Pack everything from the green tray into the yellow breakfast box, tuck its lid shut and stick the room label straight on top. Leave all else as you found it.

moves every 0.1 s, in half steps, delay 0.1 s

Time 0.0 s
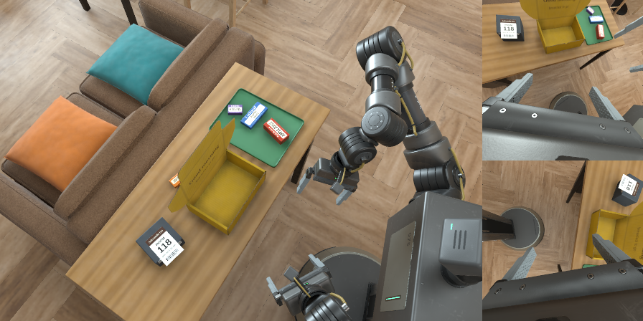C566 R553746332472592472405477520110e589685411 L529735281478580555589493545110e514684190

hold
R500496500 L500496500
R500488500e500488500 L500488500e500488500
R500474500e500474500 L500474500e500474500
R500460500e500460500 L502460499e500460500
R502448499e502452499 L502450499e502452499
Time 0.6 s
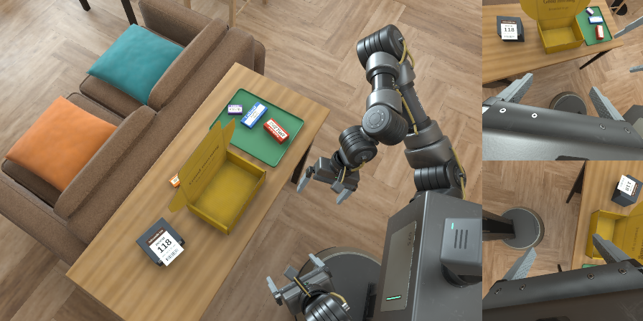C566 R553743332472592472405477520110e589680411 L529732281478580555589493545110e515679190

R502442499e504448500 L502442499e503448498
R500446500e502450499 L500446500e502450499
R500452500e500454500 L500452500e500454500
R500456500e500456500 L498456501e500456500
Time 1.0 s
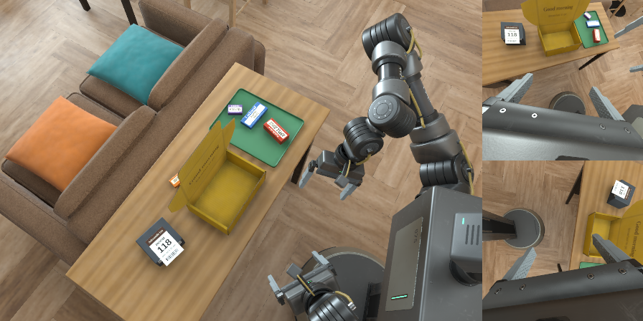C566 R553732332471592472405477520110e590671411 L529721281478580555589493545110e515670189

R500458500e500456500 L498458501e500456500
R500456500e500454500 L500454500e500454500
R500454500e500454500 L502454499e500454500
R500454500e500454500 L502454499e500454500
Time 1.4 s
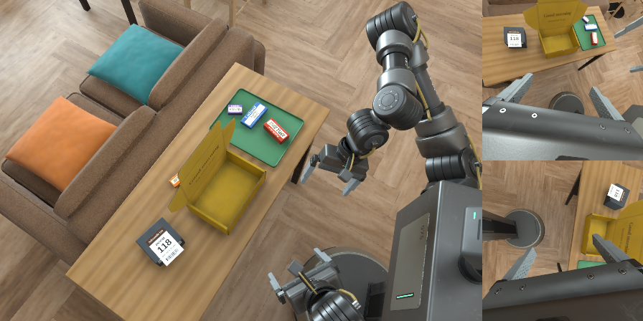C566 R553722332471592472405477520110e590662411 L529712281478580555589493545110e515661189

R500454500e500454500 L500454500e500454500
R500454500e500454500 L500454500e500454500
R500456500e498456501 L500456500e498456501
R500454500e500454500 L500454500e500454500
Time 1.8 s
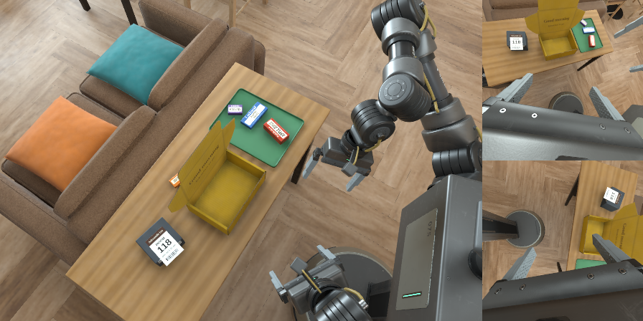C566 R553714332472592472405477520110e590653411 L529704281478580555589493545110e515652189

R502454499e500454500 L500454500e500454500
R502458499e498456501 L500458500e498456501
R500468500e494462501 L500468500e495462503
R500482500e496476500 L500482500e495476503
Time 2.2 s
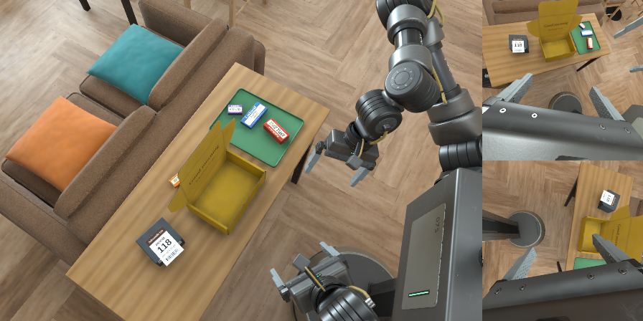C566 R553706332471592472405476520110e590645411 L529695281478580555589493545110e515644190

hold
hold
hold
hold
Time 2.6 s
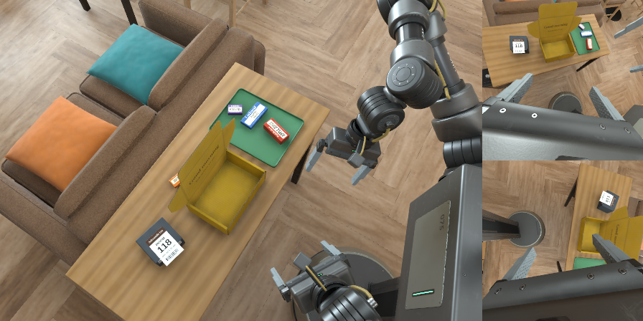C566 R553705332472592472405477520110e589643411 L529694281478580555589493545110e514643190

hold
B500500498
B500500490
B500500479
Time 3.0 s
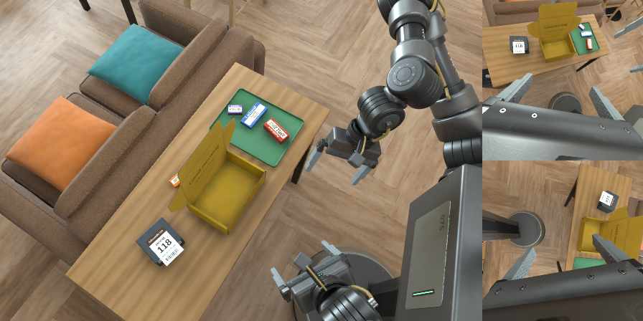C566 R553705332471592473405477521110e590643411 L529694281478580556589493545110e514642191

B500500467
R503500505 L503498505 B500500457
B500500446
B500500438
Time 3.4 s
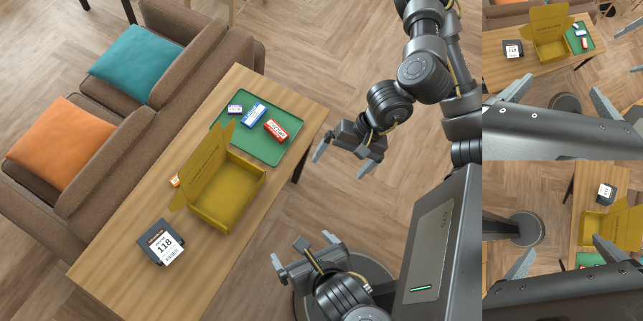C566 R560705340469592476408477530110e607643415 L530694292484580558593493536110e505642205

R501498502 L501500502 B500500431
B500500426
B500500422
R503500501 B500500419
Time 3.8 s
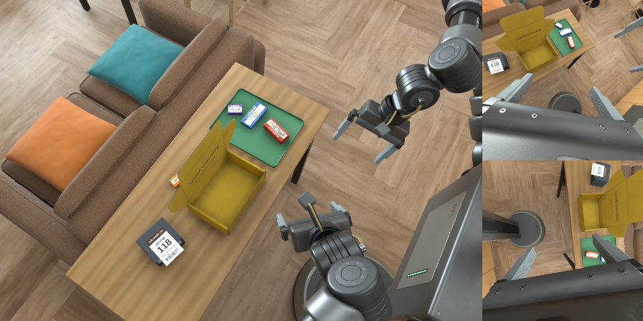C566 R575705353464592482416477548110e638643417 L536694312496580560598493516110e493642233

B500500419
B500500418
B500500421
B500500425
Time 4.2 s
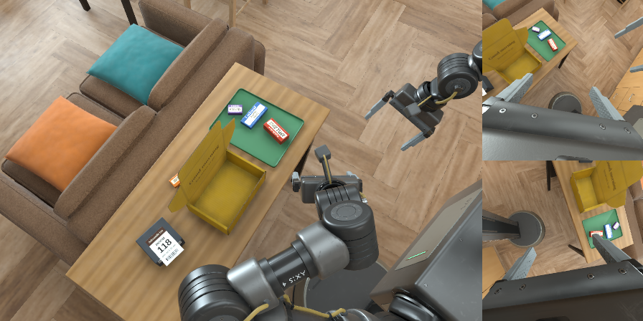C566 R596705364461592491430477567110e673644411 L549694333510580559599493492110e488642267

B500500432
B500500438
B500500446
B500500454
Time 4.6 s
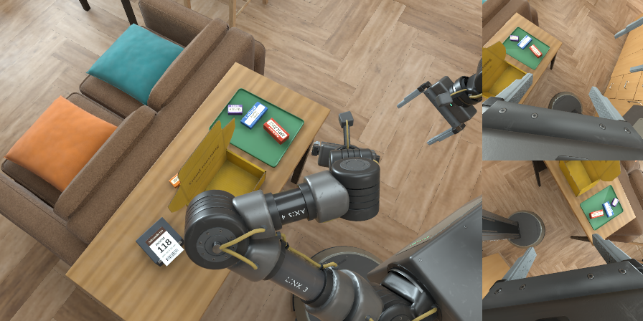C566 R615705369460592499444477579110e697644400 L562694347521580556596493473110e490642293

R497498499 B500500466
B500500477
L496500498 B500500488
R496500498 B504500496
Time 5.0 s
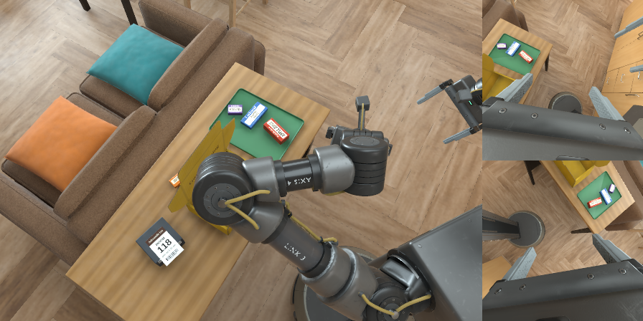C566 R624704370460592503452477584110e707643395 L570694354527580553593493464110e492642304

R496500498 B515500501
B530500501
B544500501
B553500500
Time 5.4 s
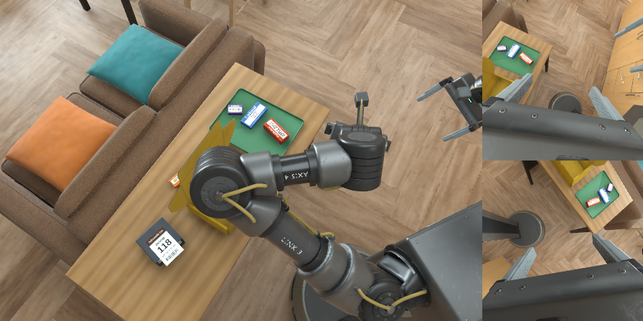C566 R621704375460592504452476584110e702643405 L566693359526580554593494464110e487642313

B560500500
B561500500
B557500500
B551500500
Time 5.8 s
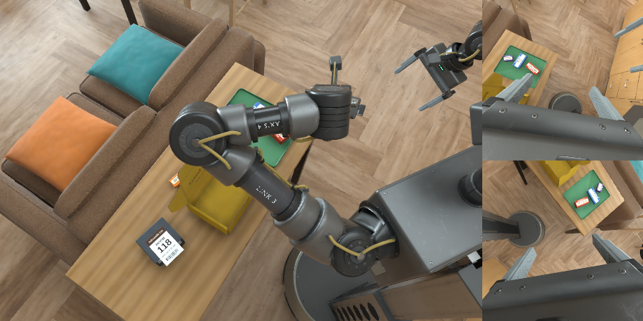C566 R609705401461592503452477584110e692643428 L555694384527580553593493464110e477643336

B539500500
B527500500
hold
L504496491 B502500506
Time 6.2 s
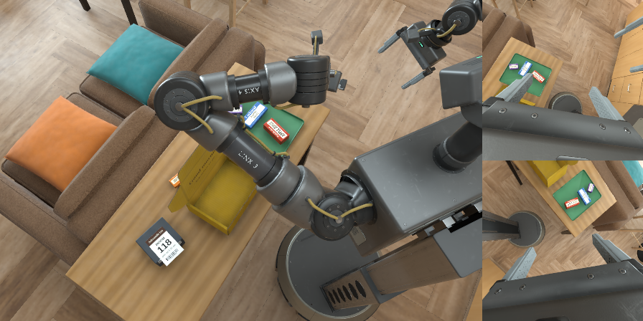C566 R603705415461592502452477585110e687643439 L549694398527580553593493464110e472643347

B499500517
B499500530
R496500500 L495500499 B499500542
B500500553
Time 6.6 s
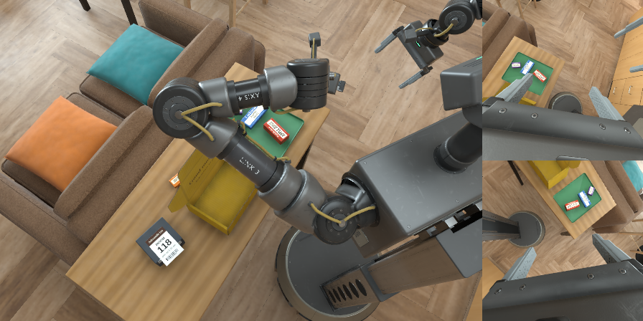C566 R599704412460592501447476581110e677643444 L546693392523580555595493470110e470642336

R493502504 B501500563
B501500569
L500498493 B500500574
R501498495 B499500579
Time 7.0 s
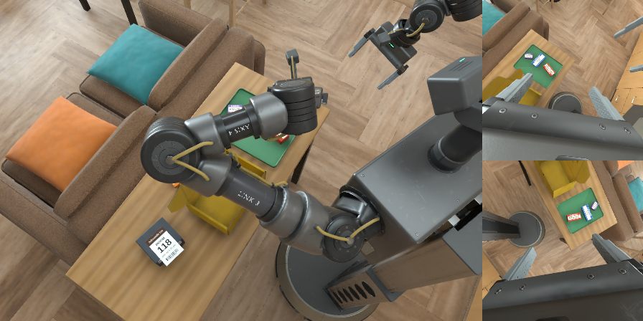C566 R579705409461592493433477570110e650643455 L531694380513580558599493488110e468642308

B499500579
L500500500 B500500579
B501500576
B500500571
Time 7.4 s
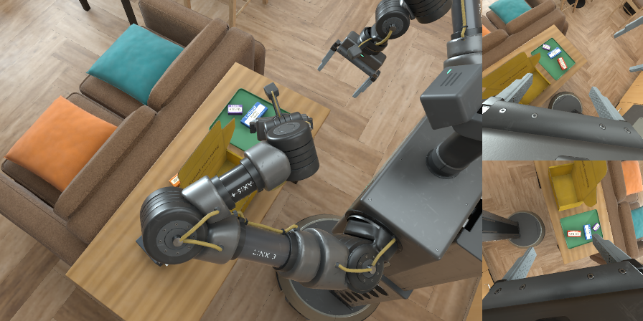C566 R559704399464592484418477553110e617643460 L519694359499580560599493511110e474643275

B500500565
B500500556
B500500547
B500500535
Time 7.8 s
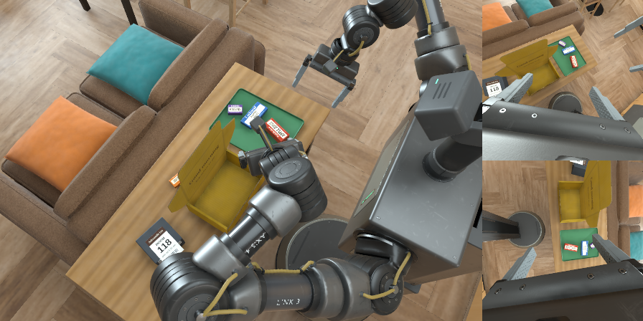C566 R545704388467592478410477537110e593643459 L512694342488580559596493529110e483643253

R502500503 L500500504 B500500523
hold
R503500505 L501500506
hold
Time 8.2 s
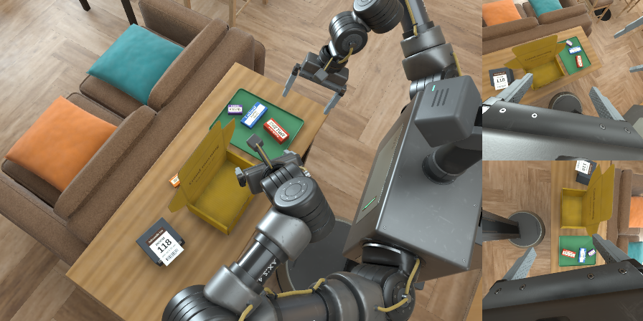C566 R541705384468592476408477532110e587643458 L511694336485580558594493534110e485643248

hold
hold
hold
R489524513498506501500
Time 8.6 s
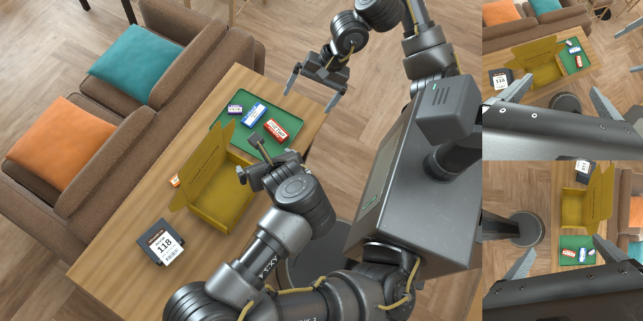C566 R541704385468592476408477532110e587643459 L511694337485580558594493534110e485642248

R480550533496514500500
R469576550494522501500e500562532
R462586559492526502500e504572535
R460592562490530503500e509582536
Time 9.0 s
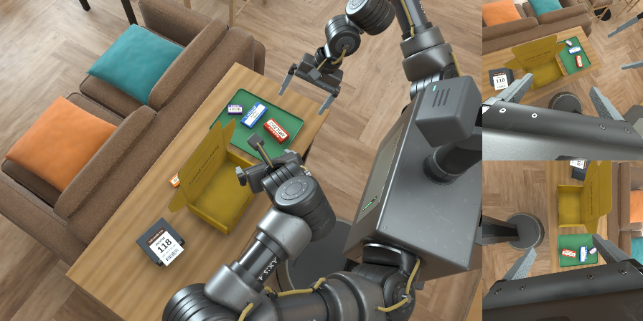C566 R537715391465591477412477542110e587654464 L511694337485580558594493534110e485643248

R460594562490532503500e514586536
R461594560490534503500
R461592560490534506494
R460592562490534506500
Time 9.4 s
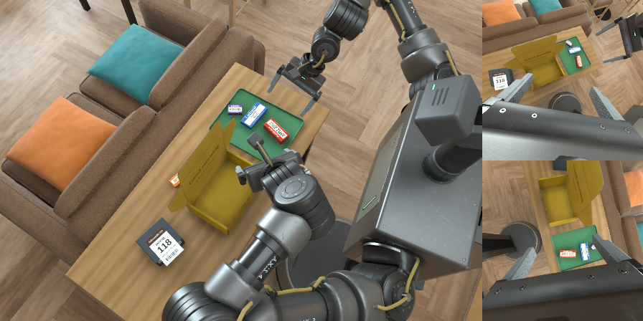C566 R529733403459589479423479561110e590671470 L511694337485580558594493534110e485642248

R458594563490536506485
R458594563489536504500
R458594563488536507491
R458592563488536507500
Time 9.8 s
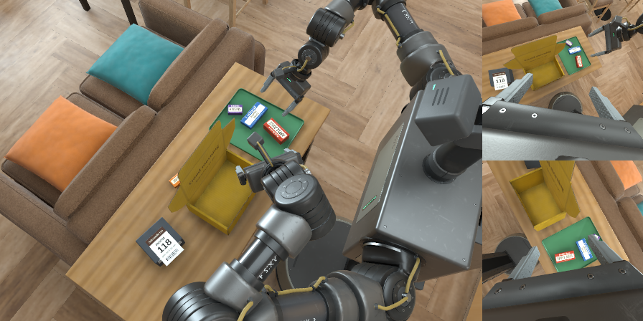C566 R520753417451585483443483580086e595687473 L511694337485580558594493534110e485642248

R460592562488536507491e525562504
R458592563488536507500
R458594563489536509491
R458592563489536509500
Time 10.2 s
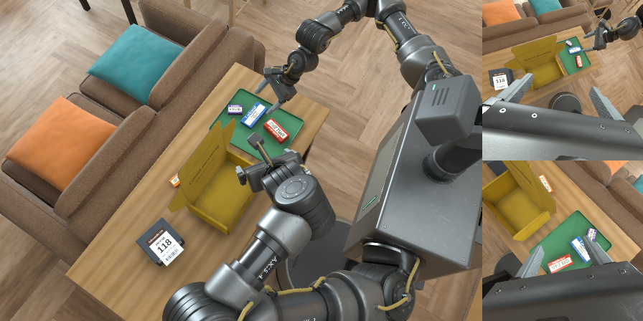C566 R514769428445583488461488591070e599700474 L511694337485580558594493534110e485643248

R458590563489534509496
R456592564489532509500
R457592562489530509500
R457592562489530509500
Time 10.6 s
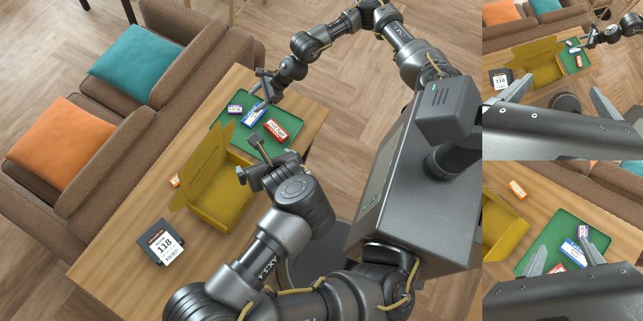C566 R506788440440580495483493598064e600712472 L511694337485580558594493534110e485643248

R457590562492528509500
R463580556493524508500
R469564546495518507500
R479538528496512505500
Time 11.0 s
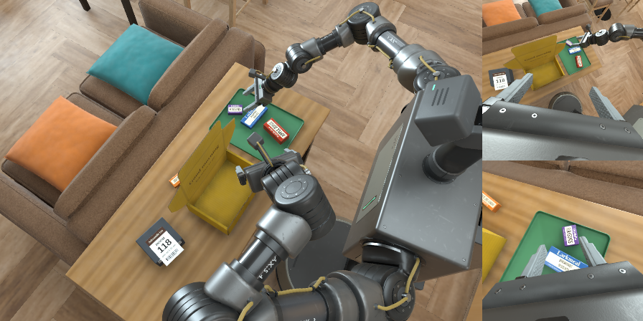C566 R499804452436577501500499600064e597722467 L511694337485580558594493534110e485643248

hold
hold
hold
hold
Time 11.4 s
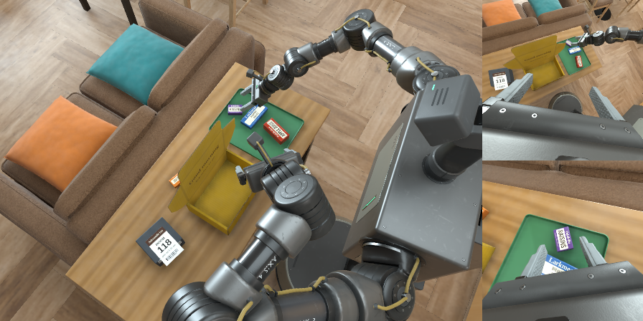C566 R497808454435576503504500600064e596723467 L511694337485580558594493534110e485643248

hold
R477510500500498500500e473502490
R455520498500496500497
R448530498500496500500
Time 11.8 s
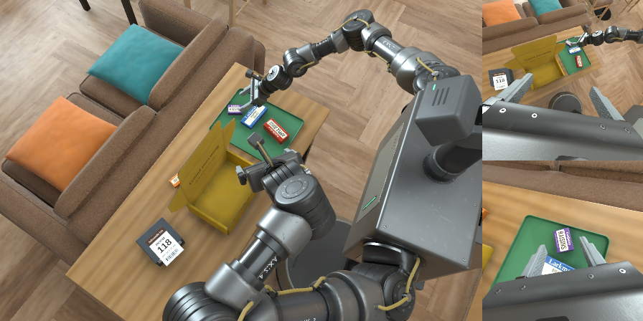C566 R493810454435576502502500600064e591724465 L511694337485580558594493534110e485642248

R461538500500496500500
R479544500500498500497
R493544500
R503540501501500502497
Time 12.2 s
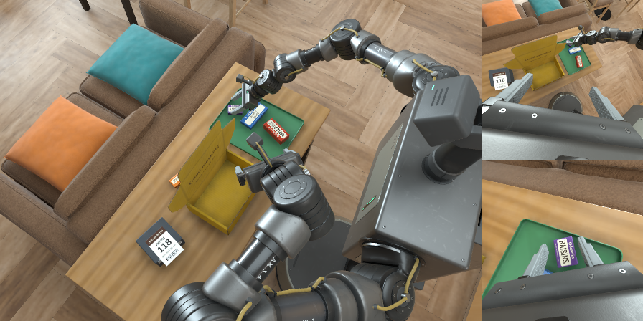C566 R488818454435576500501500600058e585729460 L511694337485580558594493534110e485642248

R503532501
R500520500500500500497
hold
R500500500500500500497
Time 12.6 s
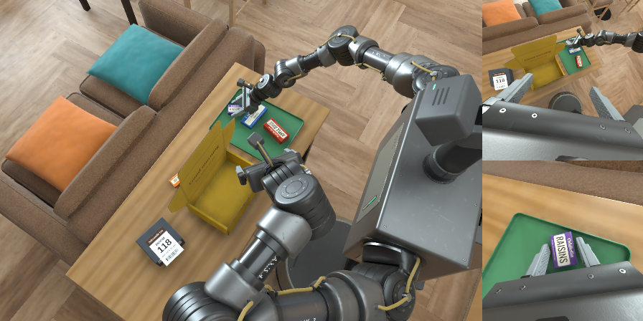C566 R488822454435576500501500600052e584732458 L511694337485580558594493534110e485642248

hold
R503500501500500500497
R500500500
R500500500500500500497
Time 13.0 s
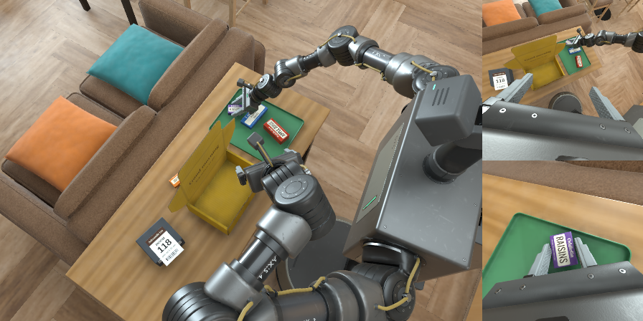C566 R488822454434576500501500600046e584732458 L511694337485580558594493534110e485642248

hold
R500498500500500500497
hold
R500498500500500500497
R500500500
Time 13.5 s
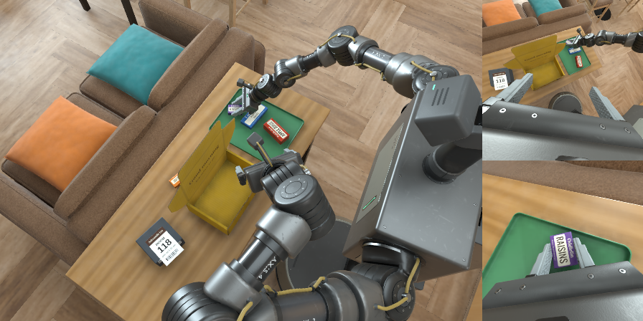C566 R488822454434576500501500600041e584732458 L511694337485580558594493534110e485642248

hold
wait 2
R500480500
R500460500502502499500
R502448503506508499500
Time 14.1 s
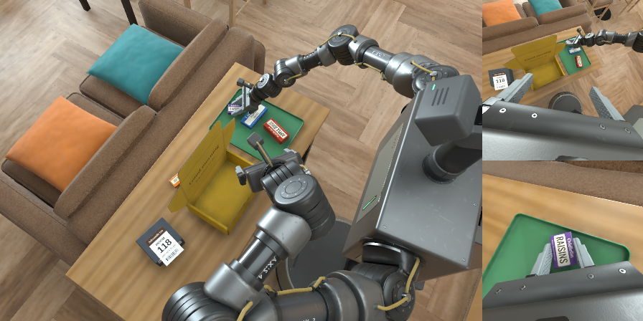C566 R488817454435576501501499600041e585730459 L511694337485580558594493534110e485642248

R508450498511516498500
R520452479512526497500
R533452453513534499500
R549462425513538502500
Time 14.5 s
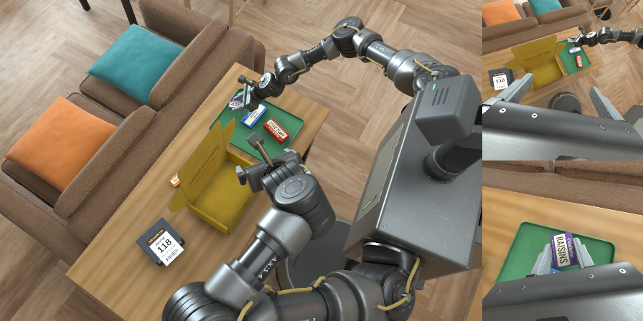C566 R493808449437575520520491598041e588726462 L511694337485580558594493534110e485642248

R558472409507538505500
R560476396503538510500
R555474395499536514500
R548472391497532518500
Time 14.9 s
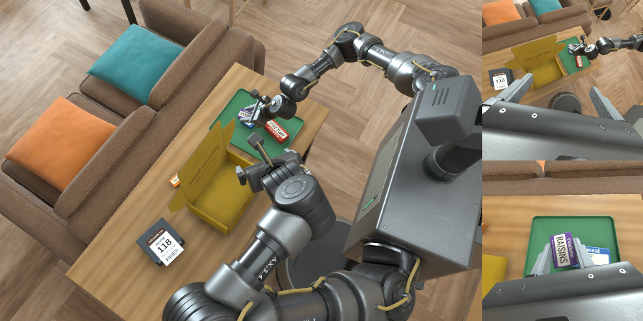C566 R502803432439571535541491591041e588733459 L511694337485580558594493534110e485643248

R542470388493530520500
R534468383491526521500
R523468380490522519500
R499468383491518517500
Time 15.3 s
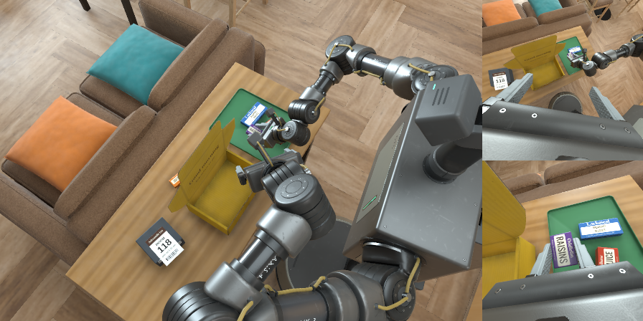C566 R509797410437565542557502582041e580739451 L511694337485580558594493534110e485642248

R477474384491514512500
R450482393491508505500
R426490404493502495500
R407500422495496484500
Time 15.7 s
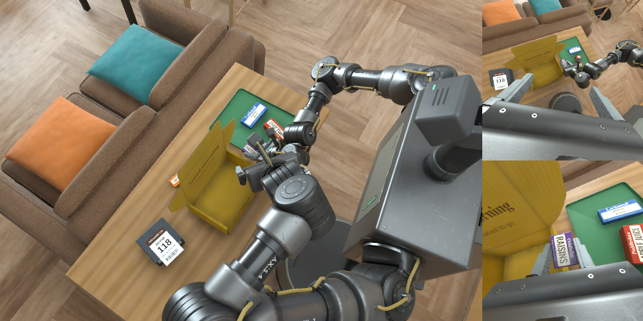C566 R501793389437565543562509578041e570750434 L511694337485580558594493534110e485642248

R398508439497490479500
R404514458499484478500
R422514473500482479500
R454508488
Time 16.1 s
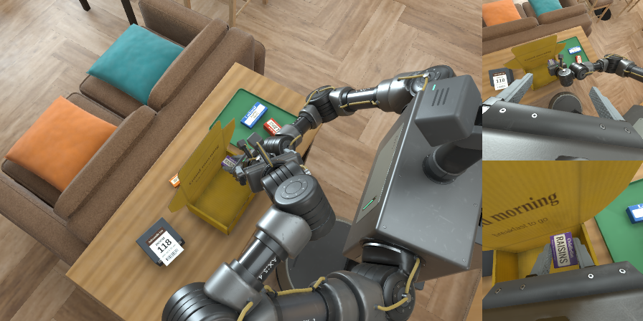C566 R483795379444574537557501582041e567759415 L511694337485580558594493534110e485642248

R481502495500494496500
R497500502
R501500502500498500500
hold
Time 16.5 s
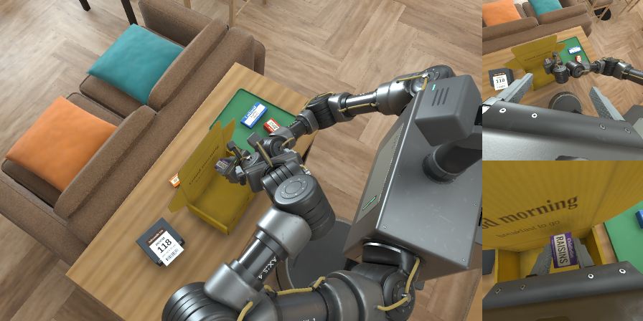C566 R480796379445576536554500584041e566759413 L511694337485580558594493534110e485642248

R500516500
R501542502
R502572503
R502590503
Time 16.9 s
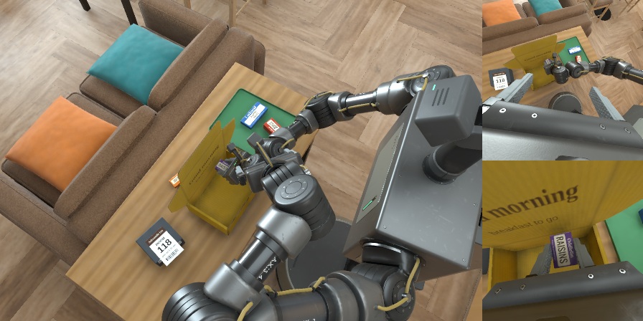C566 R480803379445576536554500584041e566758414 L511694337485580558594493534110e485642248

R501592502
R502582499
R502562499
R500542500e501506490
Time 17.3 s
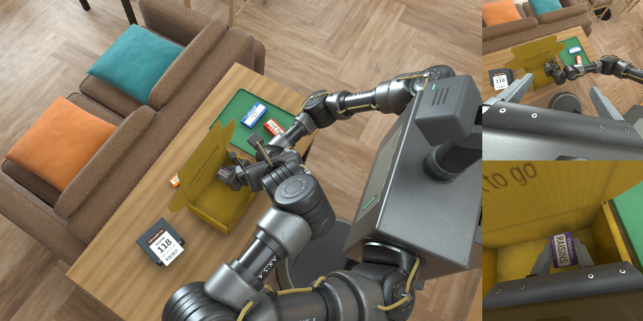C566 R480819379445575536554500584041e564757413 L511694337485580558594493534110e485642248

R500524500500498500512
hold
R502502499500500500500
hold
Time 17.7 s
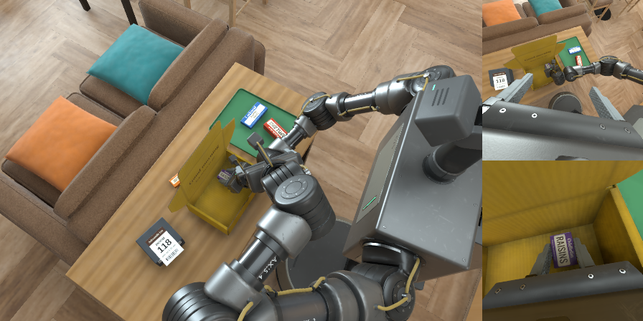C566 R480822379445575535554500584053e564758412 L511694337485580558594493534110e485643248

hold
hold
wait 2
R501470502
R501438502
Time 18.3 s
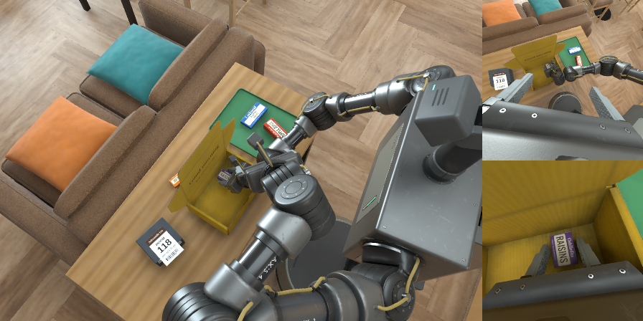C566 R481822379445576536554500584053e564758412 L511694337485580558594493534110e485643248

R504408502
R510398506501504502500
R525402515502508503500
R543416526502510503500
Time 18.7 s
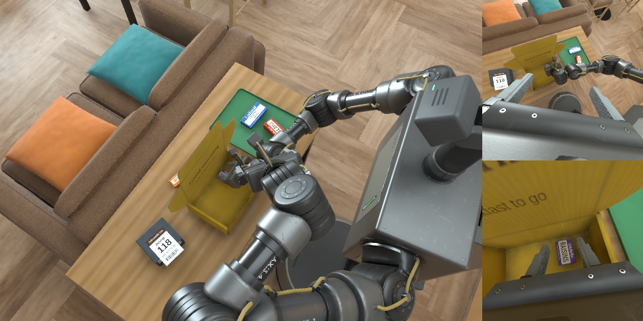C566 R482804380445575536555500584053e567759416 L511694337485580558594493534110e485643248

R566446543502512503500
R582474559505514504506
R591498570505514504500
R590510575505514504511e553480580
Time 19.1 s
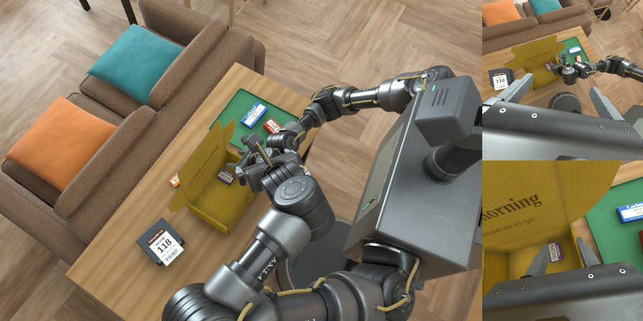C566 R495795388446573542561500579053e576759426 L511694337485580558594493534110e485643248

R590520580505516504500e552474581
R587524579505516504505e548466579
R586528577504516502500e547466572
R587530579504516502500e545460569
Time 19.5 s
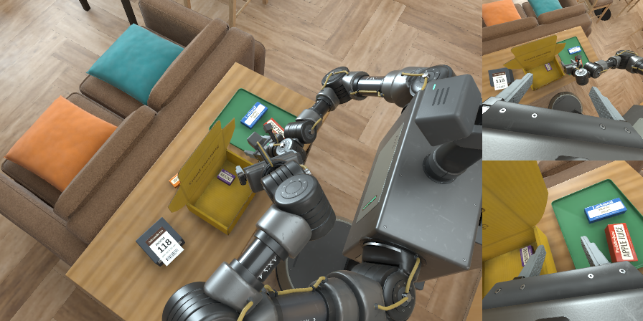C566 R514799405448570550570500572069e586753441 L511694337485580558594493534110e485642248

R587530579504514502500e542458564
R585530575504512502500
R576528567504510502500
R561524553
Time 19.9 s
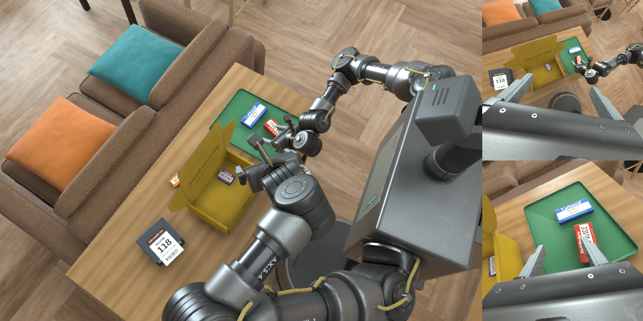C566 R529804418451567555575500566069e593744453 L511694337485580558594493534110e485643248

R534516531
R513506511499502498500
R503502501
hold
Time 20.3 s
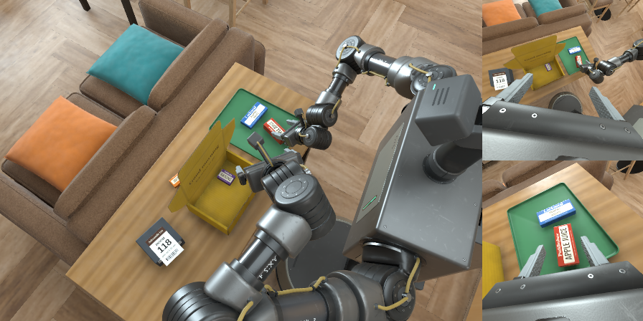C566 R535806423452567557576500565069e595742456 L511694337485580558594493534110e485642248

hold
R485510518
R473524534500500500497
R469536539
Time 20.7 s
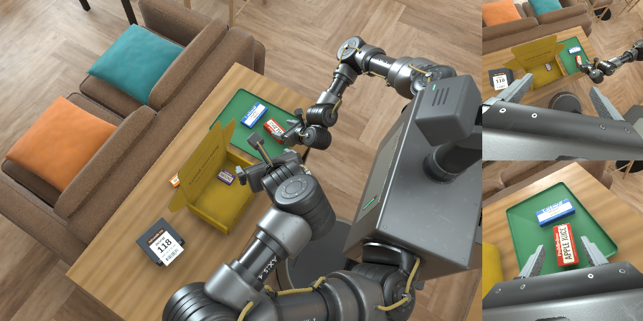C566 R533809426452567557576500564067e594741456 L511694337485580558594493534110e485642248

R477540527500498500497
R486544515
R494544506500500500497
R500540500
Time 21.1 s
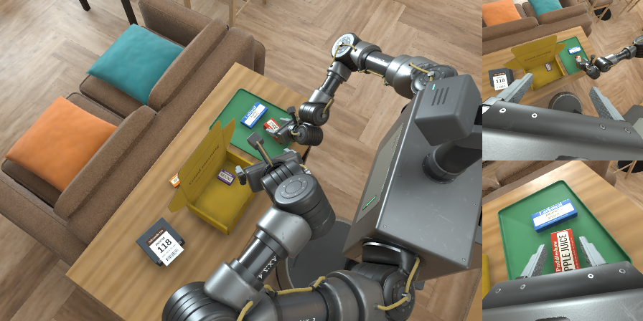C566 R529817430452567557576500565061e586738455 L511694337485580558594493534110e485642248

R502532499500500500497
R501520502
hold
hold
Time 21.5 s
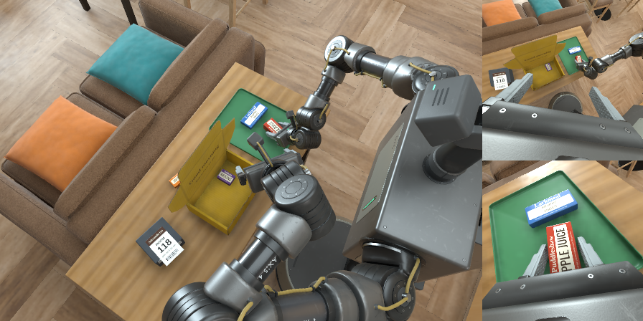C566 R529822430452567557576500565058e583737454 L511694337485580558594493534110e485642248

R502500499500500500497
hold
R502498499500500500497
R500498500
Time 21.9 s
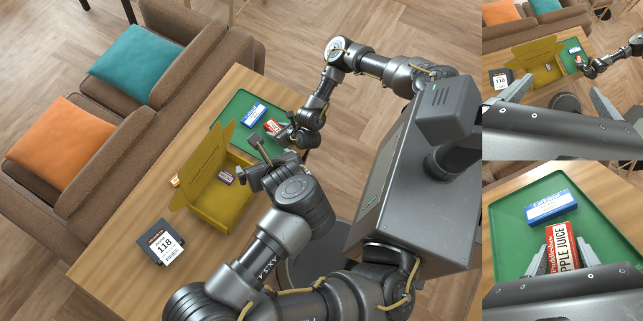C566 R530822430452567557576500565052e583737454 L511694337485580558594493534110e485642248

R500500500500500500497
hold
R500500500500500500497
hold
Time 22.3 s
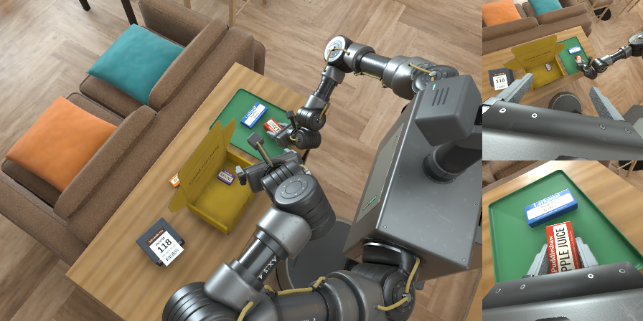C566 R529822430452567557576500565048e583737454 L511694337485580558594493534110e485642248

hold
hold
R500480500
R498460497
R489448485496500500497
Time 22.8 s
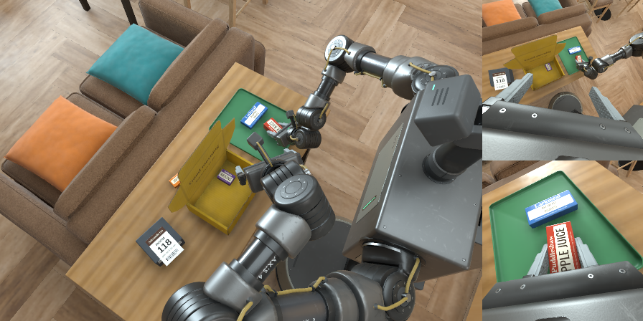C566 R529818430452567557576500565047e586738455 L511694337485580558594493534110e485642248

R481448467492498498500
R463440445487496498500
R452434426486494496500
R442434416486492496500
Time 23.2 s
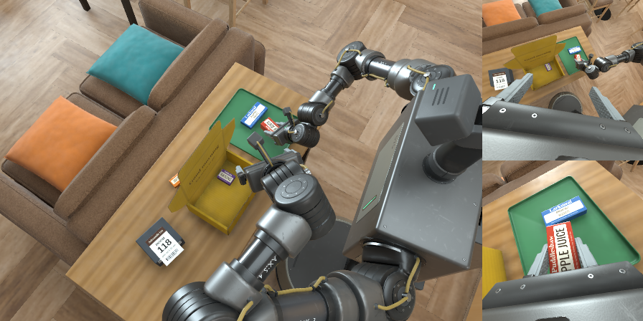C566 R523807421452572550575503567047e598750450 L511694337485580558594493534110e485643248

R439442411486488496500
R433450405489484497500
R433456400492482498500
R435462396495478499500e439526427
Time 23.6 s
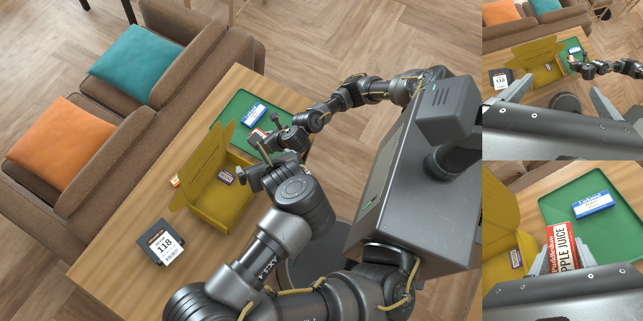C566 R510797400450578538567507574047e596765431 L511694337485580558594493534110e485642248

R440468396497472499500e441514437
R444474399501464502500e443504450
R448478406503462505500e452498461
R456484417504460507500
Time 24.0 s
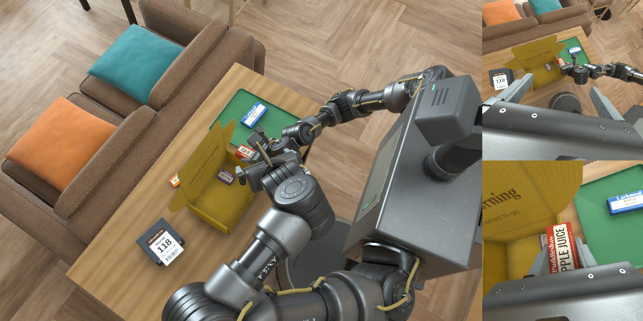C566 R500792383443577528551506586047e585767421 L511694337485580558594493534110e485642248

R463492429504460507500
R470498441505458509500
R473500446505458509500
R476500454505460509500
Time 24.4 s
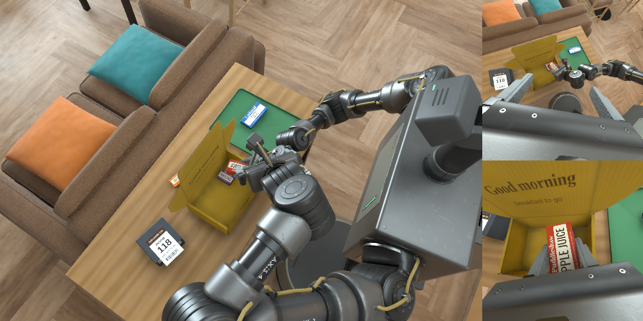C566 R493791370433573514525505597047e578763421 L511694337485580558594493534110e485642248

R477502456504458507500
R477502460502458508500
R479502464501458506500e485478522
R479502468501460506500e489478520
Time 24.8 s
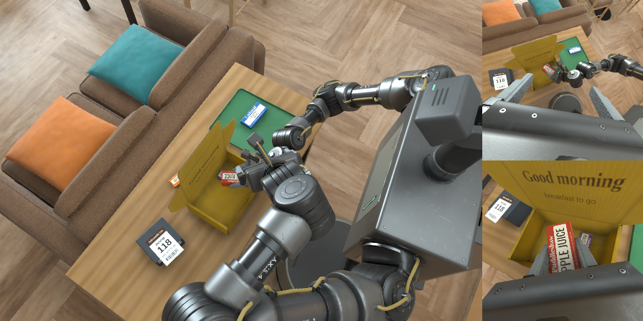C566 R488792362428569496498503600047e573757426 L511694337485580558594493534110e485642248

R480504470501458506500e488482516
R480502473501458506500
R480504473500458504500
R478502474499458503500
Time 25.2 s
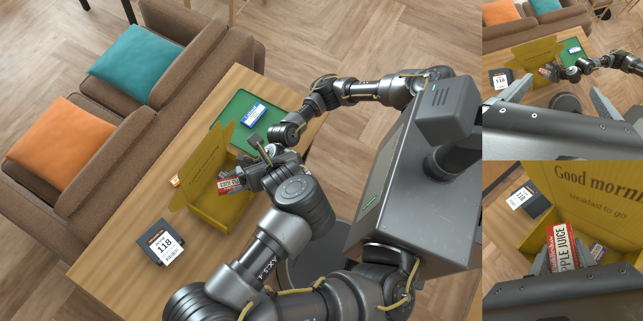C566 R484793356430567474467501594047e570754429 L511694337485580558594493534110e485643248

R481504474499458503500
R480502477501458502500
R480504477501458502500
R480502477500458500500
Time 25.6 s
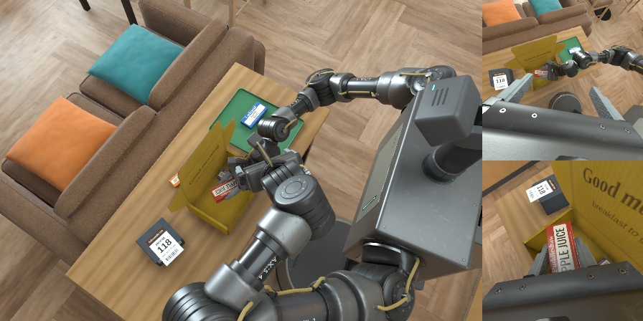C566 R479794351439566456442500581047e565748430 L511694337485580558594493534110e485643248

R481504479500458500500
R479502480500458500500
R480504482502460499500
R483502482502466499500
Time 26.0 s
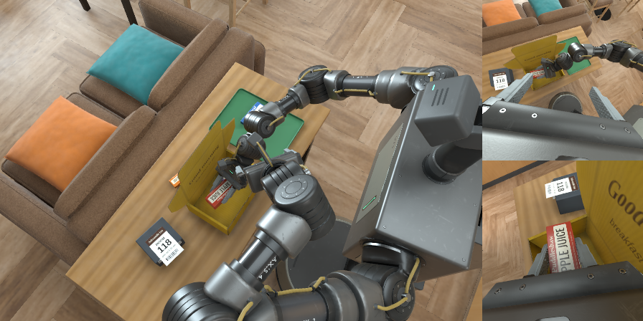C566 R476795348452567443423500564047e557742427 L511694337485580558594493534110e485643248

R486502487502472499500
R493500492500482500500
hold
R500498500
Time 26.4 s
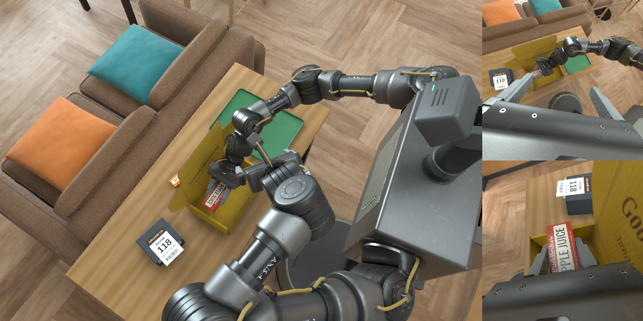C566 R474795346461567437415501553047e552738424 L511694337485580558594493534110e485643248

hold
hold
R502530499
R503562498
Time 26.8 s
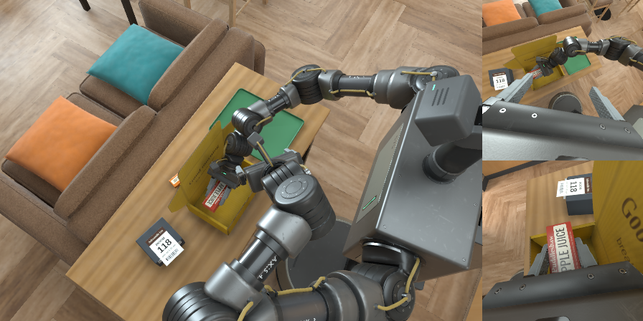C566 R474798346461567437416501554047e552739424 L511694337485580558594493534110e485643248

R503590498
R500592500
R500586500
R503572501
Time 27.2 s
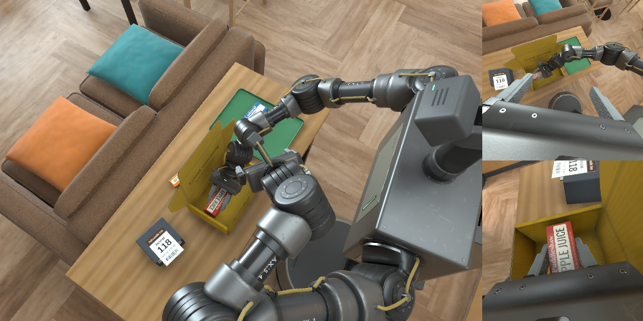C566 R474816346461567437415501553047e553745417 L511694337485580558594493534110e485643248

R503550501
R503534501501500502512
R500516500
hold
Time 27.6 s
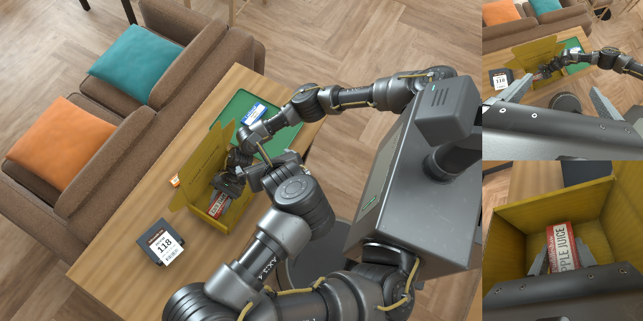C566 R474822346460567437415500553052e553748412 L511694337485580558594493534110e485643248

hold
hold
hold
R500468500
R502436503
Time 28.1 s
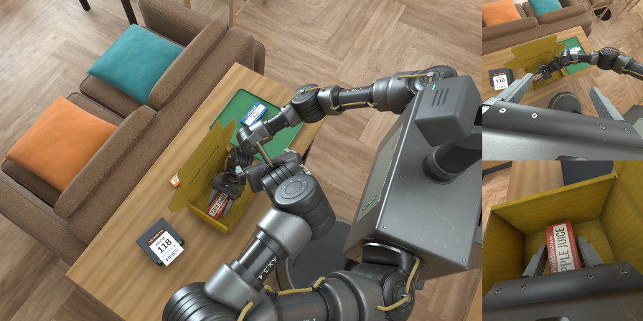C566 R474821345460567437415500553059e553747413 L511694337485580558594493534110e485643248

R507406517
R521402532
R533412557498502501500e536476586
R547434577496502500500
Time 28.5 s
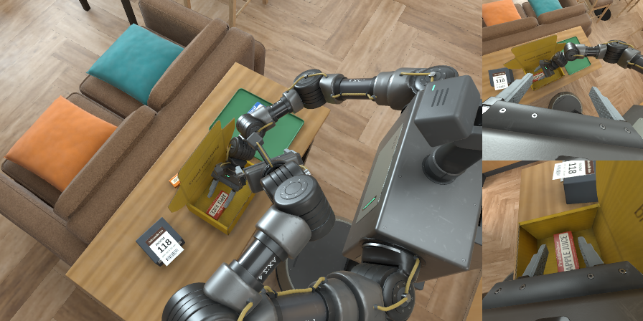C566 R477802351459567437416499554059e557741427 L511694337485580558594493534110e485643248

R557460594496502500500
R562476598497502502500
R562488603497502502500
R561494606495502503505
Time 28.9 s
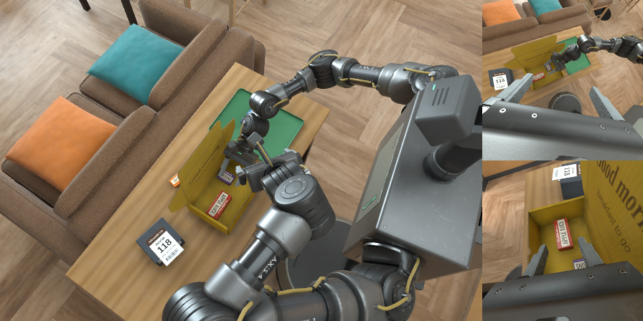C566 R489796370457565437417500556059e571739445 L511694337485580558594493534110e485643248

R555498607495502503500
R553504608497502502506
R550508607497502502500
R547512609497502502504
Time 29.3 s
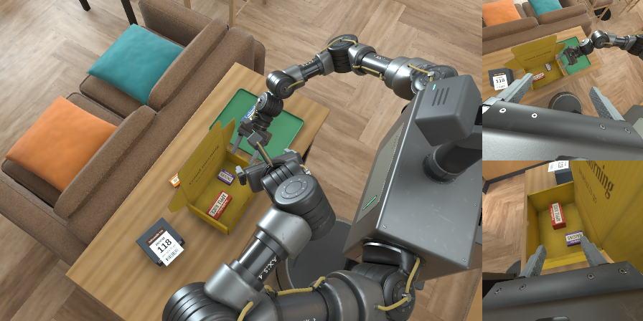C566 R501797393455562436418500557071e587736457 L511694337485580558594493534110e485643248

R542516612497504502500
R536518613497504502503
R531520614497502502500
R525518615497502502500
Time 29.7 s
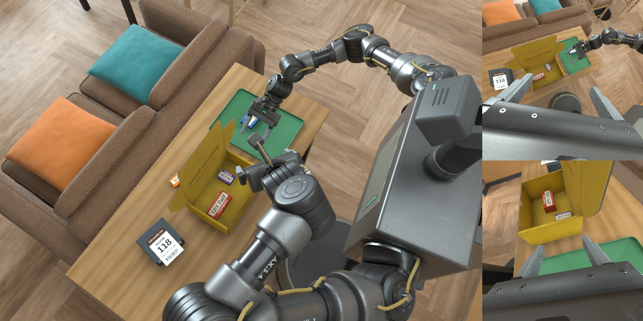C566 R507800413453560435419500559074e598732463 L511694337485580558594493534110e485643248

R521518617497502502500
R520518615497502502500
R519520616497502502500
R518520615498502501503
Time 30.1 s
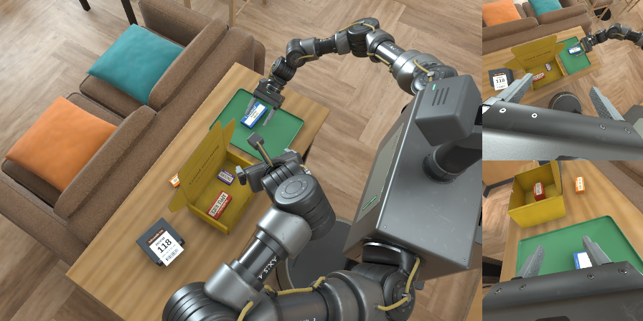C566 R512804435451558434420500560074e599729465 L511694337485580558594493534110e485642248

R513516603
R511514584
R507508552
hold
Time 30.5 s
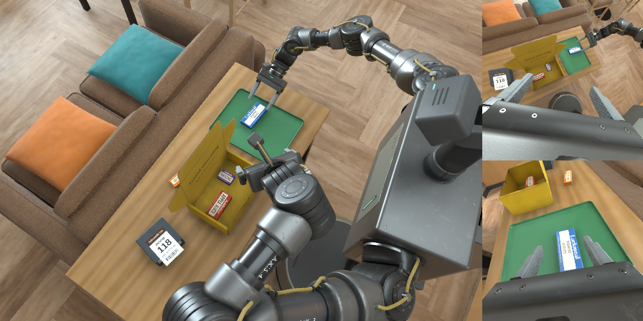C566 R514806452451557434420500560077e592727464 L511694337485580558594493534110e485642248

hold
hold
R500500500
hold
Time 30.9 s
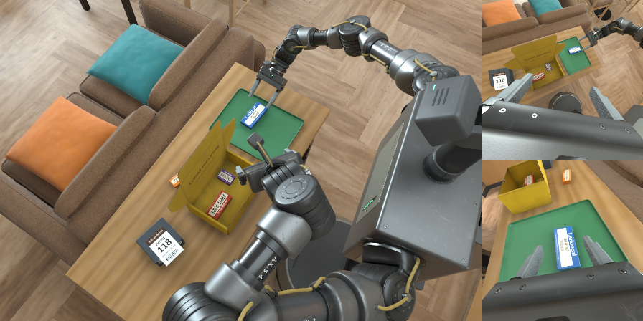C566 R514806453451558435420500560077e592727464 L511694337485580558594493534110e485642248

hold
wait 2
R486510480
R475524464500502500497
R470536457
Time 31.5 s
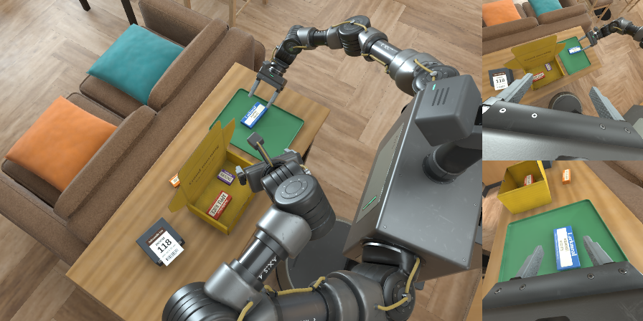C566 R513808451451558435420500560077e591729462 L511694337485580558594493534110e485643248

R478542469
R488544484
R496546493
R500542500500500500497e477520476
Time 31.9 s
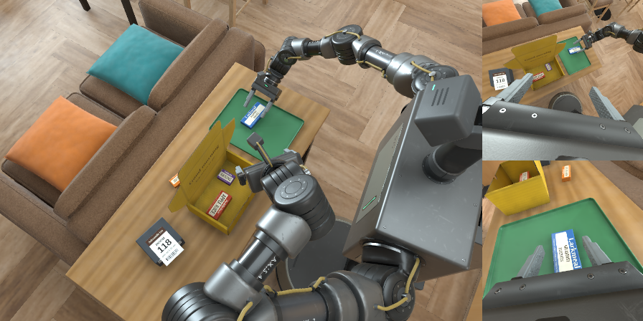C566 R509817445450557435421500561074e585734457 L511694337485580558594493534110e485642248

R500534500e478518478
R500520500500500500497e488510486
hold
R502502499500500500497
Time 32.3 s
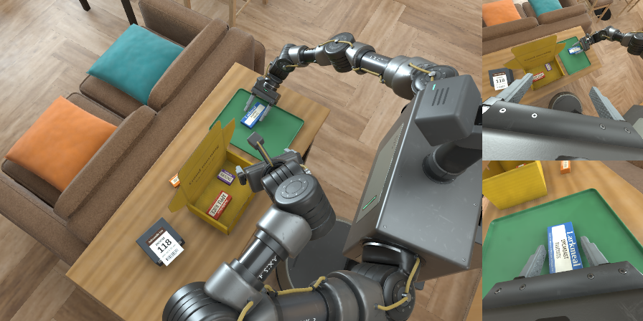C566 R509821445450557435420500561068e582736454 L511694337485580558594493534110e485642248

hold
R500498500500500500497
hold
R500498500500500500497
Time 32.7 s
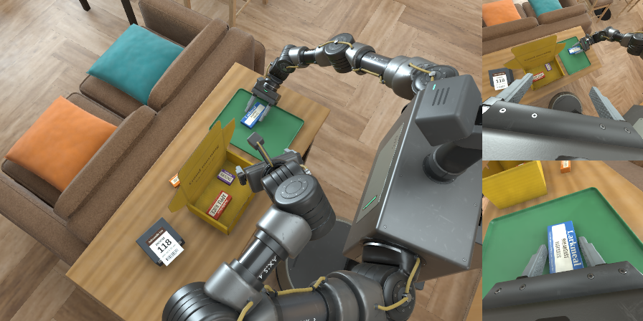C566 R509821445450557435420500561062e582736454 L511694337485580558594493534110e485642248

R500500500
R500500500500500500497
hold
R500500500500500500497
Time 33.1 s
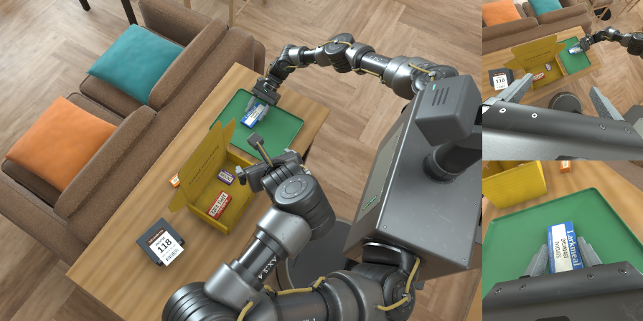C566 R509821445451557435420500561056e582736454 L511694337485580558594493534110e485642248

hold
R500500500500500500497
hold
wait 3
R500478500
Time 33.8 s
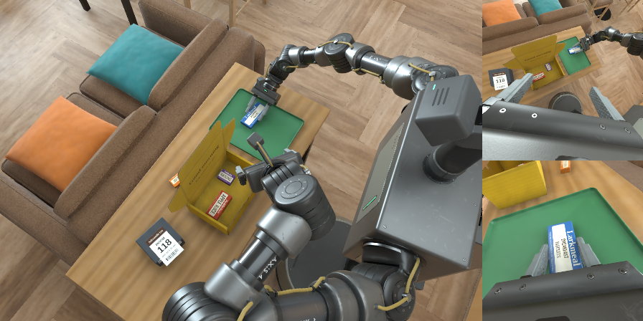C566 R509821445450557435420500561053e582736454 L511694337485580558594493534110e485642248

R501454497
R500426484
R502414464500498500500
R503416433e560458544
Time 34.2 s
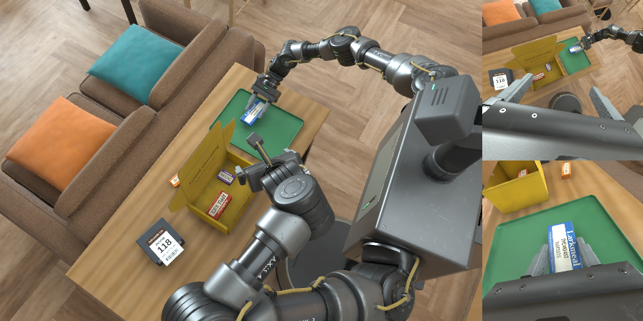C566 R509812443451557435421500561053e591729462 L511694337485580558594493534110e485642248

R502432408
R500452389500496500500
R497466384
R491472380498496501500
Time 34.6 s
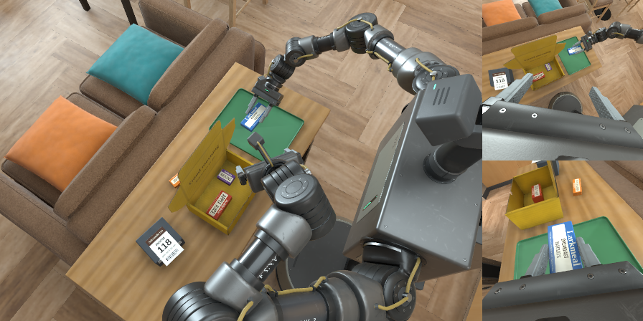C566 R509799423452558434419500559053e598726466 L511694337485580558594493534110e485642248

R485476382
R476478382498496501500
R465480384
R454482388500496500500
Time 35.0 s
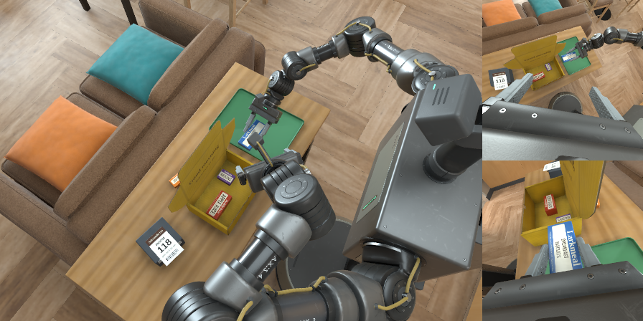C566 R505795403453558433418500558053e593730462 L511694337485580558594493534110e485642248

R447484392
R444484391500496500500
R445484393
R444484396500498500500
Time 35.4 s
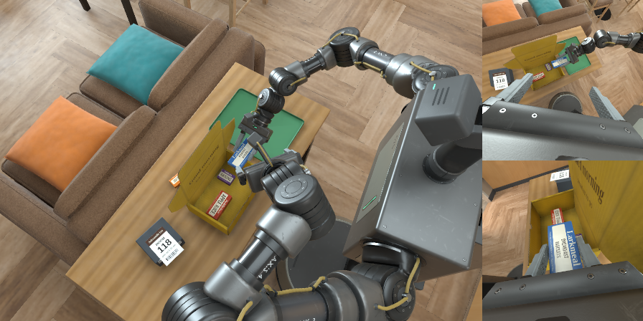C566 R495792382454558432417500556053e579734454 L511694337485580558594493534110e485642248

R442482395500498500500
R442482395500498500500
R444482399
R450484409501498502500
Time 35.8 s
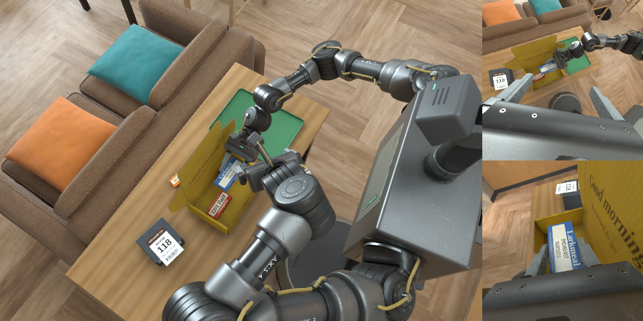C566 R482789359456558431416501555053e564736441 L511694337485580558594493534110e485642248

R459486425
R476492454
R490496483500500500500
hold
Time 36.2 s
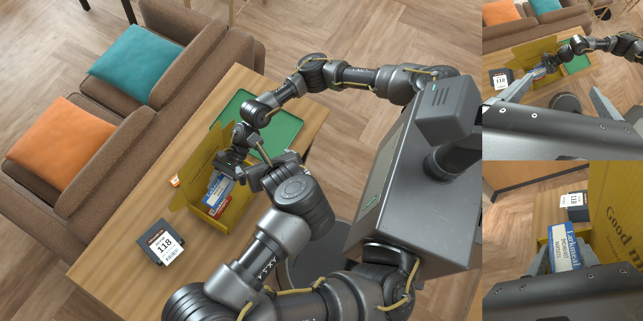C566 R476787349456558431416500554053e556735433 L511694337485580558594493534110e485642248

hold
hold
R500528500
R502560499
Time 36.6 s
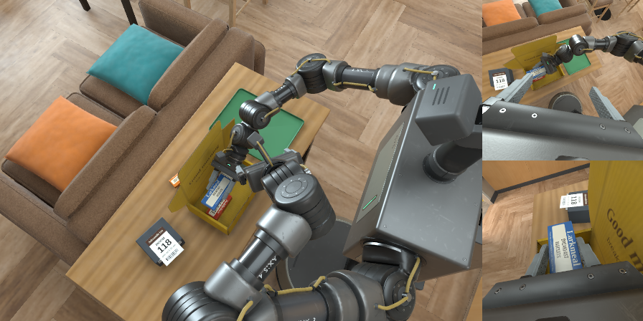C566 R476788349456558431416500554053e556736432 L511694337485580558594493534110e485642248

R503588501
R501594502
R501588502
R502574499
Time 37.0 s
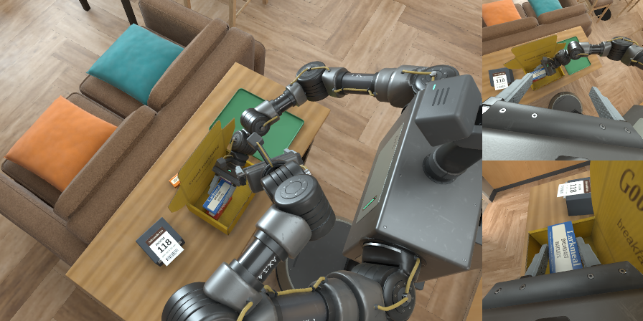C566 R476803349456558431416500554053e558743426 L511694337485580558594493534110e485642248

R503554501
R500534500500500500512
R501518502
hold
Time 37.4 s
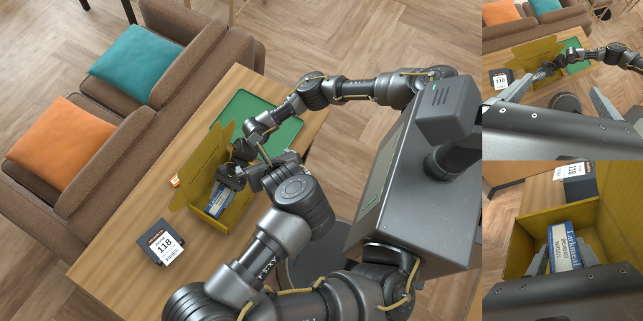C566 R476814349456558431416500554060e558746422 L511694337485580558594493534110e485642248

R500500500
hold
hold
hold
R500468500 L481508499502498496500e497514479
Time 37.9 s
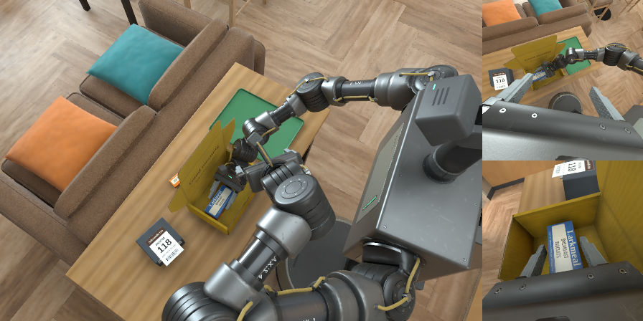C566 R476814349456558431416500554065e558746422 L511694337485580558594493534110e485642248

R502434503 L459518501507498492500e491536457
R509404516 L428530500510500485500e478576434
R522402531 L407540499515506482500
R540418558502500499500 L394548497518510480500
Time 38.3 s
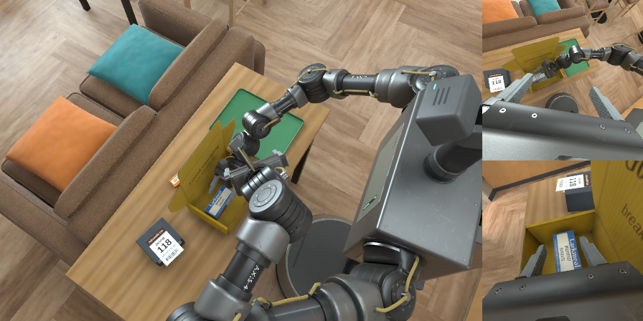C566 R478798352456558431416500554065e559740432 L500699337493578562593483532110e482655238

R554440582501500497495 L394552497520514479500
R565464596 L400552495523518480500
R569478603499498498483 L406554497524520482497
R568486606502498499500 L408560493527522482500
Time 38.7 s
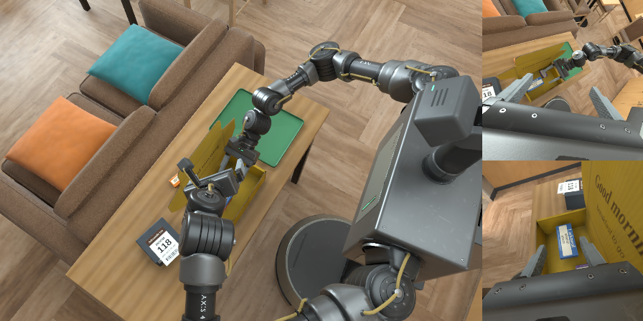C566 R490789369456559432416500554050e572734449 L480709337511568573592466518110e481677226

R562486607502498499486 L410568488529522486478
R551484609 L416574482531522489500
R545480613501500497487 L423578480534524494460
R538476617 L433582476533524502460
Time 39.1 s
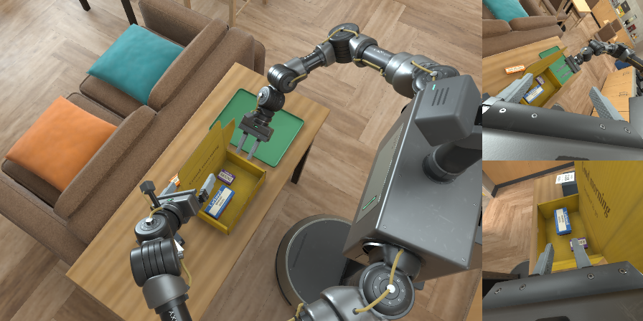C566 R502786393457560432416501554022e586727461 L461725333530548582590457492102e481691224

R528474616 L438586473532524507460
R502472612 L443592469529524513460
R475472597502498499500 L446596467525526520460
R447478572 L448602470518526524460
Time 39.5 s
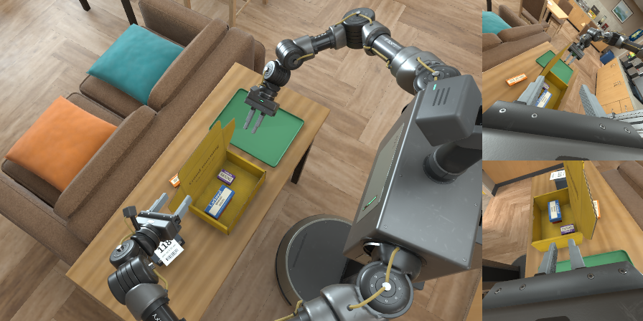C566 R502781411457560432416501554022e592720467 L452741328540537584590466472054e479699230

R435486544 L448604474512526528468
R453494518 L453602483504526530500
L458600492497526534500
L466596506488522535500
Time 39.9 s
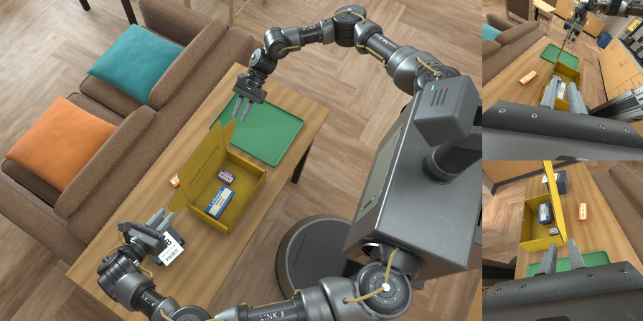C566 R493779417458561433415501553022e584717465 L442761324547541578588485455022e474701249

L471594517483518535500
R502500499 L477584525481512532500
L484568523485508525500
L490540515488504516500
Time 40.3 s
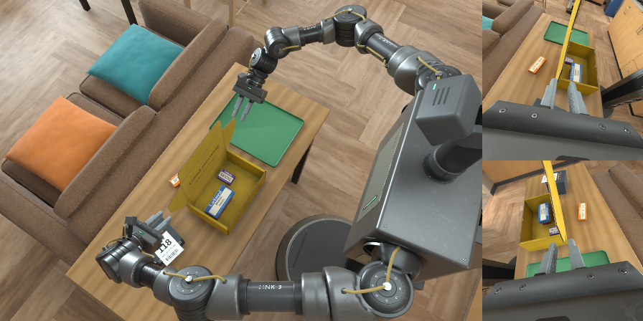C566 R494779417458561433415501553022e584717465 L438777328544558569585498447022e474706265

L497518506
hold
L503500501500500500500
L500498500
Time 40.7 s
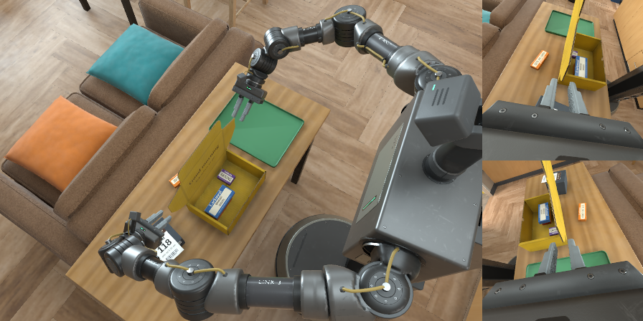C566 R494779417458561433415501553022e584717465 L437779328543561567584499447022e474706266

hold
hold
R493510488 L507510512
R487520477500500500497 L515520522500500500497
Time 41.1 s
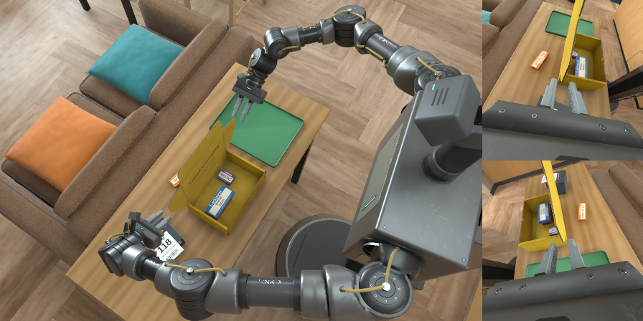C566 R493779417458561433415501553022e583717464 L437779329543561567584499447022e474706267

R482528469 L520528530
R480528470502502499500 L518528531
R480526470 L518528531500502500497
R486522476500502500497 L517522525
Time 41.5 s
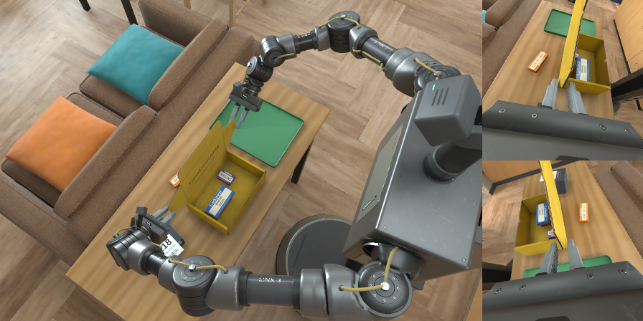C566 R489785411458561433416501554019e579721461 L441785335543561567584499446016e475710270

R491514484 L511512515499502503497
R497506495500500500497
hold
R502498499500500500497 L499500498500500500497
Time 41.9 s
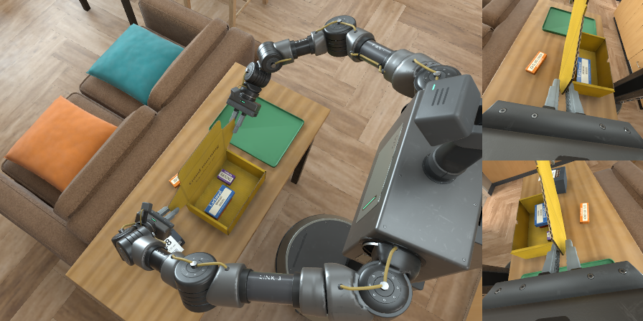C566 R488787409458561433416501554013e577722459 L443787337543561566584500445013e475710271

hold
R500500500501500502497 L500500500500500500497
hold
R500500500500500500497 L500500500500500500497
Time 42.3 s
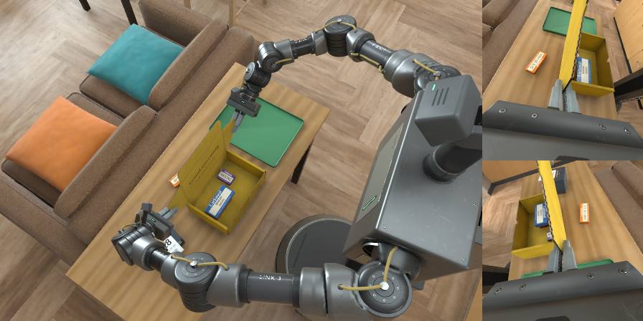C566 R488787409457561433416500554005e578722459 L442787337543561566584500445005e475711271

L500500500
hold
hold
R503500498500506500500 L503500498500490500500
R507500496500514500507 L507502496500482500507
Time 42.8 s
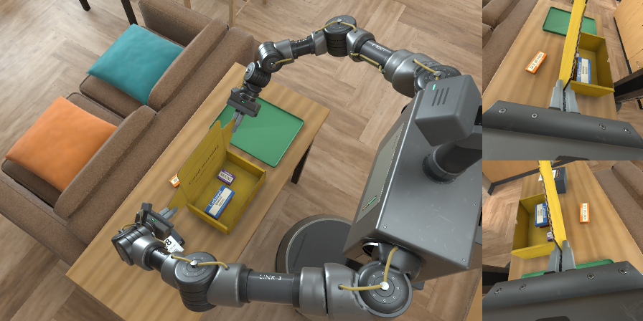C566 R488787409458561433416501554002e578722460 L442787337543561566584500445002e475710270

R511500491500526500500 L512502493500472500500
R513500490500534500500 L517502493502466499500
R514500488500538500500 L518502492502460499500
R511500487500540500500 L519502493502460499500
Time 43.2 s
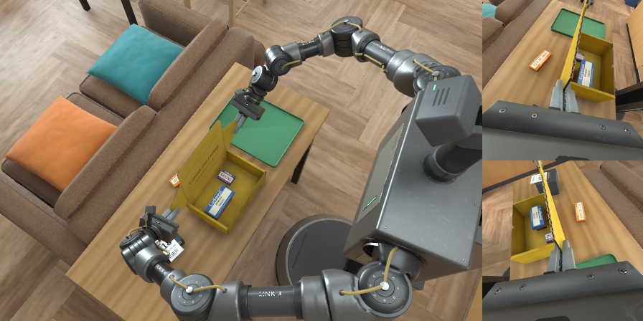C566 R490787407446562442427500568003e587727462 L445787336529562573593500463002e476710251

R510500485500540500507 L519502496501460497500
R510502485497540499500 L519500496501460497507
R509502483497540499500 L520500498502458499500
R508500482500540500500 L520500498502458499500
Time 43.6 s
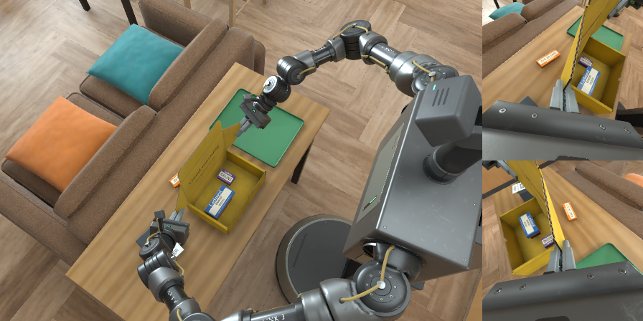C566 R493787405433562459448500585003e594732462 L448787335509562578599500488003e480714235

R507500480500540500500 L519500501502460499500
R504500479500538500500 L520500502502460499500
R502502480497538499500 L518500503502460499500
R502500480498538501500 L519500505502460499500
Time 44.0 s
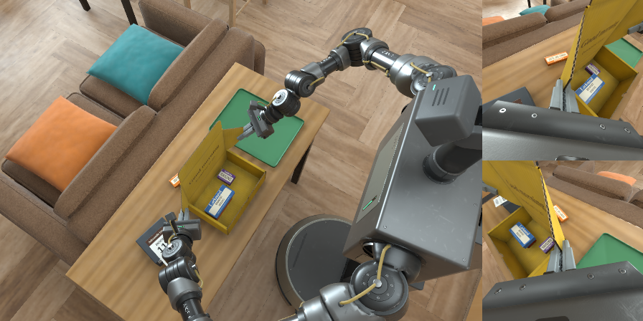C566 R494787401424562479473499596003e595738459 L452787335487562578599500516003e484718228

R500500479500538500500 L517500506502462499500
R500500479500538500500 L518500508500462500500
R497500479498538501500 L517500509500462500500
R497500479498540501500 L518500511500462500500
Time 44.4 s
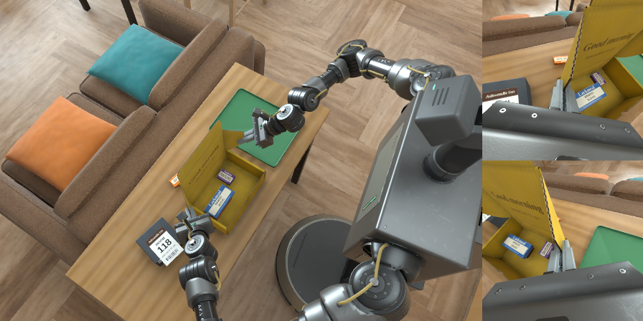C566 R495787398421562499499500600003e592747451 L455787336467562571591500542003e486722227

R494500478500538500500 L516500512502462499500
R496500477500538500500 L516502512502462499500
R494502478500538500500 L514502513502462499500
R492502479500538500500 L513502515500462500500
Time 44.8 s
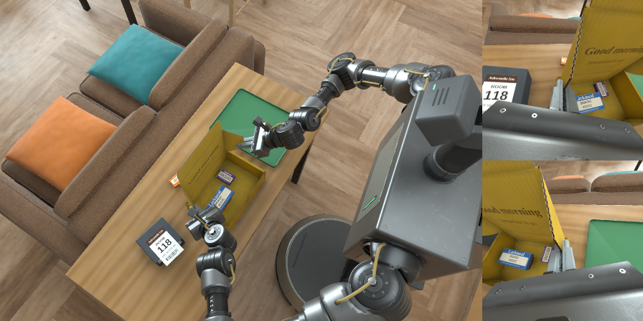C566 R494787394424562520526500597003e577745445 L458787338449562560576500564003e487728232

R493504481500538500500 L513502515501462502500
R495506480502538499500e410468441 L515506514502462503500
R500510479500534500500 L518510511505464504500
R504514479500528500500 L521514509506470503500
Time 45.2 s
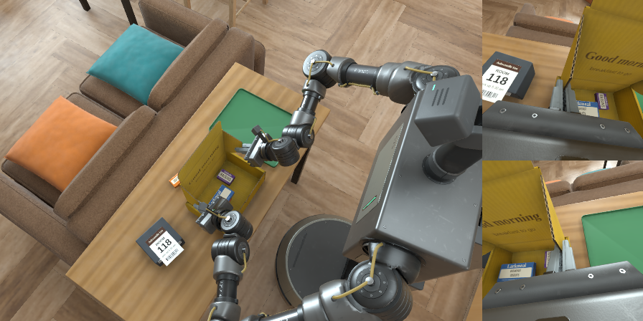C566 R493787390432561540550500586003e559737434 L461787340434560545557500582003e488735242

R508520482498518501500 L525522507506482503500e472478567
R513524486 L520526498506494506500
R515528489496500500507 L517530493506500506500e476472562
R515530489 L516532491506502506500e498504548
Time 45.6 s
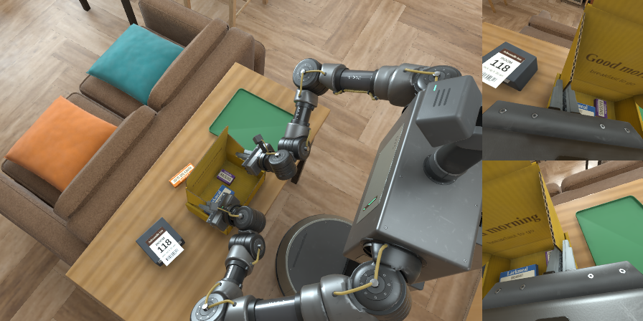C566 R495790387436560547560501580003e554736429 L465790340427555540547498588003e481728256

R513532490 L516534491506502506500e512530537
R511532491495498499500 L513534490507502508507e516536532
R508530493 L510530494506502506500e518538515
R504526495 L509528495e519534501
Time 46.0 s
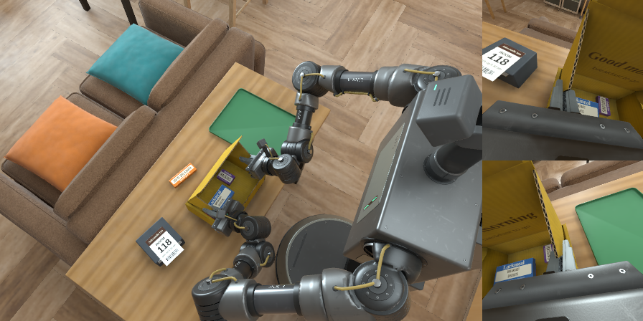C566 R498796385435561545559503581003e555738428 L468796338424548544548496587003e484734264

R502522496 L505524497503500501500e516528488
R501516497 L503518498e513520486
L502514499e506510487
R498506501
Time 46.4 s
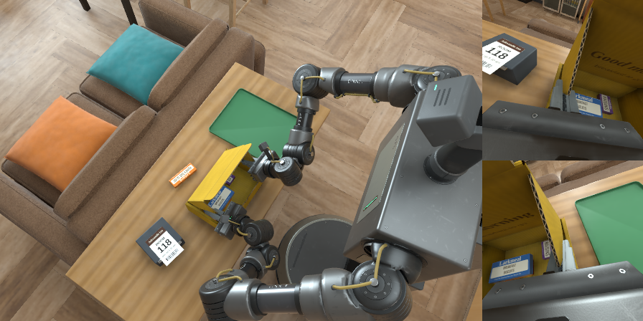C566 R499799385435561545559503581003e555739427 L469798337423546545548495588003e487739262

hold
R498504501497500499500 L500506500497502499500
R497502499
hold
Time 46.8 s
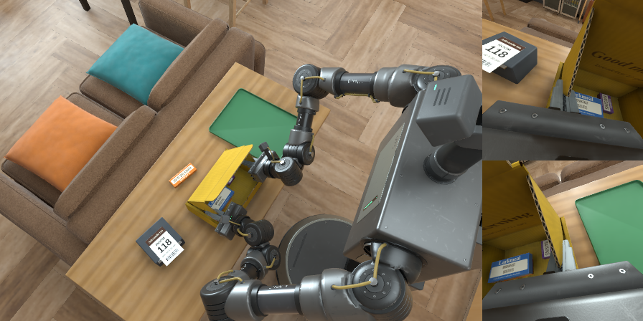C566 R499799385434561545559504581003e555739427 L469799337423546545548495587003e487739262

L498504501
hold
hold
hold
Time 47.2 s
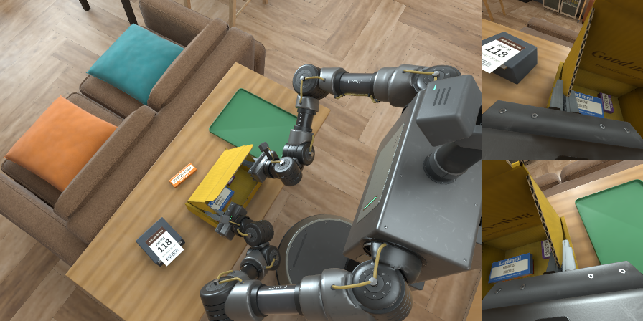C566 R499799385435561545559504581003e555739427 L469799337423546545548496587003e487739262

hold
hold
R497502499
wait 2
R497502499499498498523 L497504502499502498490
R501502497 L495504503e502502483
R516500488 L494504501497504499500e504504475
R535498480 L495504499495508503500e503502473
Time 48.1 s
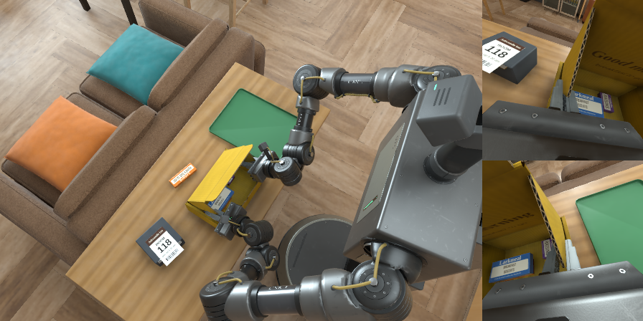C566 R499799384434561544558504581026e555739427 L468799337424547545549495587002e487740260

R542496485500496500500 L495504496492510502500e500496472
R539496500501490497500 L495504496494508501500
R541494523501478497500e505458548 L496504498496506500500
R542488540501468497500e514436575
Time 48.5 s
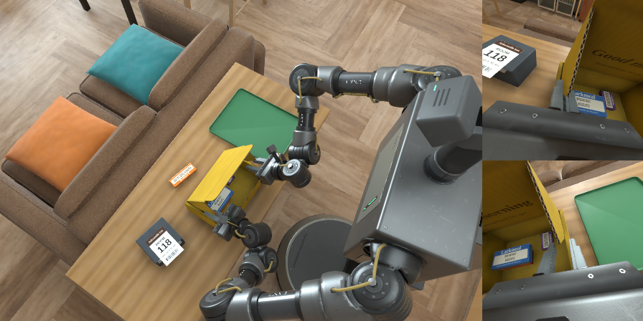C566 R508798383432562539552503585026e552733429 L468799337425546548554499584002e487739256

R537476548502462496500e512414585
R526464545501458495500e513396578
R507454535501458495500
R488448530503458494506
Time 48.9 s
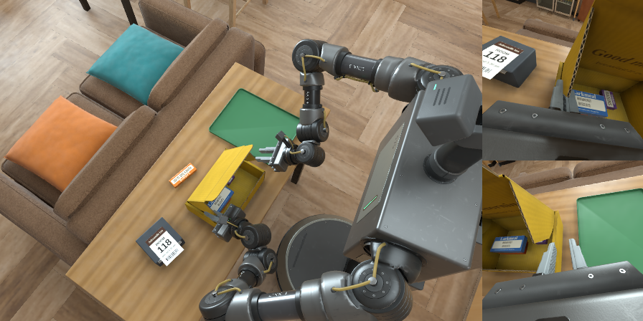C566 R513793391426563523531502595026e553713443 L468799337425546548554499584002e487739255

R474446522503458494500e537416564
R470448520503458494511e568448578
R470450520502458496500e574460573
R466450517502458496506e566456559
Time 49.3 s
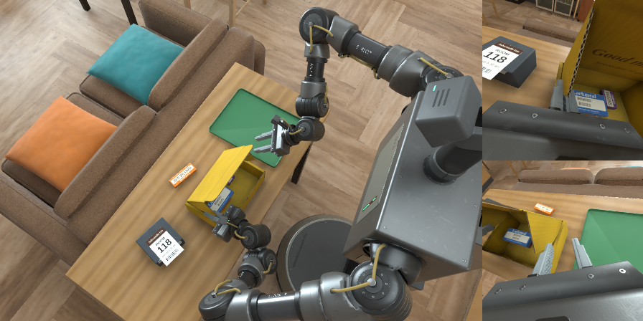C566 R508782395424565501500498600037e562699456 L468799337425546548554500584002e487739255

R464450514503458498500e562458552
R462452510503458498505e557468543
R463452508503458498500e549474532
R461450504503458498505e533470520
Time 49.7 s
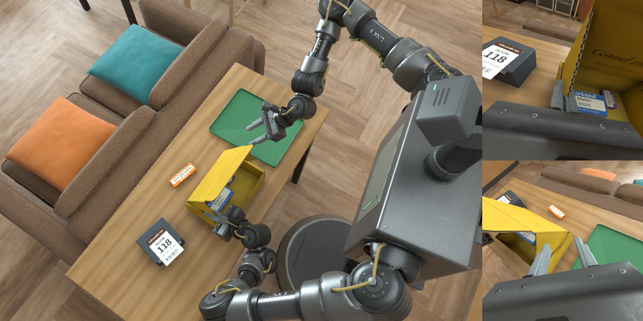C566 R502773397427566484476496597048e573692464 L468799337426546548554500584002e487739256

R461450493503458498500 Le503502494
R459452482503458498506
R463456468503460498500
R464458458503460498500
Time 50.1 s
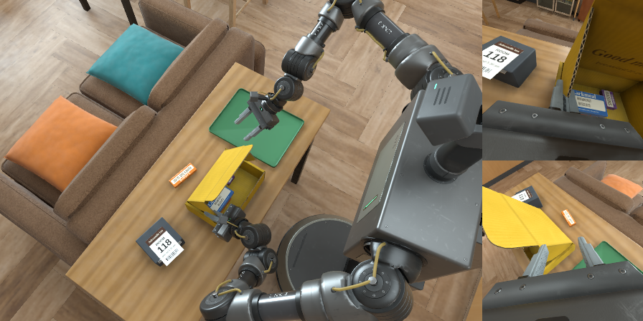C566 R495764396435568466450494586059e573684464 L468799337425546548554500584002e487739255

R469462446503458498500
R469468439504458500500
R474474432504458500500
R479478427504462500500
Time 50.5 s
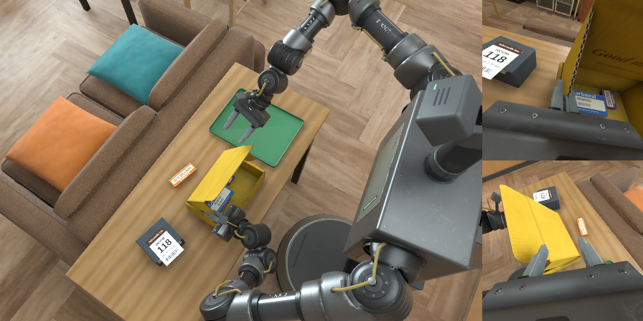C566 R489757386447569452428493569059e564679458 L468799337425547548554500584002e487739255

R489486437503470501500
R502496452502480499500e471490473
R517508469e485498486
R528518477e495504496
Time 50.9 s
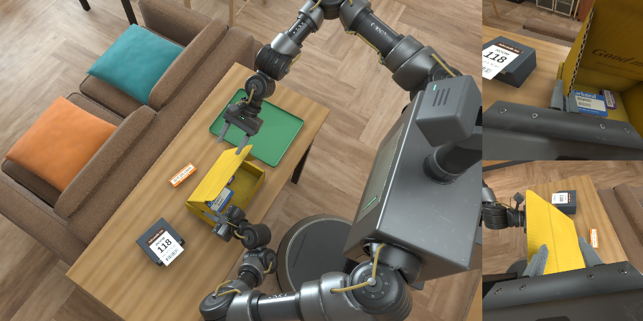C566 R488754373457571444416492554059e558676452 L468799337426547548554500584002e488739255

R531530482
R528536481
R524546486
R519554489
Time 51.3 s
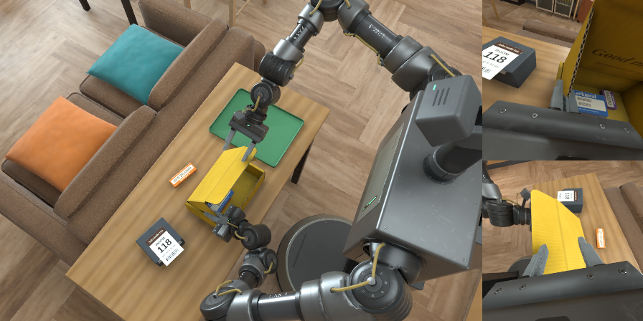C566 R493759370456570444416492554058e558681452 L467799337425545549554500584002e488740255

R510558497
R499556503500500496500
R493556508495500487500
R485552511489500481500
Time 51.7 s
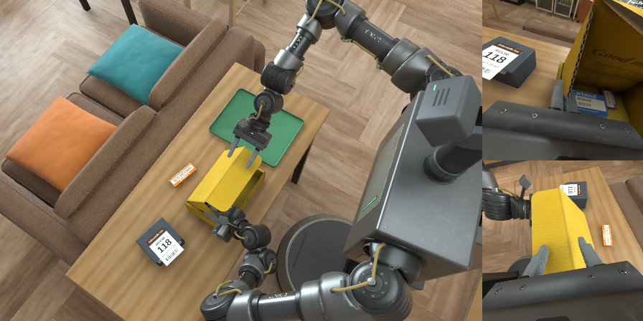C566 R495768369458570443416494554059e557688452 L467799337425546548554499584002e488740255

R478550515485500474500
R475546517485500474500
R475538517487500477500
R480528514491502484500
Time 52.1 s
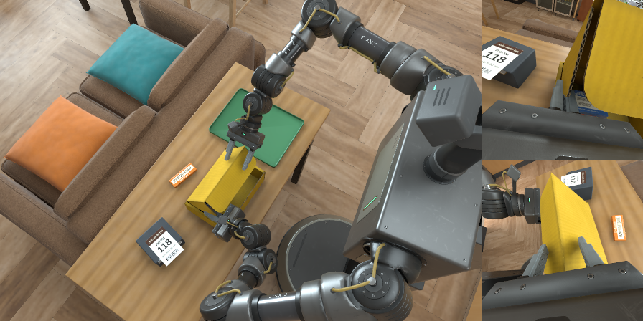C566 R491777371470570435416513553059e554695449 L467799337426546548554500584002e487740255

R487516510497502490500
hold
R496506505
hold
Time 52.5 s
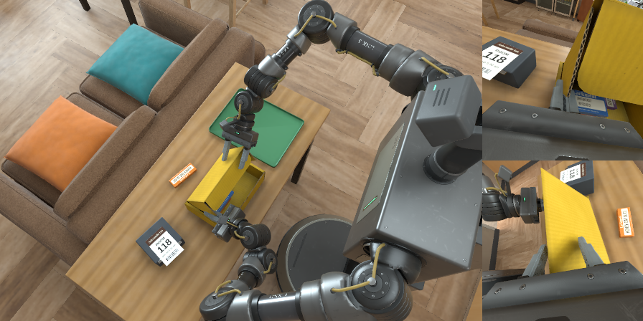C566 R490779372474569433417520552059e553696448 L467799337426546548554500584002e487739255

hold
L500502500499500498524
hold
hold
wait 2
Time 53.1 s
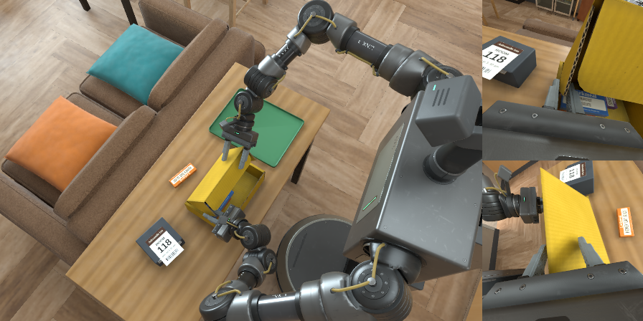C566 R490779373474569433417520552059e553696448 L467799337426547548554500584026e487739255

hold
L509500495
L526498485e521528488
L533496474499498498500e528536477
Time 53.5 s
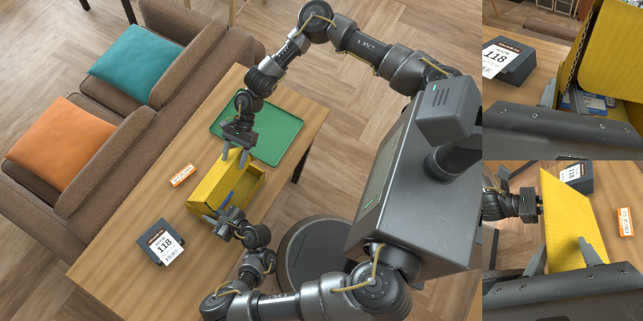C566 R489779373474569433417520552059e553696448 L469799336426547548554500584026e488741254

L528496468499496494500e524526470
L511498463498492485500e511502459
L498500457498486476500e497478444
L490498450497484471500
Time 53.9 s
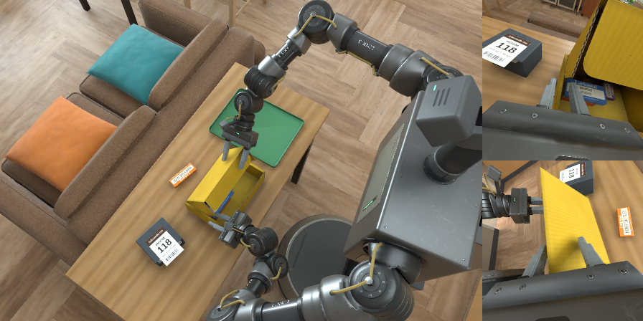C566 R490779373474569433417520552059e553696448 L473799328428554544550496587026e491743246

L492496449502484471500
L492496447505482472500
R502506499504502507500 L495496443508482470500
R504510495507502512500 L494494439511482471500
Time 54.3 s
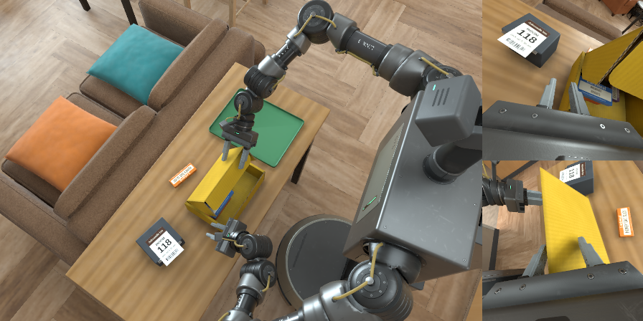C566 R490779373473569433417519553059e553696448 L471798319435566537537486592026e490733230

R511516491513502518500 L496492433515480470500
R513520490514502520500e505502504 L499494431518480471500
R516524488516502523500 L500494433522482471500
R516528488517500525500 L502494436528486472500
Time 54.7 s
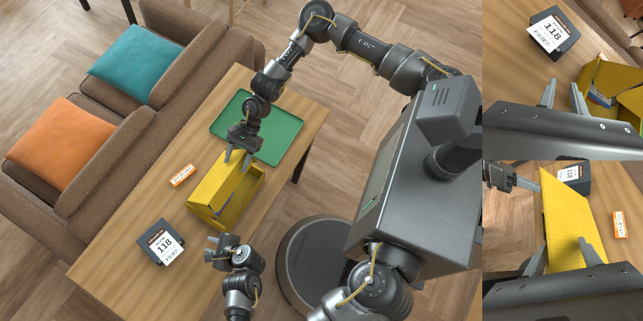C566 R492782371463571440416503555059e554697449 L470796306443573537521469593026e494724214

R519532489517500525500 L504494447533492477500
R517532490517500525500 L503492457536498482500
R516534491516500523500 L496494470538506485500
R514534492516500523500e518558503 L489498476539510487500
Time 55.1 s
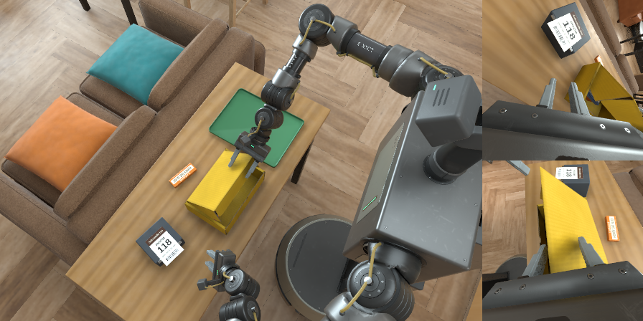C566 R495788368451570448418482554060e556702449 L471795297452570553513446583026e503717200

R512534493516500523500 L483502487537514488500
R510532494515500522500 L480504493537516488497
R507528496511500519500 L478506501536518486497
R505526497509500516500 L477508504535518484500
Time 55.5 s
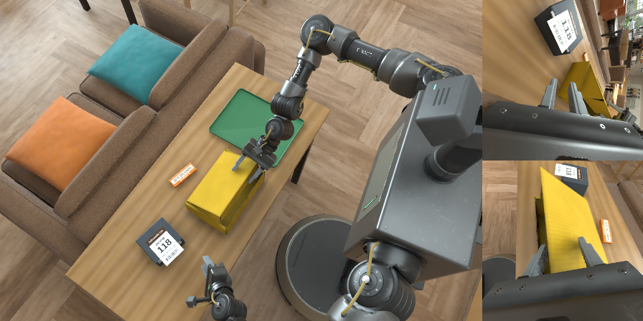C566 R498794367439565455422463551060e559713449 L466795295466557575515424564023e506716196

R503522498509500511500 L474508508533518485500
R503518501507500508525 L473510509532518484500
R505512497497500495500 L470510513534518483500
R510508494486500480540 L470512513533518481500
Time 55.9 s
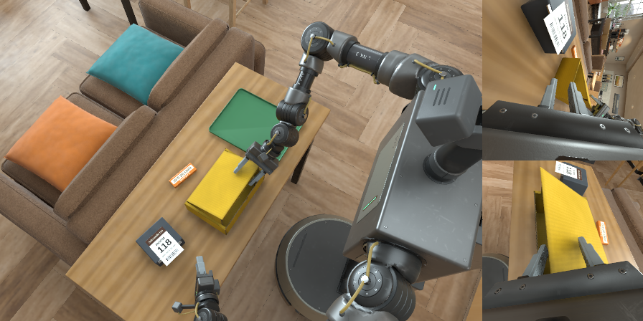C566 R498796366437564457424459550061e560717449 L462797296480544588512412546023e504720200

R517506490481500467500 L470514513534516483500
R519504489480502465500 L468514512536512482500
R521506488481500467500 L466518508536506482500
R521512488480500470500 L464522502537498483500
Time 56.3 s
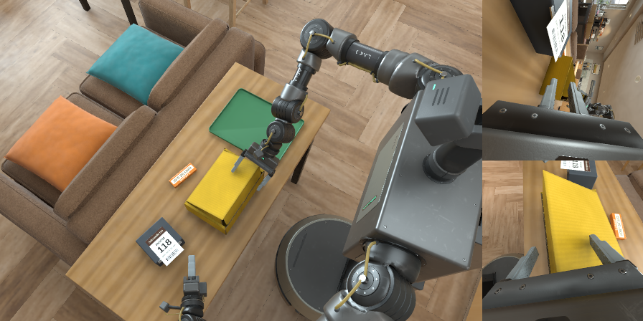C566 R502797364452570447417484554100e559714449 L454800298492521598502402521023e502733210

R516520491485500478500 L464528493533488490500
R509526495 L467532487530478496500
R506528499 L469530483523472503500
R504526500 L477526484515472505500
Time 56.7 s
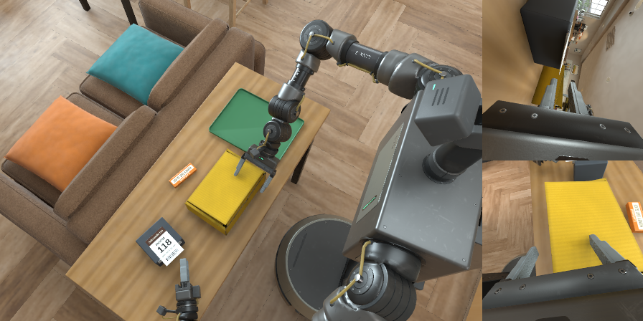C566 R504801363457570444417492555100e559716448 L448806296479503598499400503023e509750221

R502524499 L484516488507480505500
R502522499e495508491 L494508494504490502500
R500514500e494502494
Re495500496
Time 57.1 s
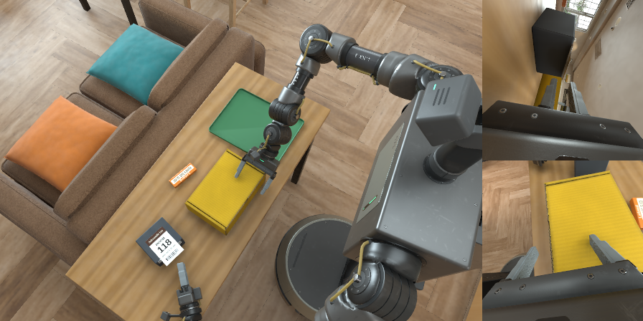C566 R504804363457570444417492555099e558718447 L447808295473500596500400500023e513755223

R500504500
hold
hold
R494482506496506498500 L482500517500500500496
R486462515493512500473 L467498531500500500493
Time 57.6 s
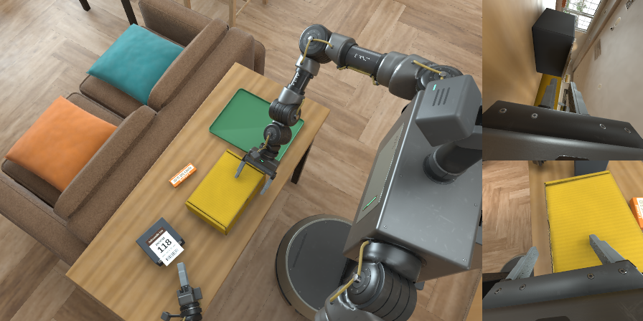C566 R504804363456570444417492555100e559717447 L447808295473500596500400500023e513755224

R468450532488518503500 L461496536
R456458548484522505460 L467496531
R443458561482526506460 L482498520
R442462564482528506460 L492500509500500500484
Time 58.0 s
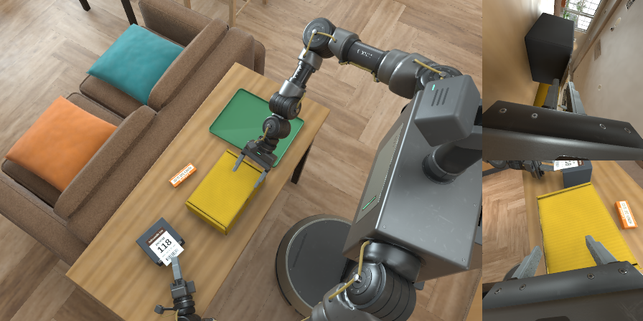C566 R496795371447564444426497567064e564715453 L440807302473500596500400500016e509756232

R449466555485524506460
R461476541490516506460 L499500498
R476486523495508503465
hold
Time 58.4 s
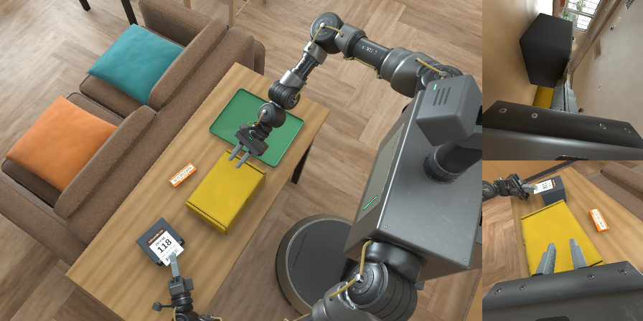C566 R488790380438558447435500576013e568715456 L440807302474499596500400499000e508756232

R498498501
hold
hold
L499500498495500496500
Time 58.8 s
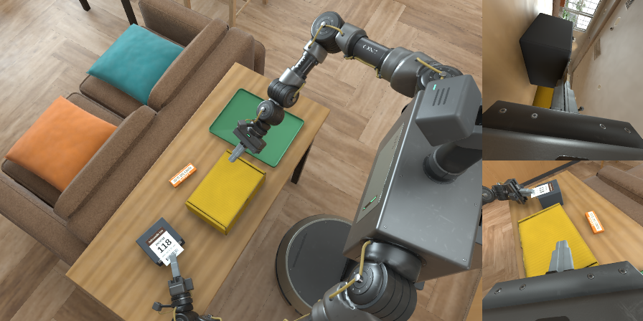C566 R488789380438558447435500576000e568715456 L440807302474499596500400499000e508756232

L497496499492500491500
L497490499488500486500
L497484499484500484500
L497480499483500482500
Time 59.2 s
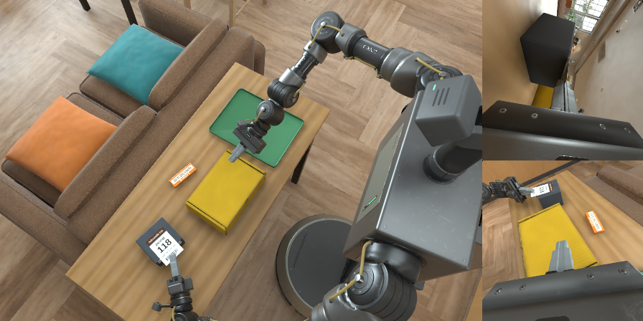C566 R488789380438558447435500576000e568715456 L440805302474508596493400507000e506750225

L497478499484500484500
L501466497
L504452500497500499500e491458464
L512442505502498503500e495462464
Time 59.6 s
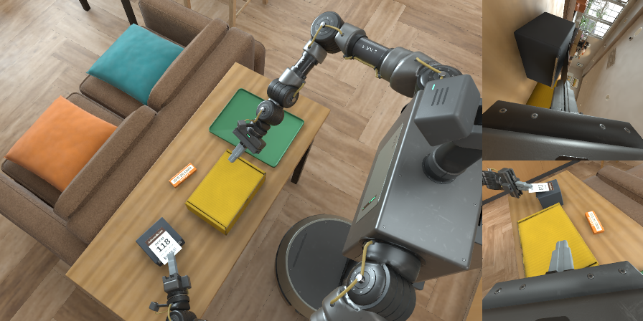C566 R488789380438558447435500576000e568715456 L440798302474516595487402513000e503740217

L522446517505498504500
L544456539505496504500
L566470559505496504500
L581482571505494504500
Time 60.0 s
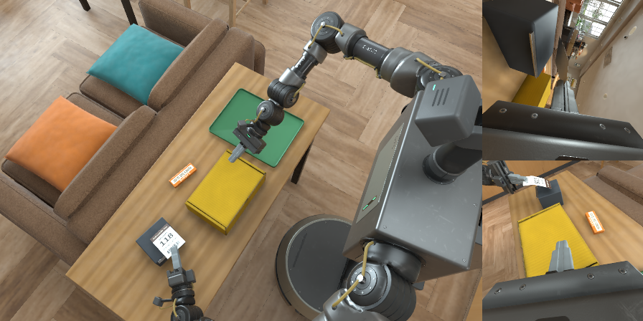C566 R488789380438558447435500576000e568715456 L449790310471513595489401510000e504736211

L585488575505492504500
L588494576505492504500
L585496575505492504500
L585500575506492506500e517546529
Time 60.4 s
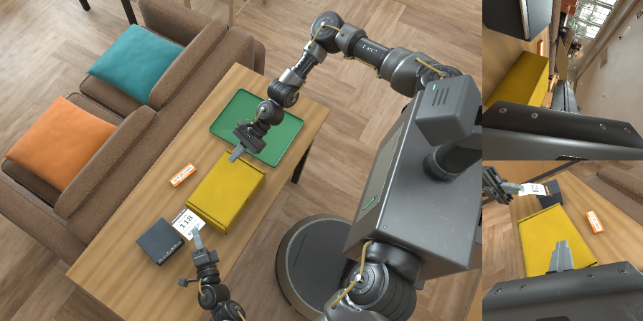C566 R488789380438558447435500576000e568715456 L464789323466510594491401507000e508742212

L585502578506492506500e519552540
L582508582504492507500e522560550
L575508586503492505500e525566559
L573512590503492505500e528570569
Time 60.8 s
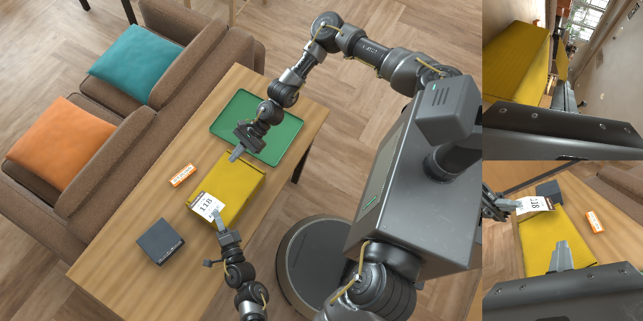C566 R488789380438558447435500576000e568715456 L481790341460505592495400504000e512753221

L564510587505492504500e531564574
L554510577
L539508559501496502500
L521506532
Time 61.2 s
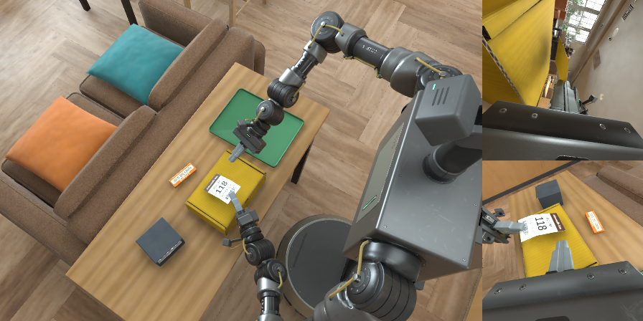C566 R488789380438558447435500576000e568715456 L490792354457503590497400502000e517763234

hold
hold
hold
hold
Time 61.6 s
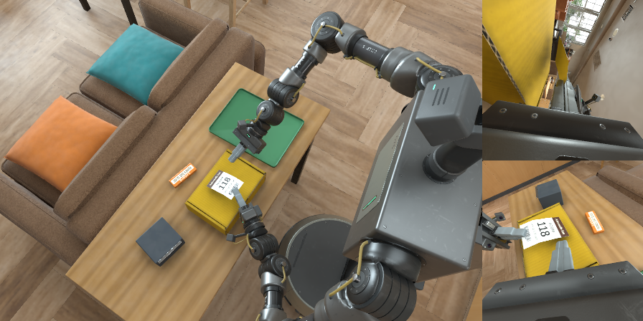C566 R488789380438558447435500576000e568715456 L491792355457503590497400502000e518764236

R482506481 L503518501
R464512458e457512462 L505536501498502497500
R448516438e443518445 L506544499496502493500
R444518435e444520440 L502534496496500493500
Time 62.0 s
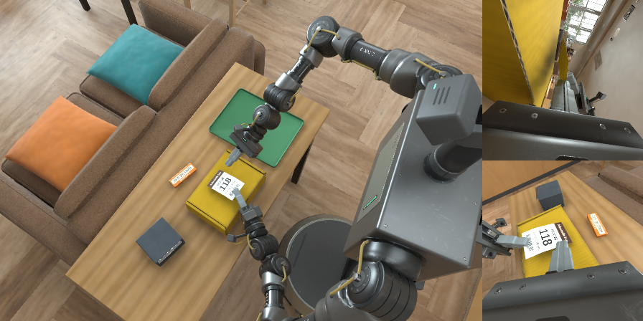C566 R482791374438558447435500576000e561717450 L492797355458505590495400503000e519766236

R454532448e458530443 L502522496497500495500
R472546468e476536454
R490548487e493536472
R498540497e499528482
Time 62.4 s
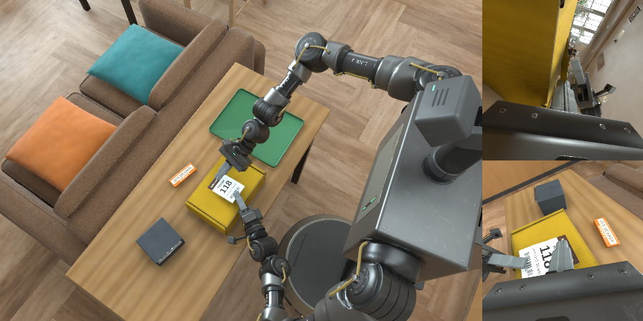C566 R475800366438558447435500576000e555723441 L493800355458507590493400505000e520766237

R500528500e501520490
R500518500e500512493
R500510500e501506497
Re502502499
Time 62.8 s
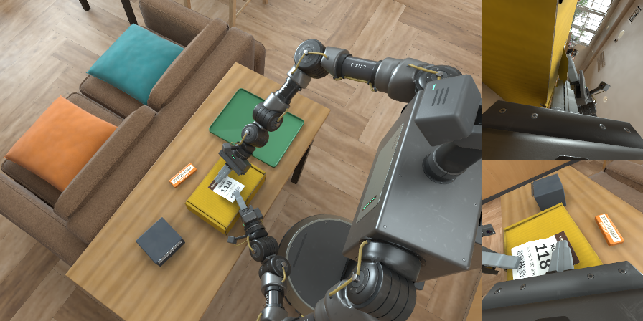C566 R475802366438557447435500576000e555726439 L492800355458507590493400505000e520766237

hold
hold
hold
L500498500500500500512
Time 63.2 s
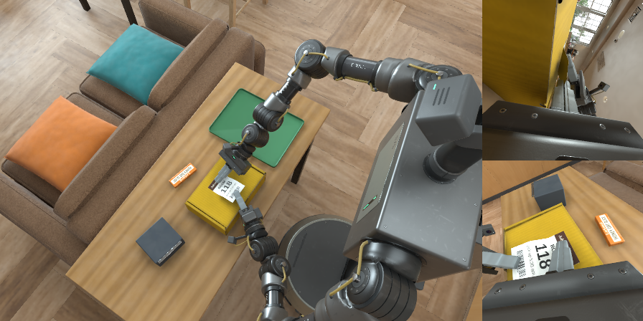C566 R475802366438557447435500576000e555726439 L492800355458507590493400505000e520766237

R503508501 L500496500
hold
L503498498
L514498492
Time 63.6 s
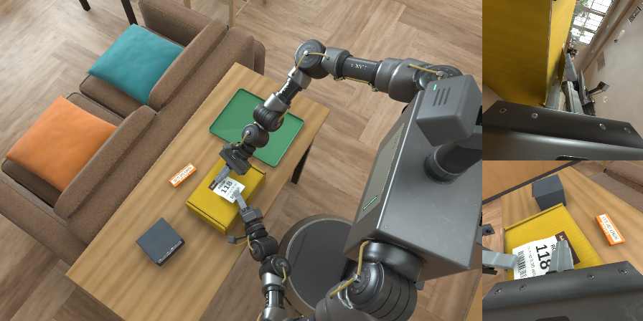C566 R475802366438557447435500576000e555726439 L493799355458507590493400505012e520766237

L527498482
L540498472
L543496463
L534490455
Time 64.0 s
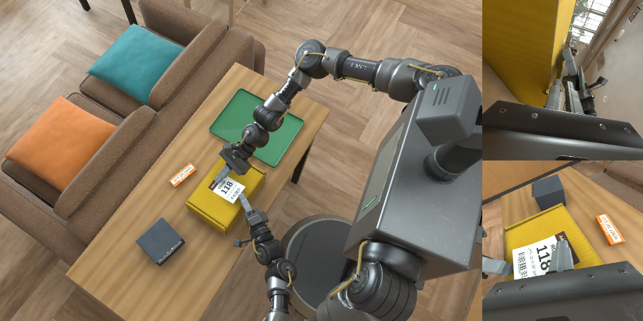C566 R475802366438557446435500576000e555726439 L499799350458508590493400505012e523766232

R503508501 L511480447500500500520
R511508496 L481470435
R523508487 L458460427500500500540
R533510481 L445454421500500500540e466434429
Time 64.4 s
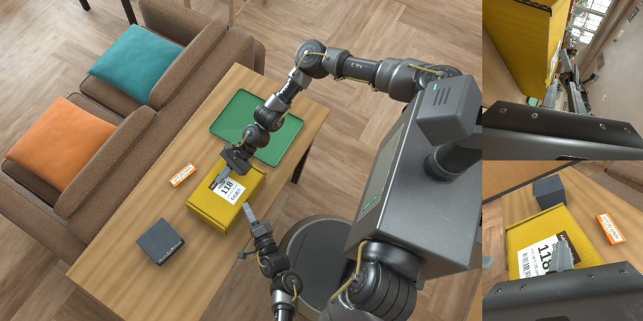C566 R477802365438557447435500576000e556726440 L498794338458508590493400505035e522759220

R539510475 L445452421e468430433
R542510473 L450458430
R544510472 L460466442
R545512474 L476480466
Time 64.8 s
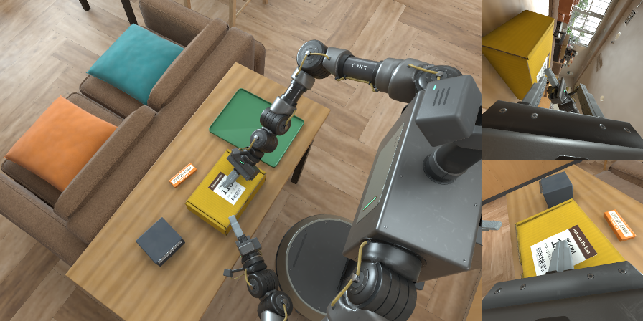C566 R484802359437557446435500576000e558728441 L488785324458508590493400505060e517747208

R543510475 L490492487
R540510477
R533510481
R519510489
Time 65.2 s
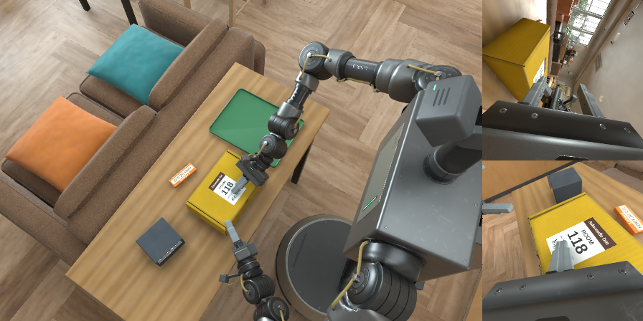C566 R492803354437557446435500576000e560731441 L487784322458508590493400505060e517745207

hold
R503508501
hold
hold
hold
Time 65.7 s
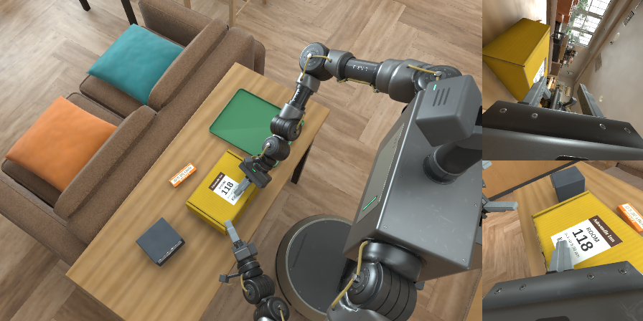C566 R492803354437557446435500576000e560731441 L487784322458508590493400505060e517745207

R505484504
R509460511501500497514e495464519
R514440524
R527438542500500500540
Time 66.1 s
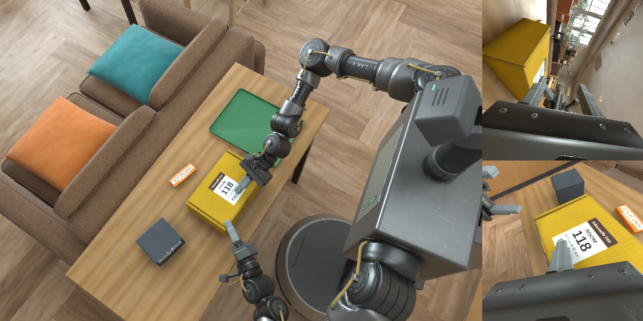C566 R494797356438558447435500576008e560726445 L487785322458508590493400505060e517745207

R540442558500500500534
R545444566500500500540
R548446571500500500532
R545448566500500500519
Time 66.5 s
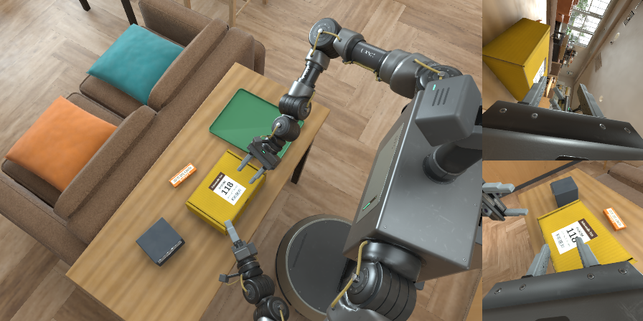C566 R502785368438558447435500576065e570716457 L487784322458508590493400505060e517745207

R538458554e549456545
R528468540
R515482522
hold
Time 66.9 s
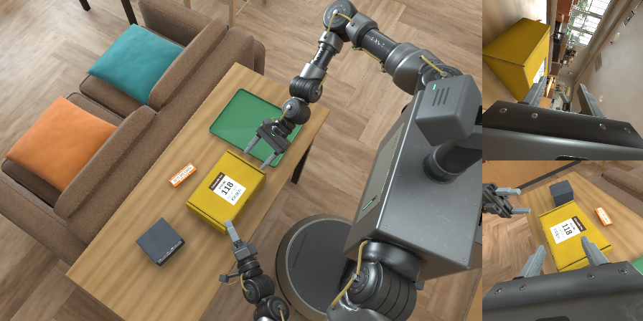C566 R508779377438558447435500576070e578710464 L487784322458508590493400505060e517745207

hold
hold
hold
hold
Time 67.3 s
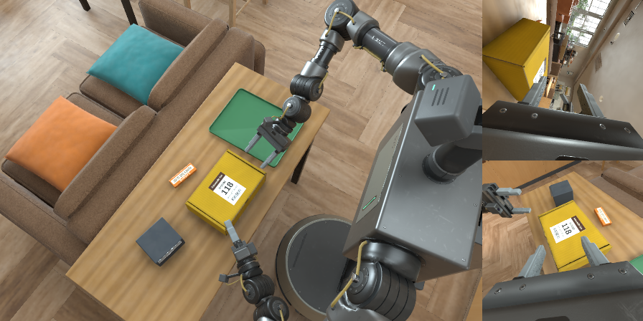C566 R508779377438558447435500576070e578709464 L487784322458508590493400505060e517745207

hold
hold
hold
hold
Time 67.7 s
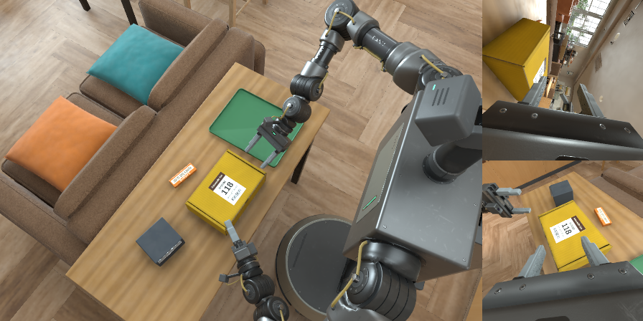C566 R508779377438558447435500576070e578710464 L487784322458508590493400505060e517745207

hold
hold
hold
hold
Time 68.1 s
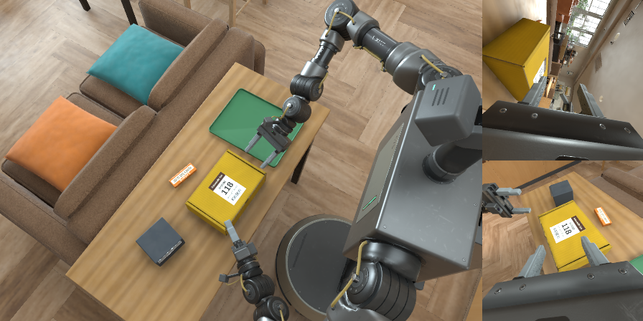C566 R508779377438558447435500576070e578710464 L487784322458508590493400505060e517745207

done
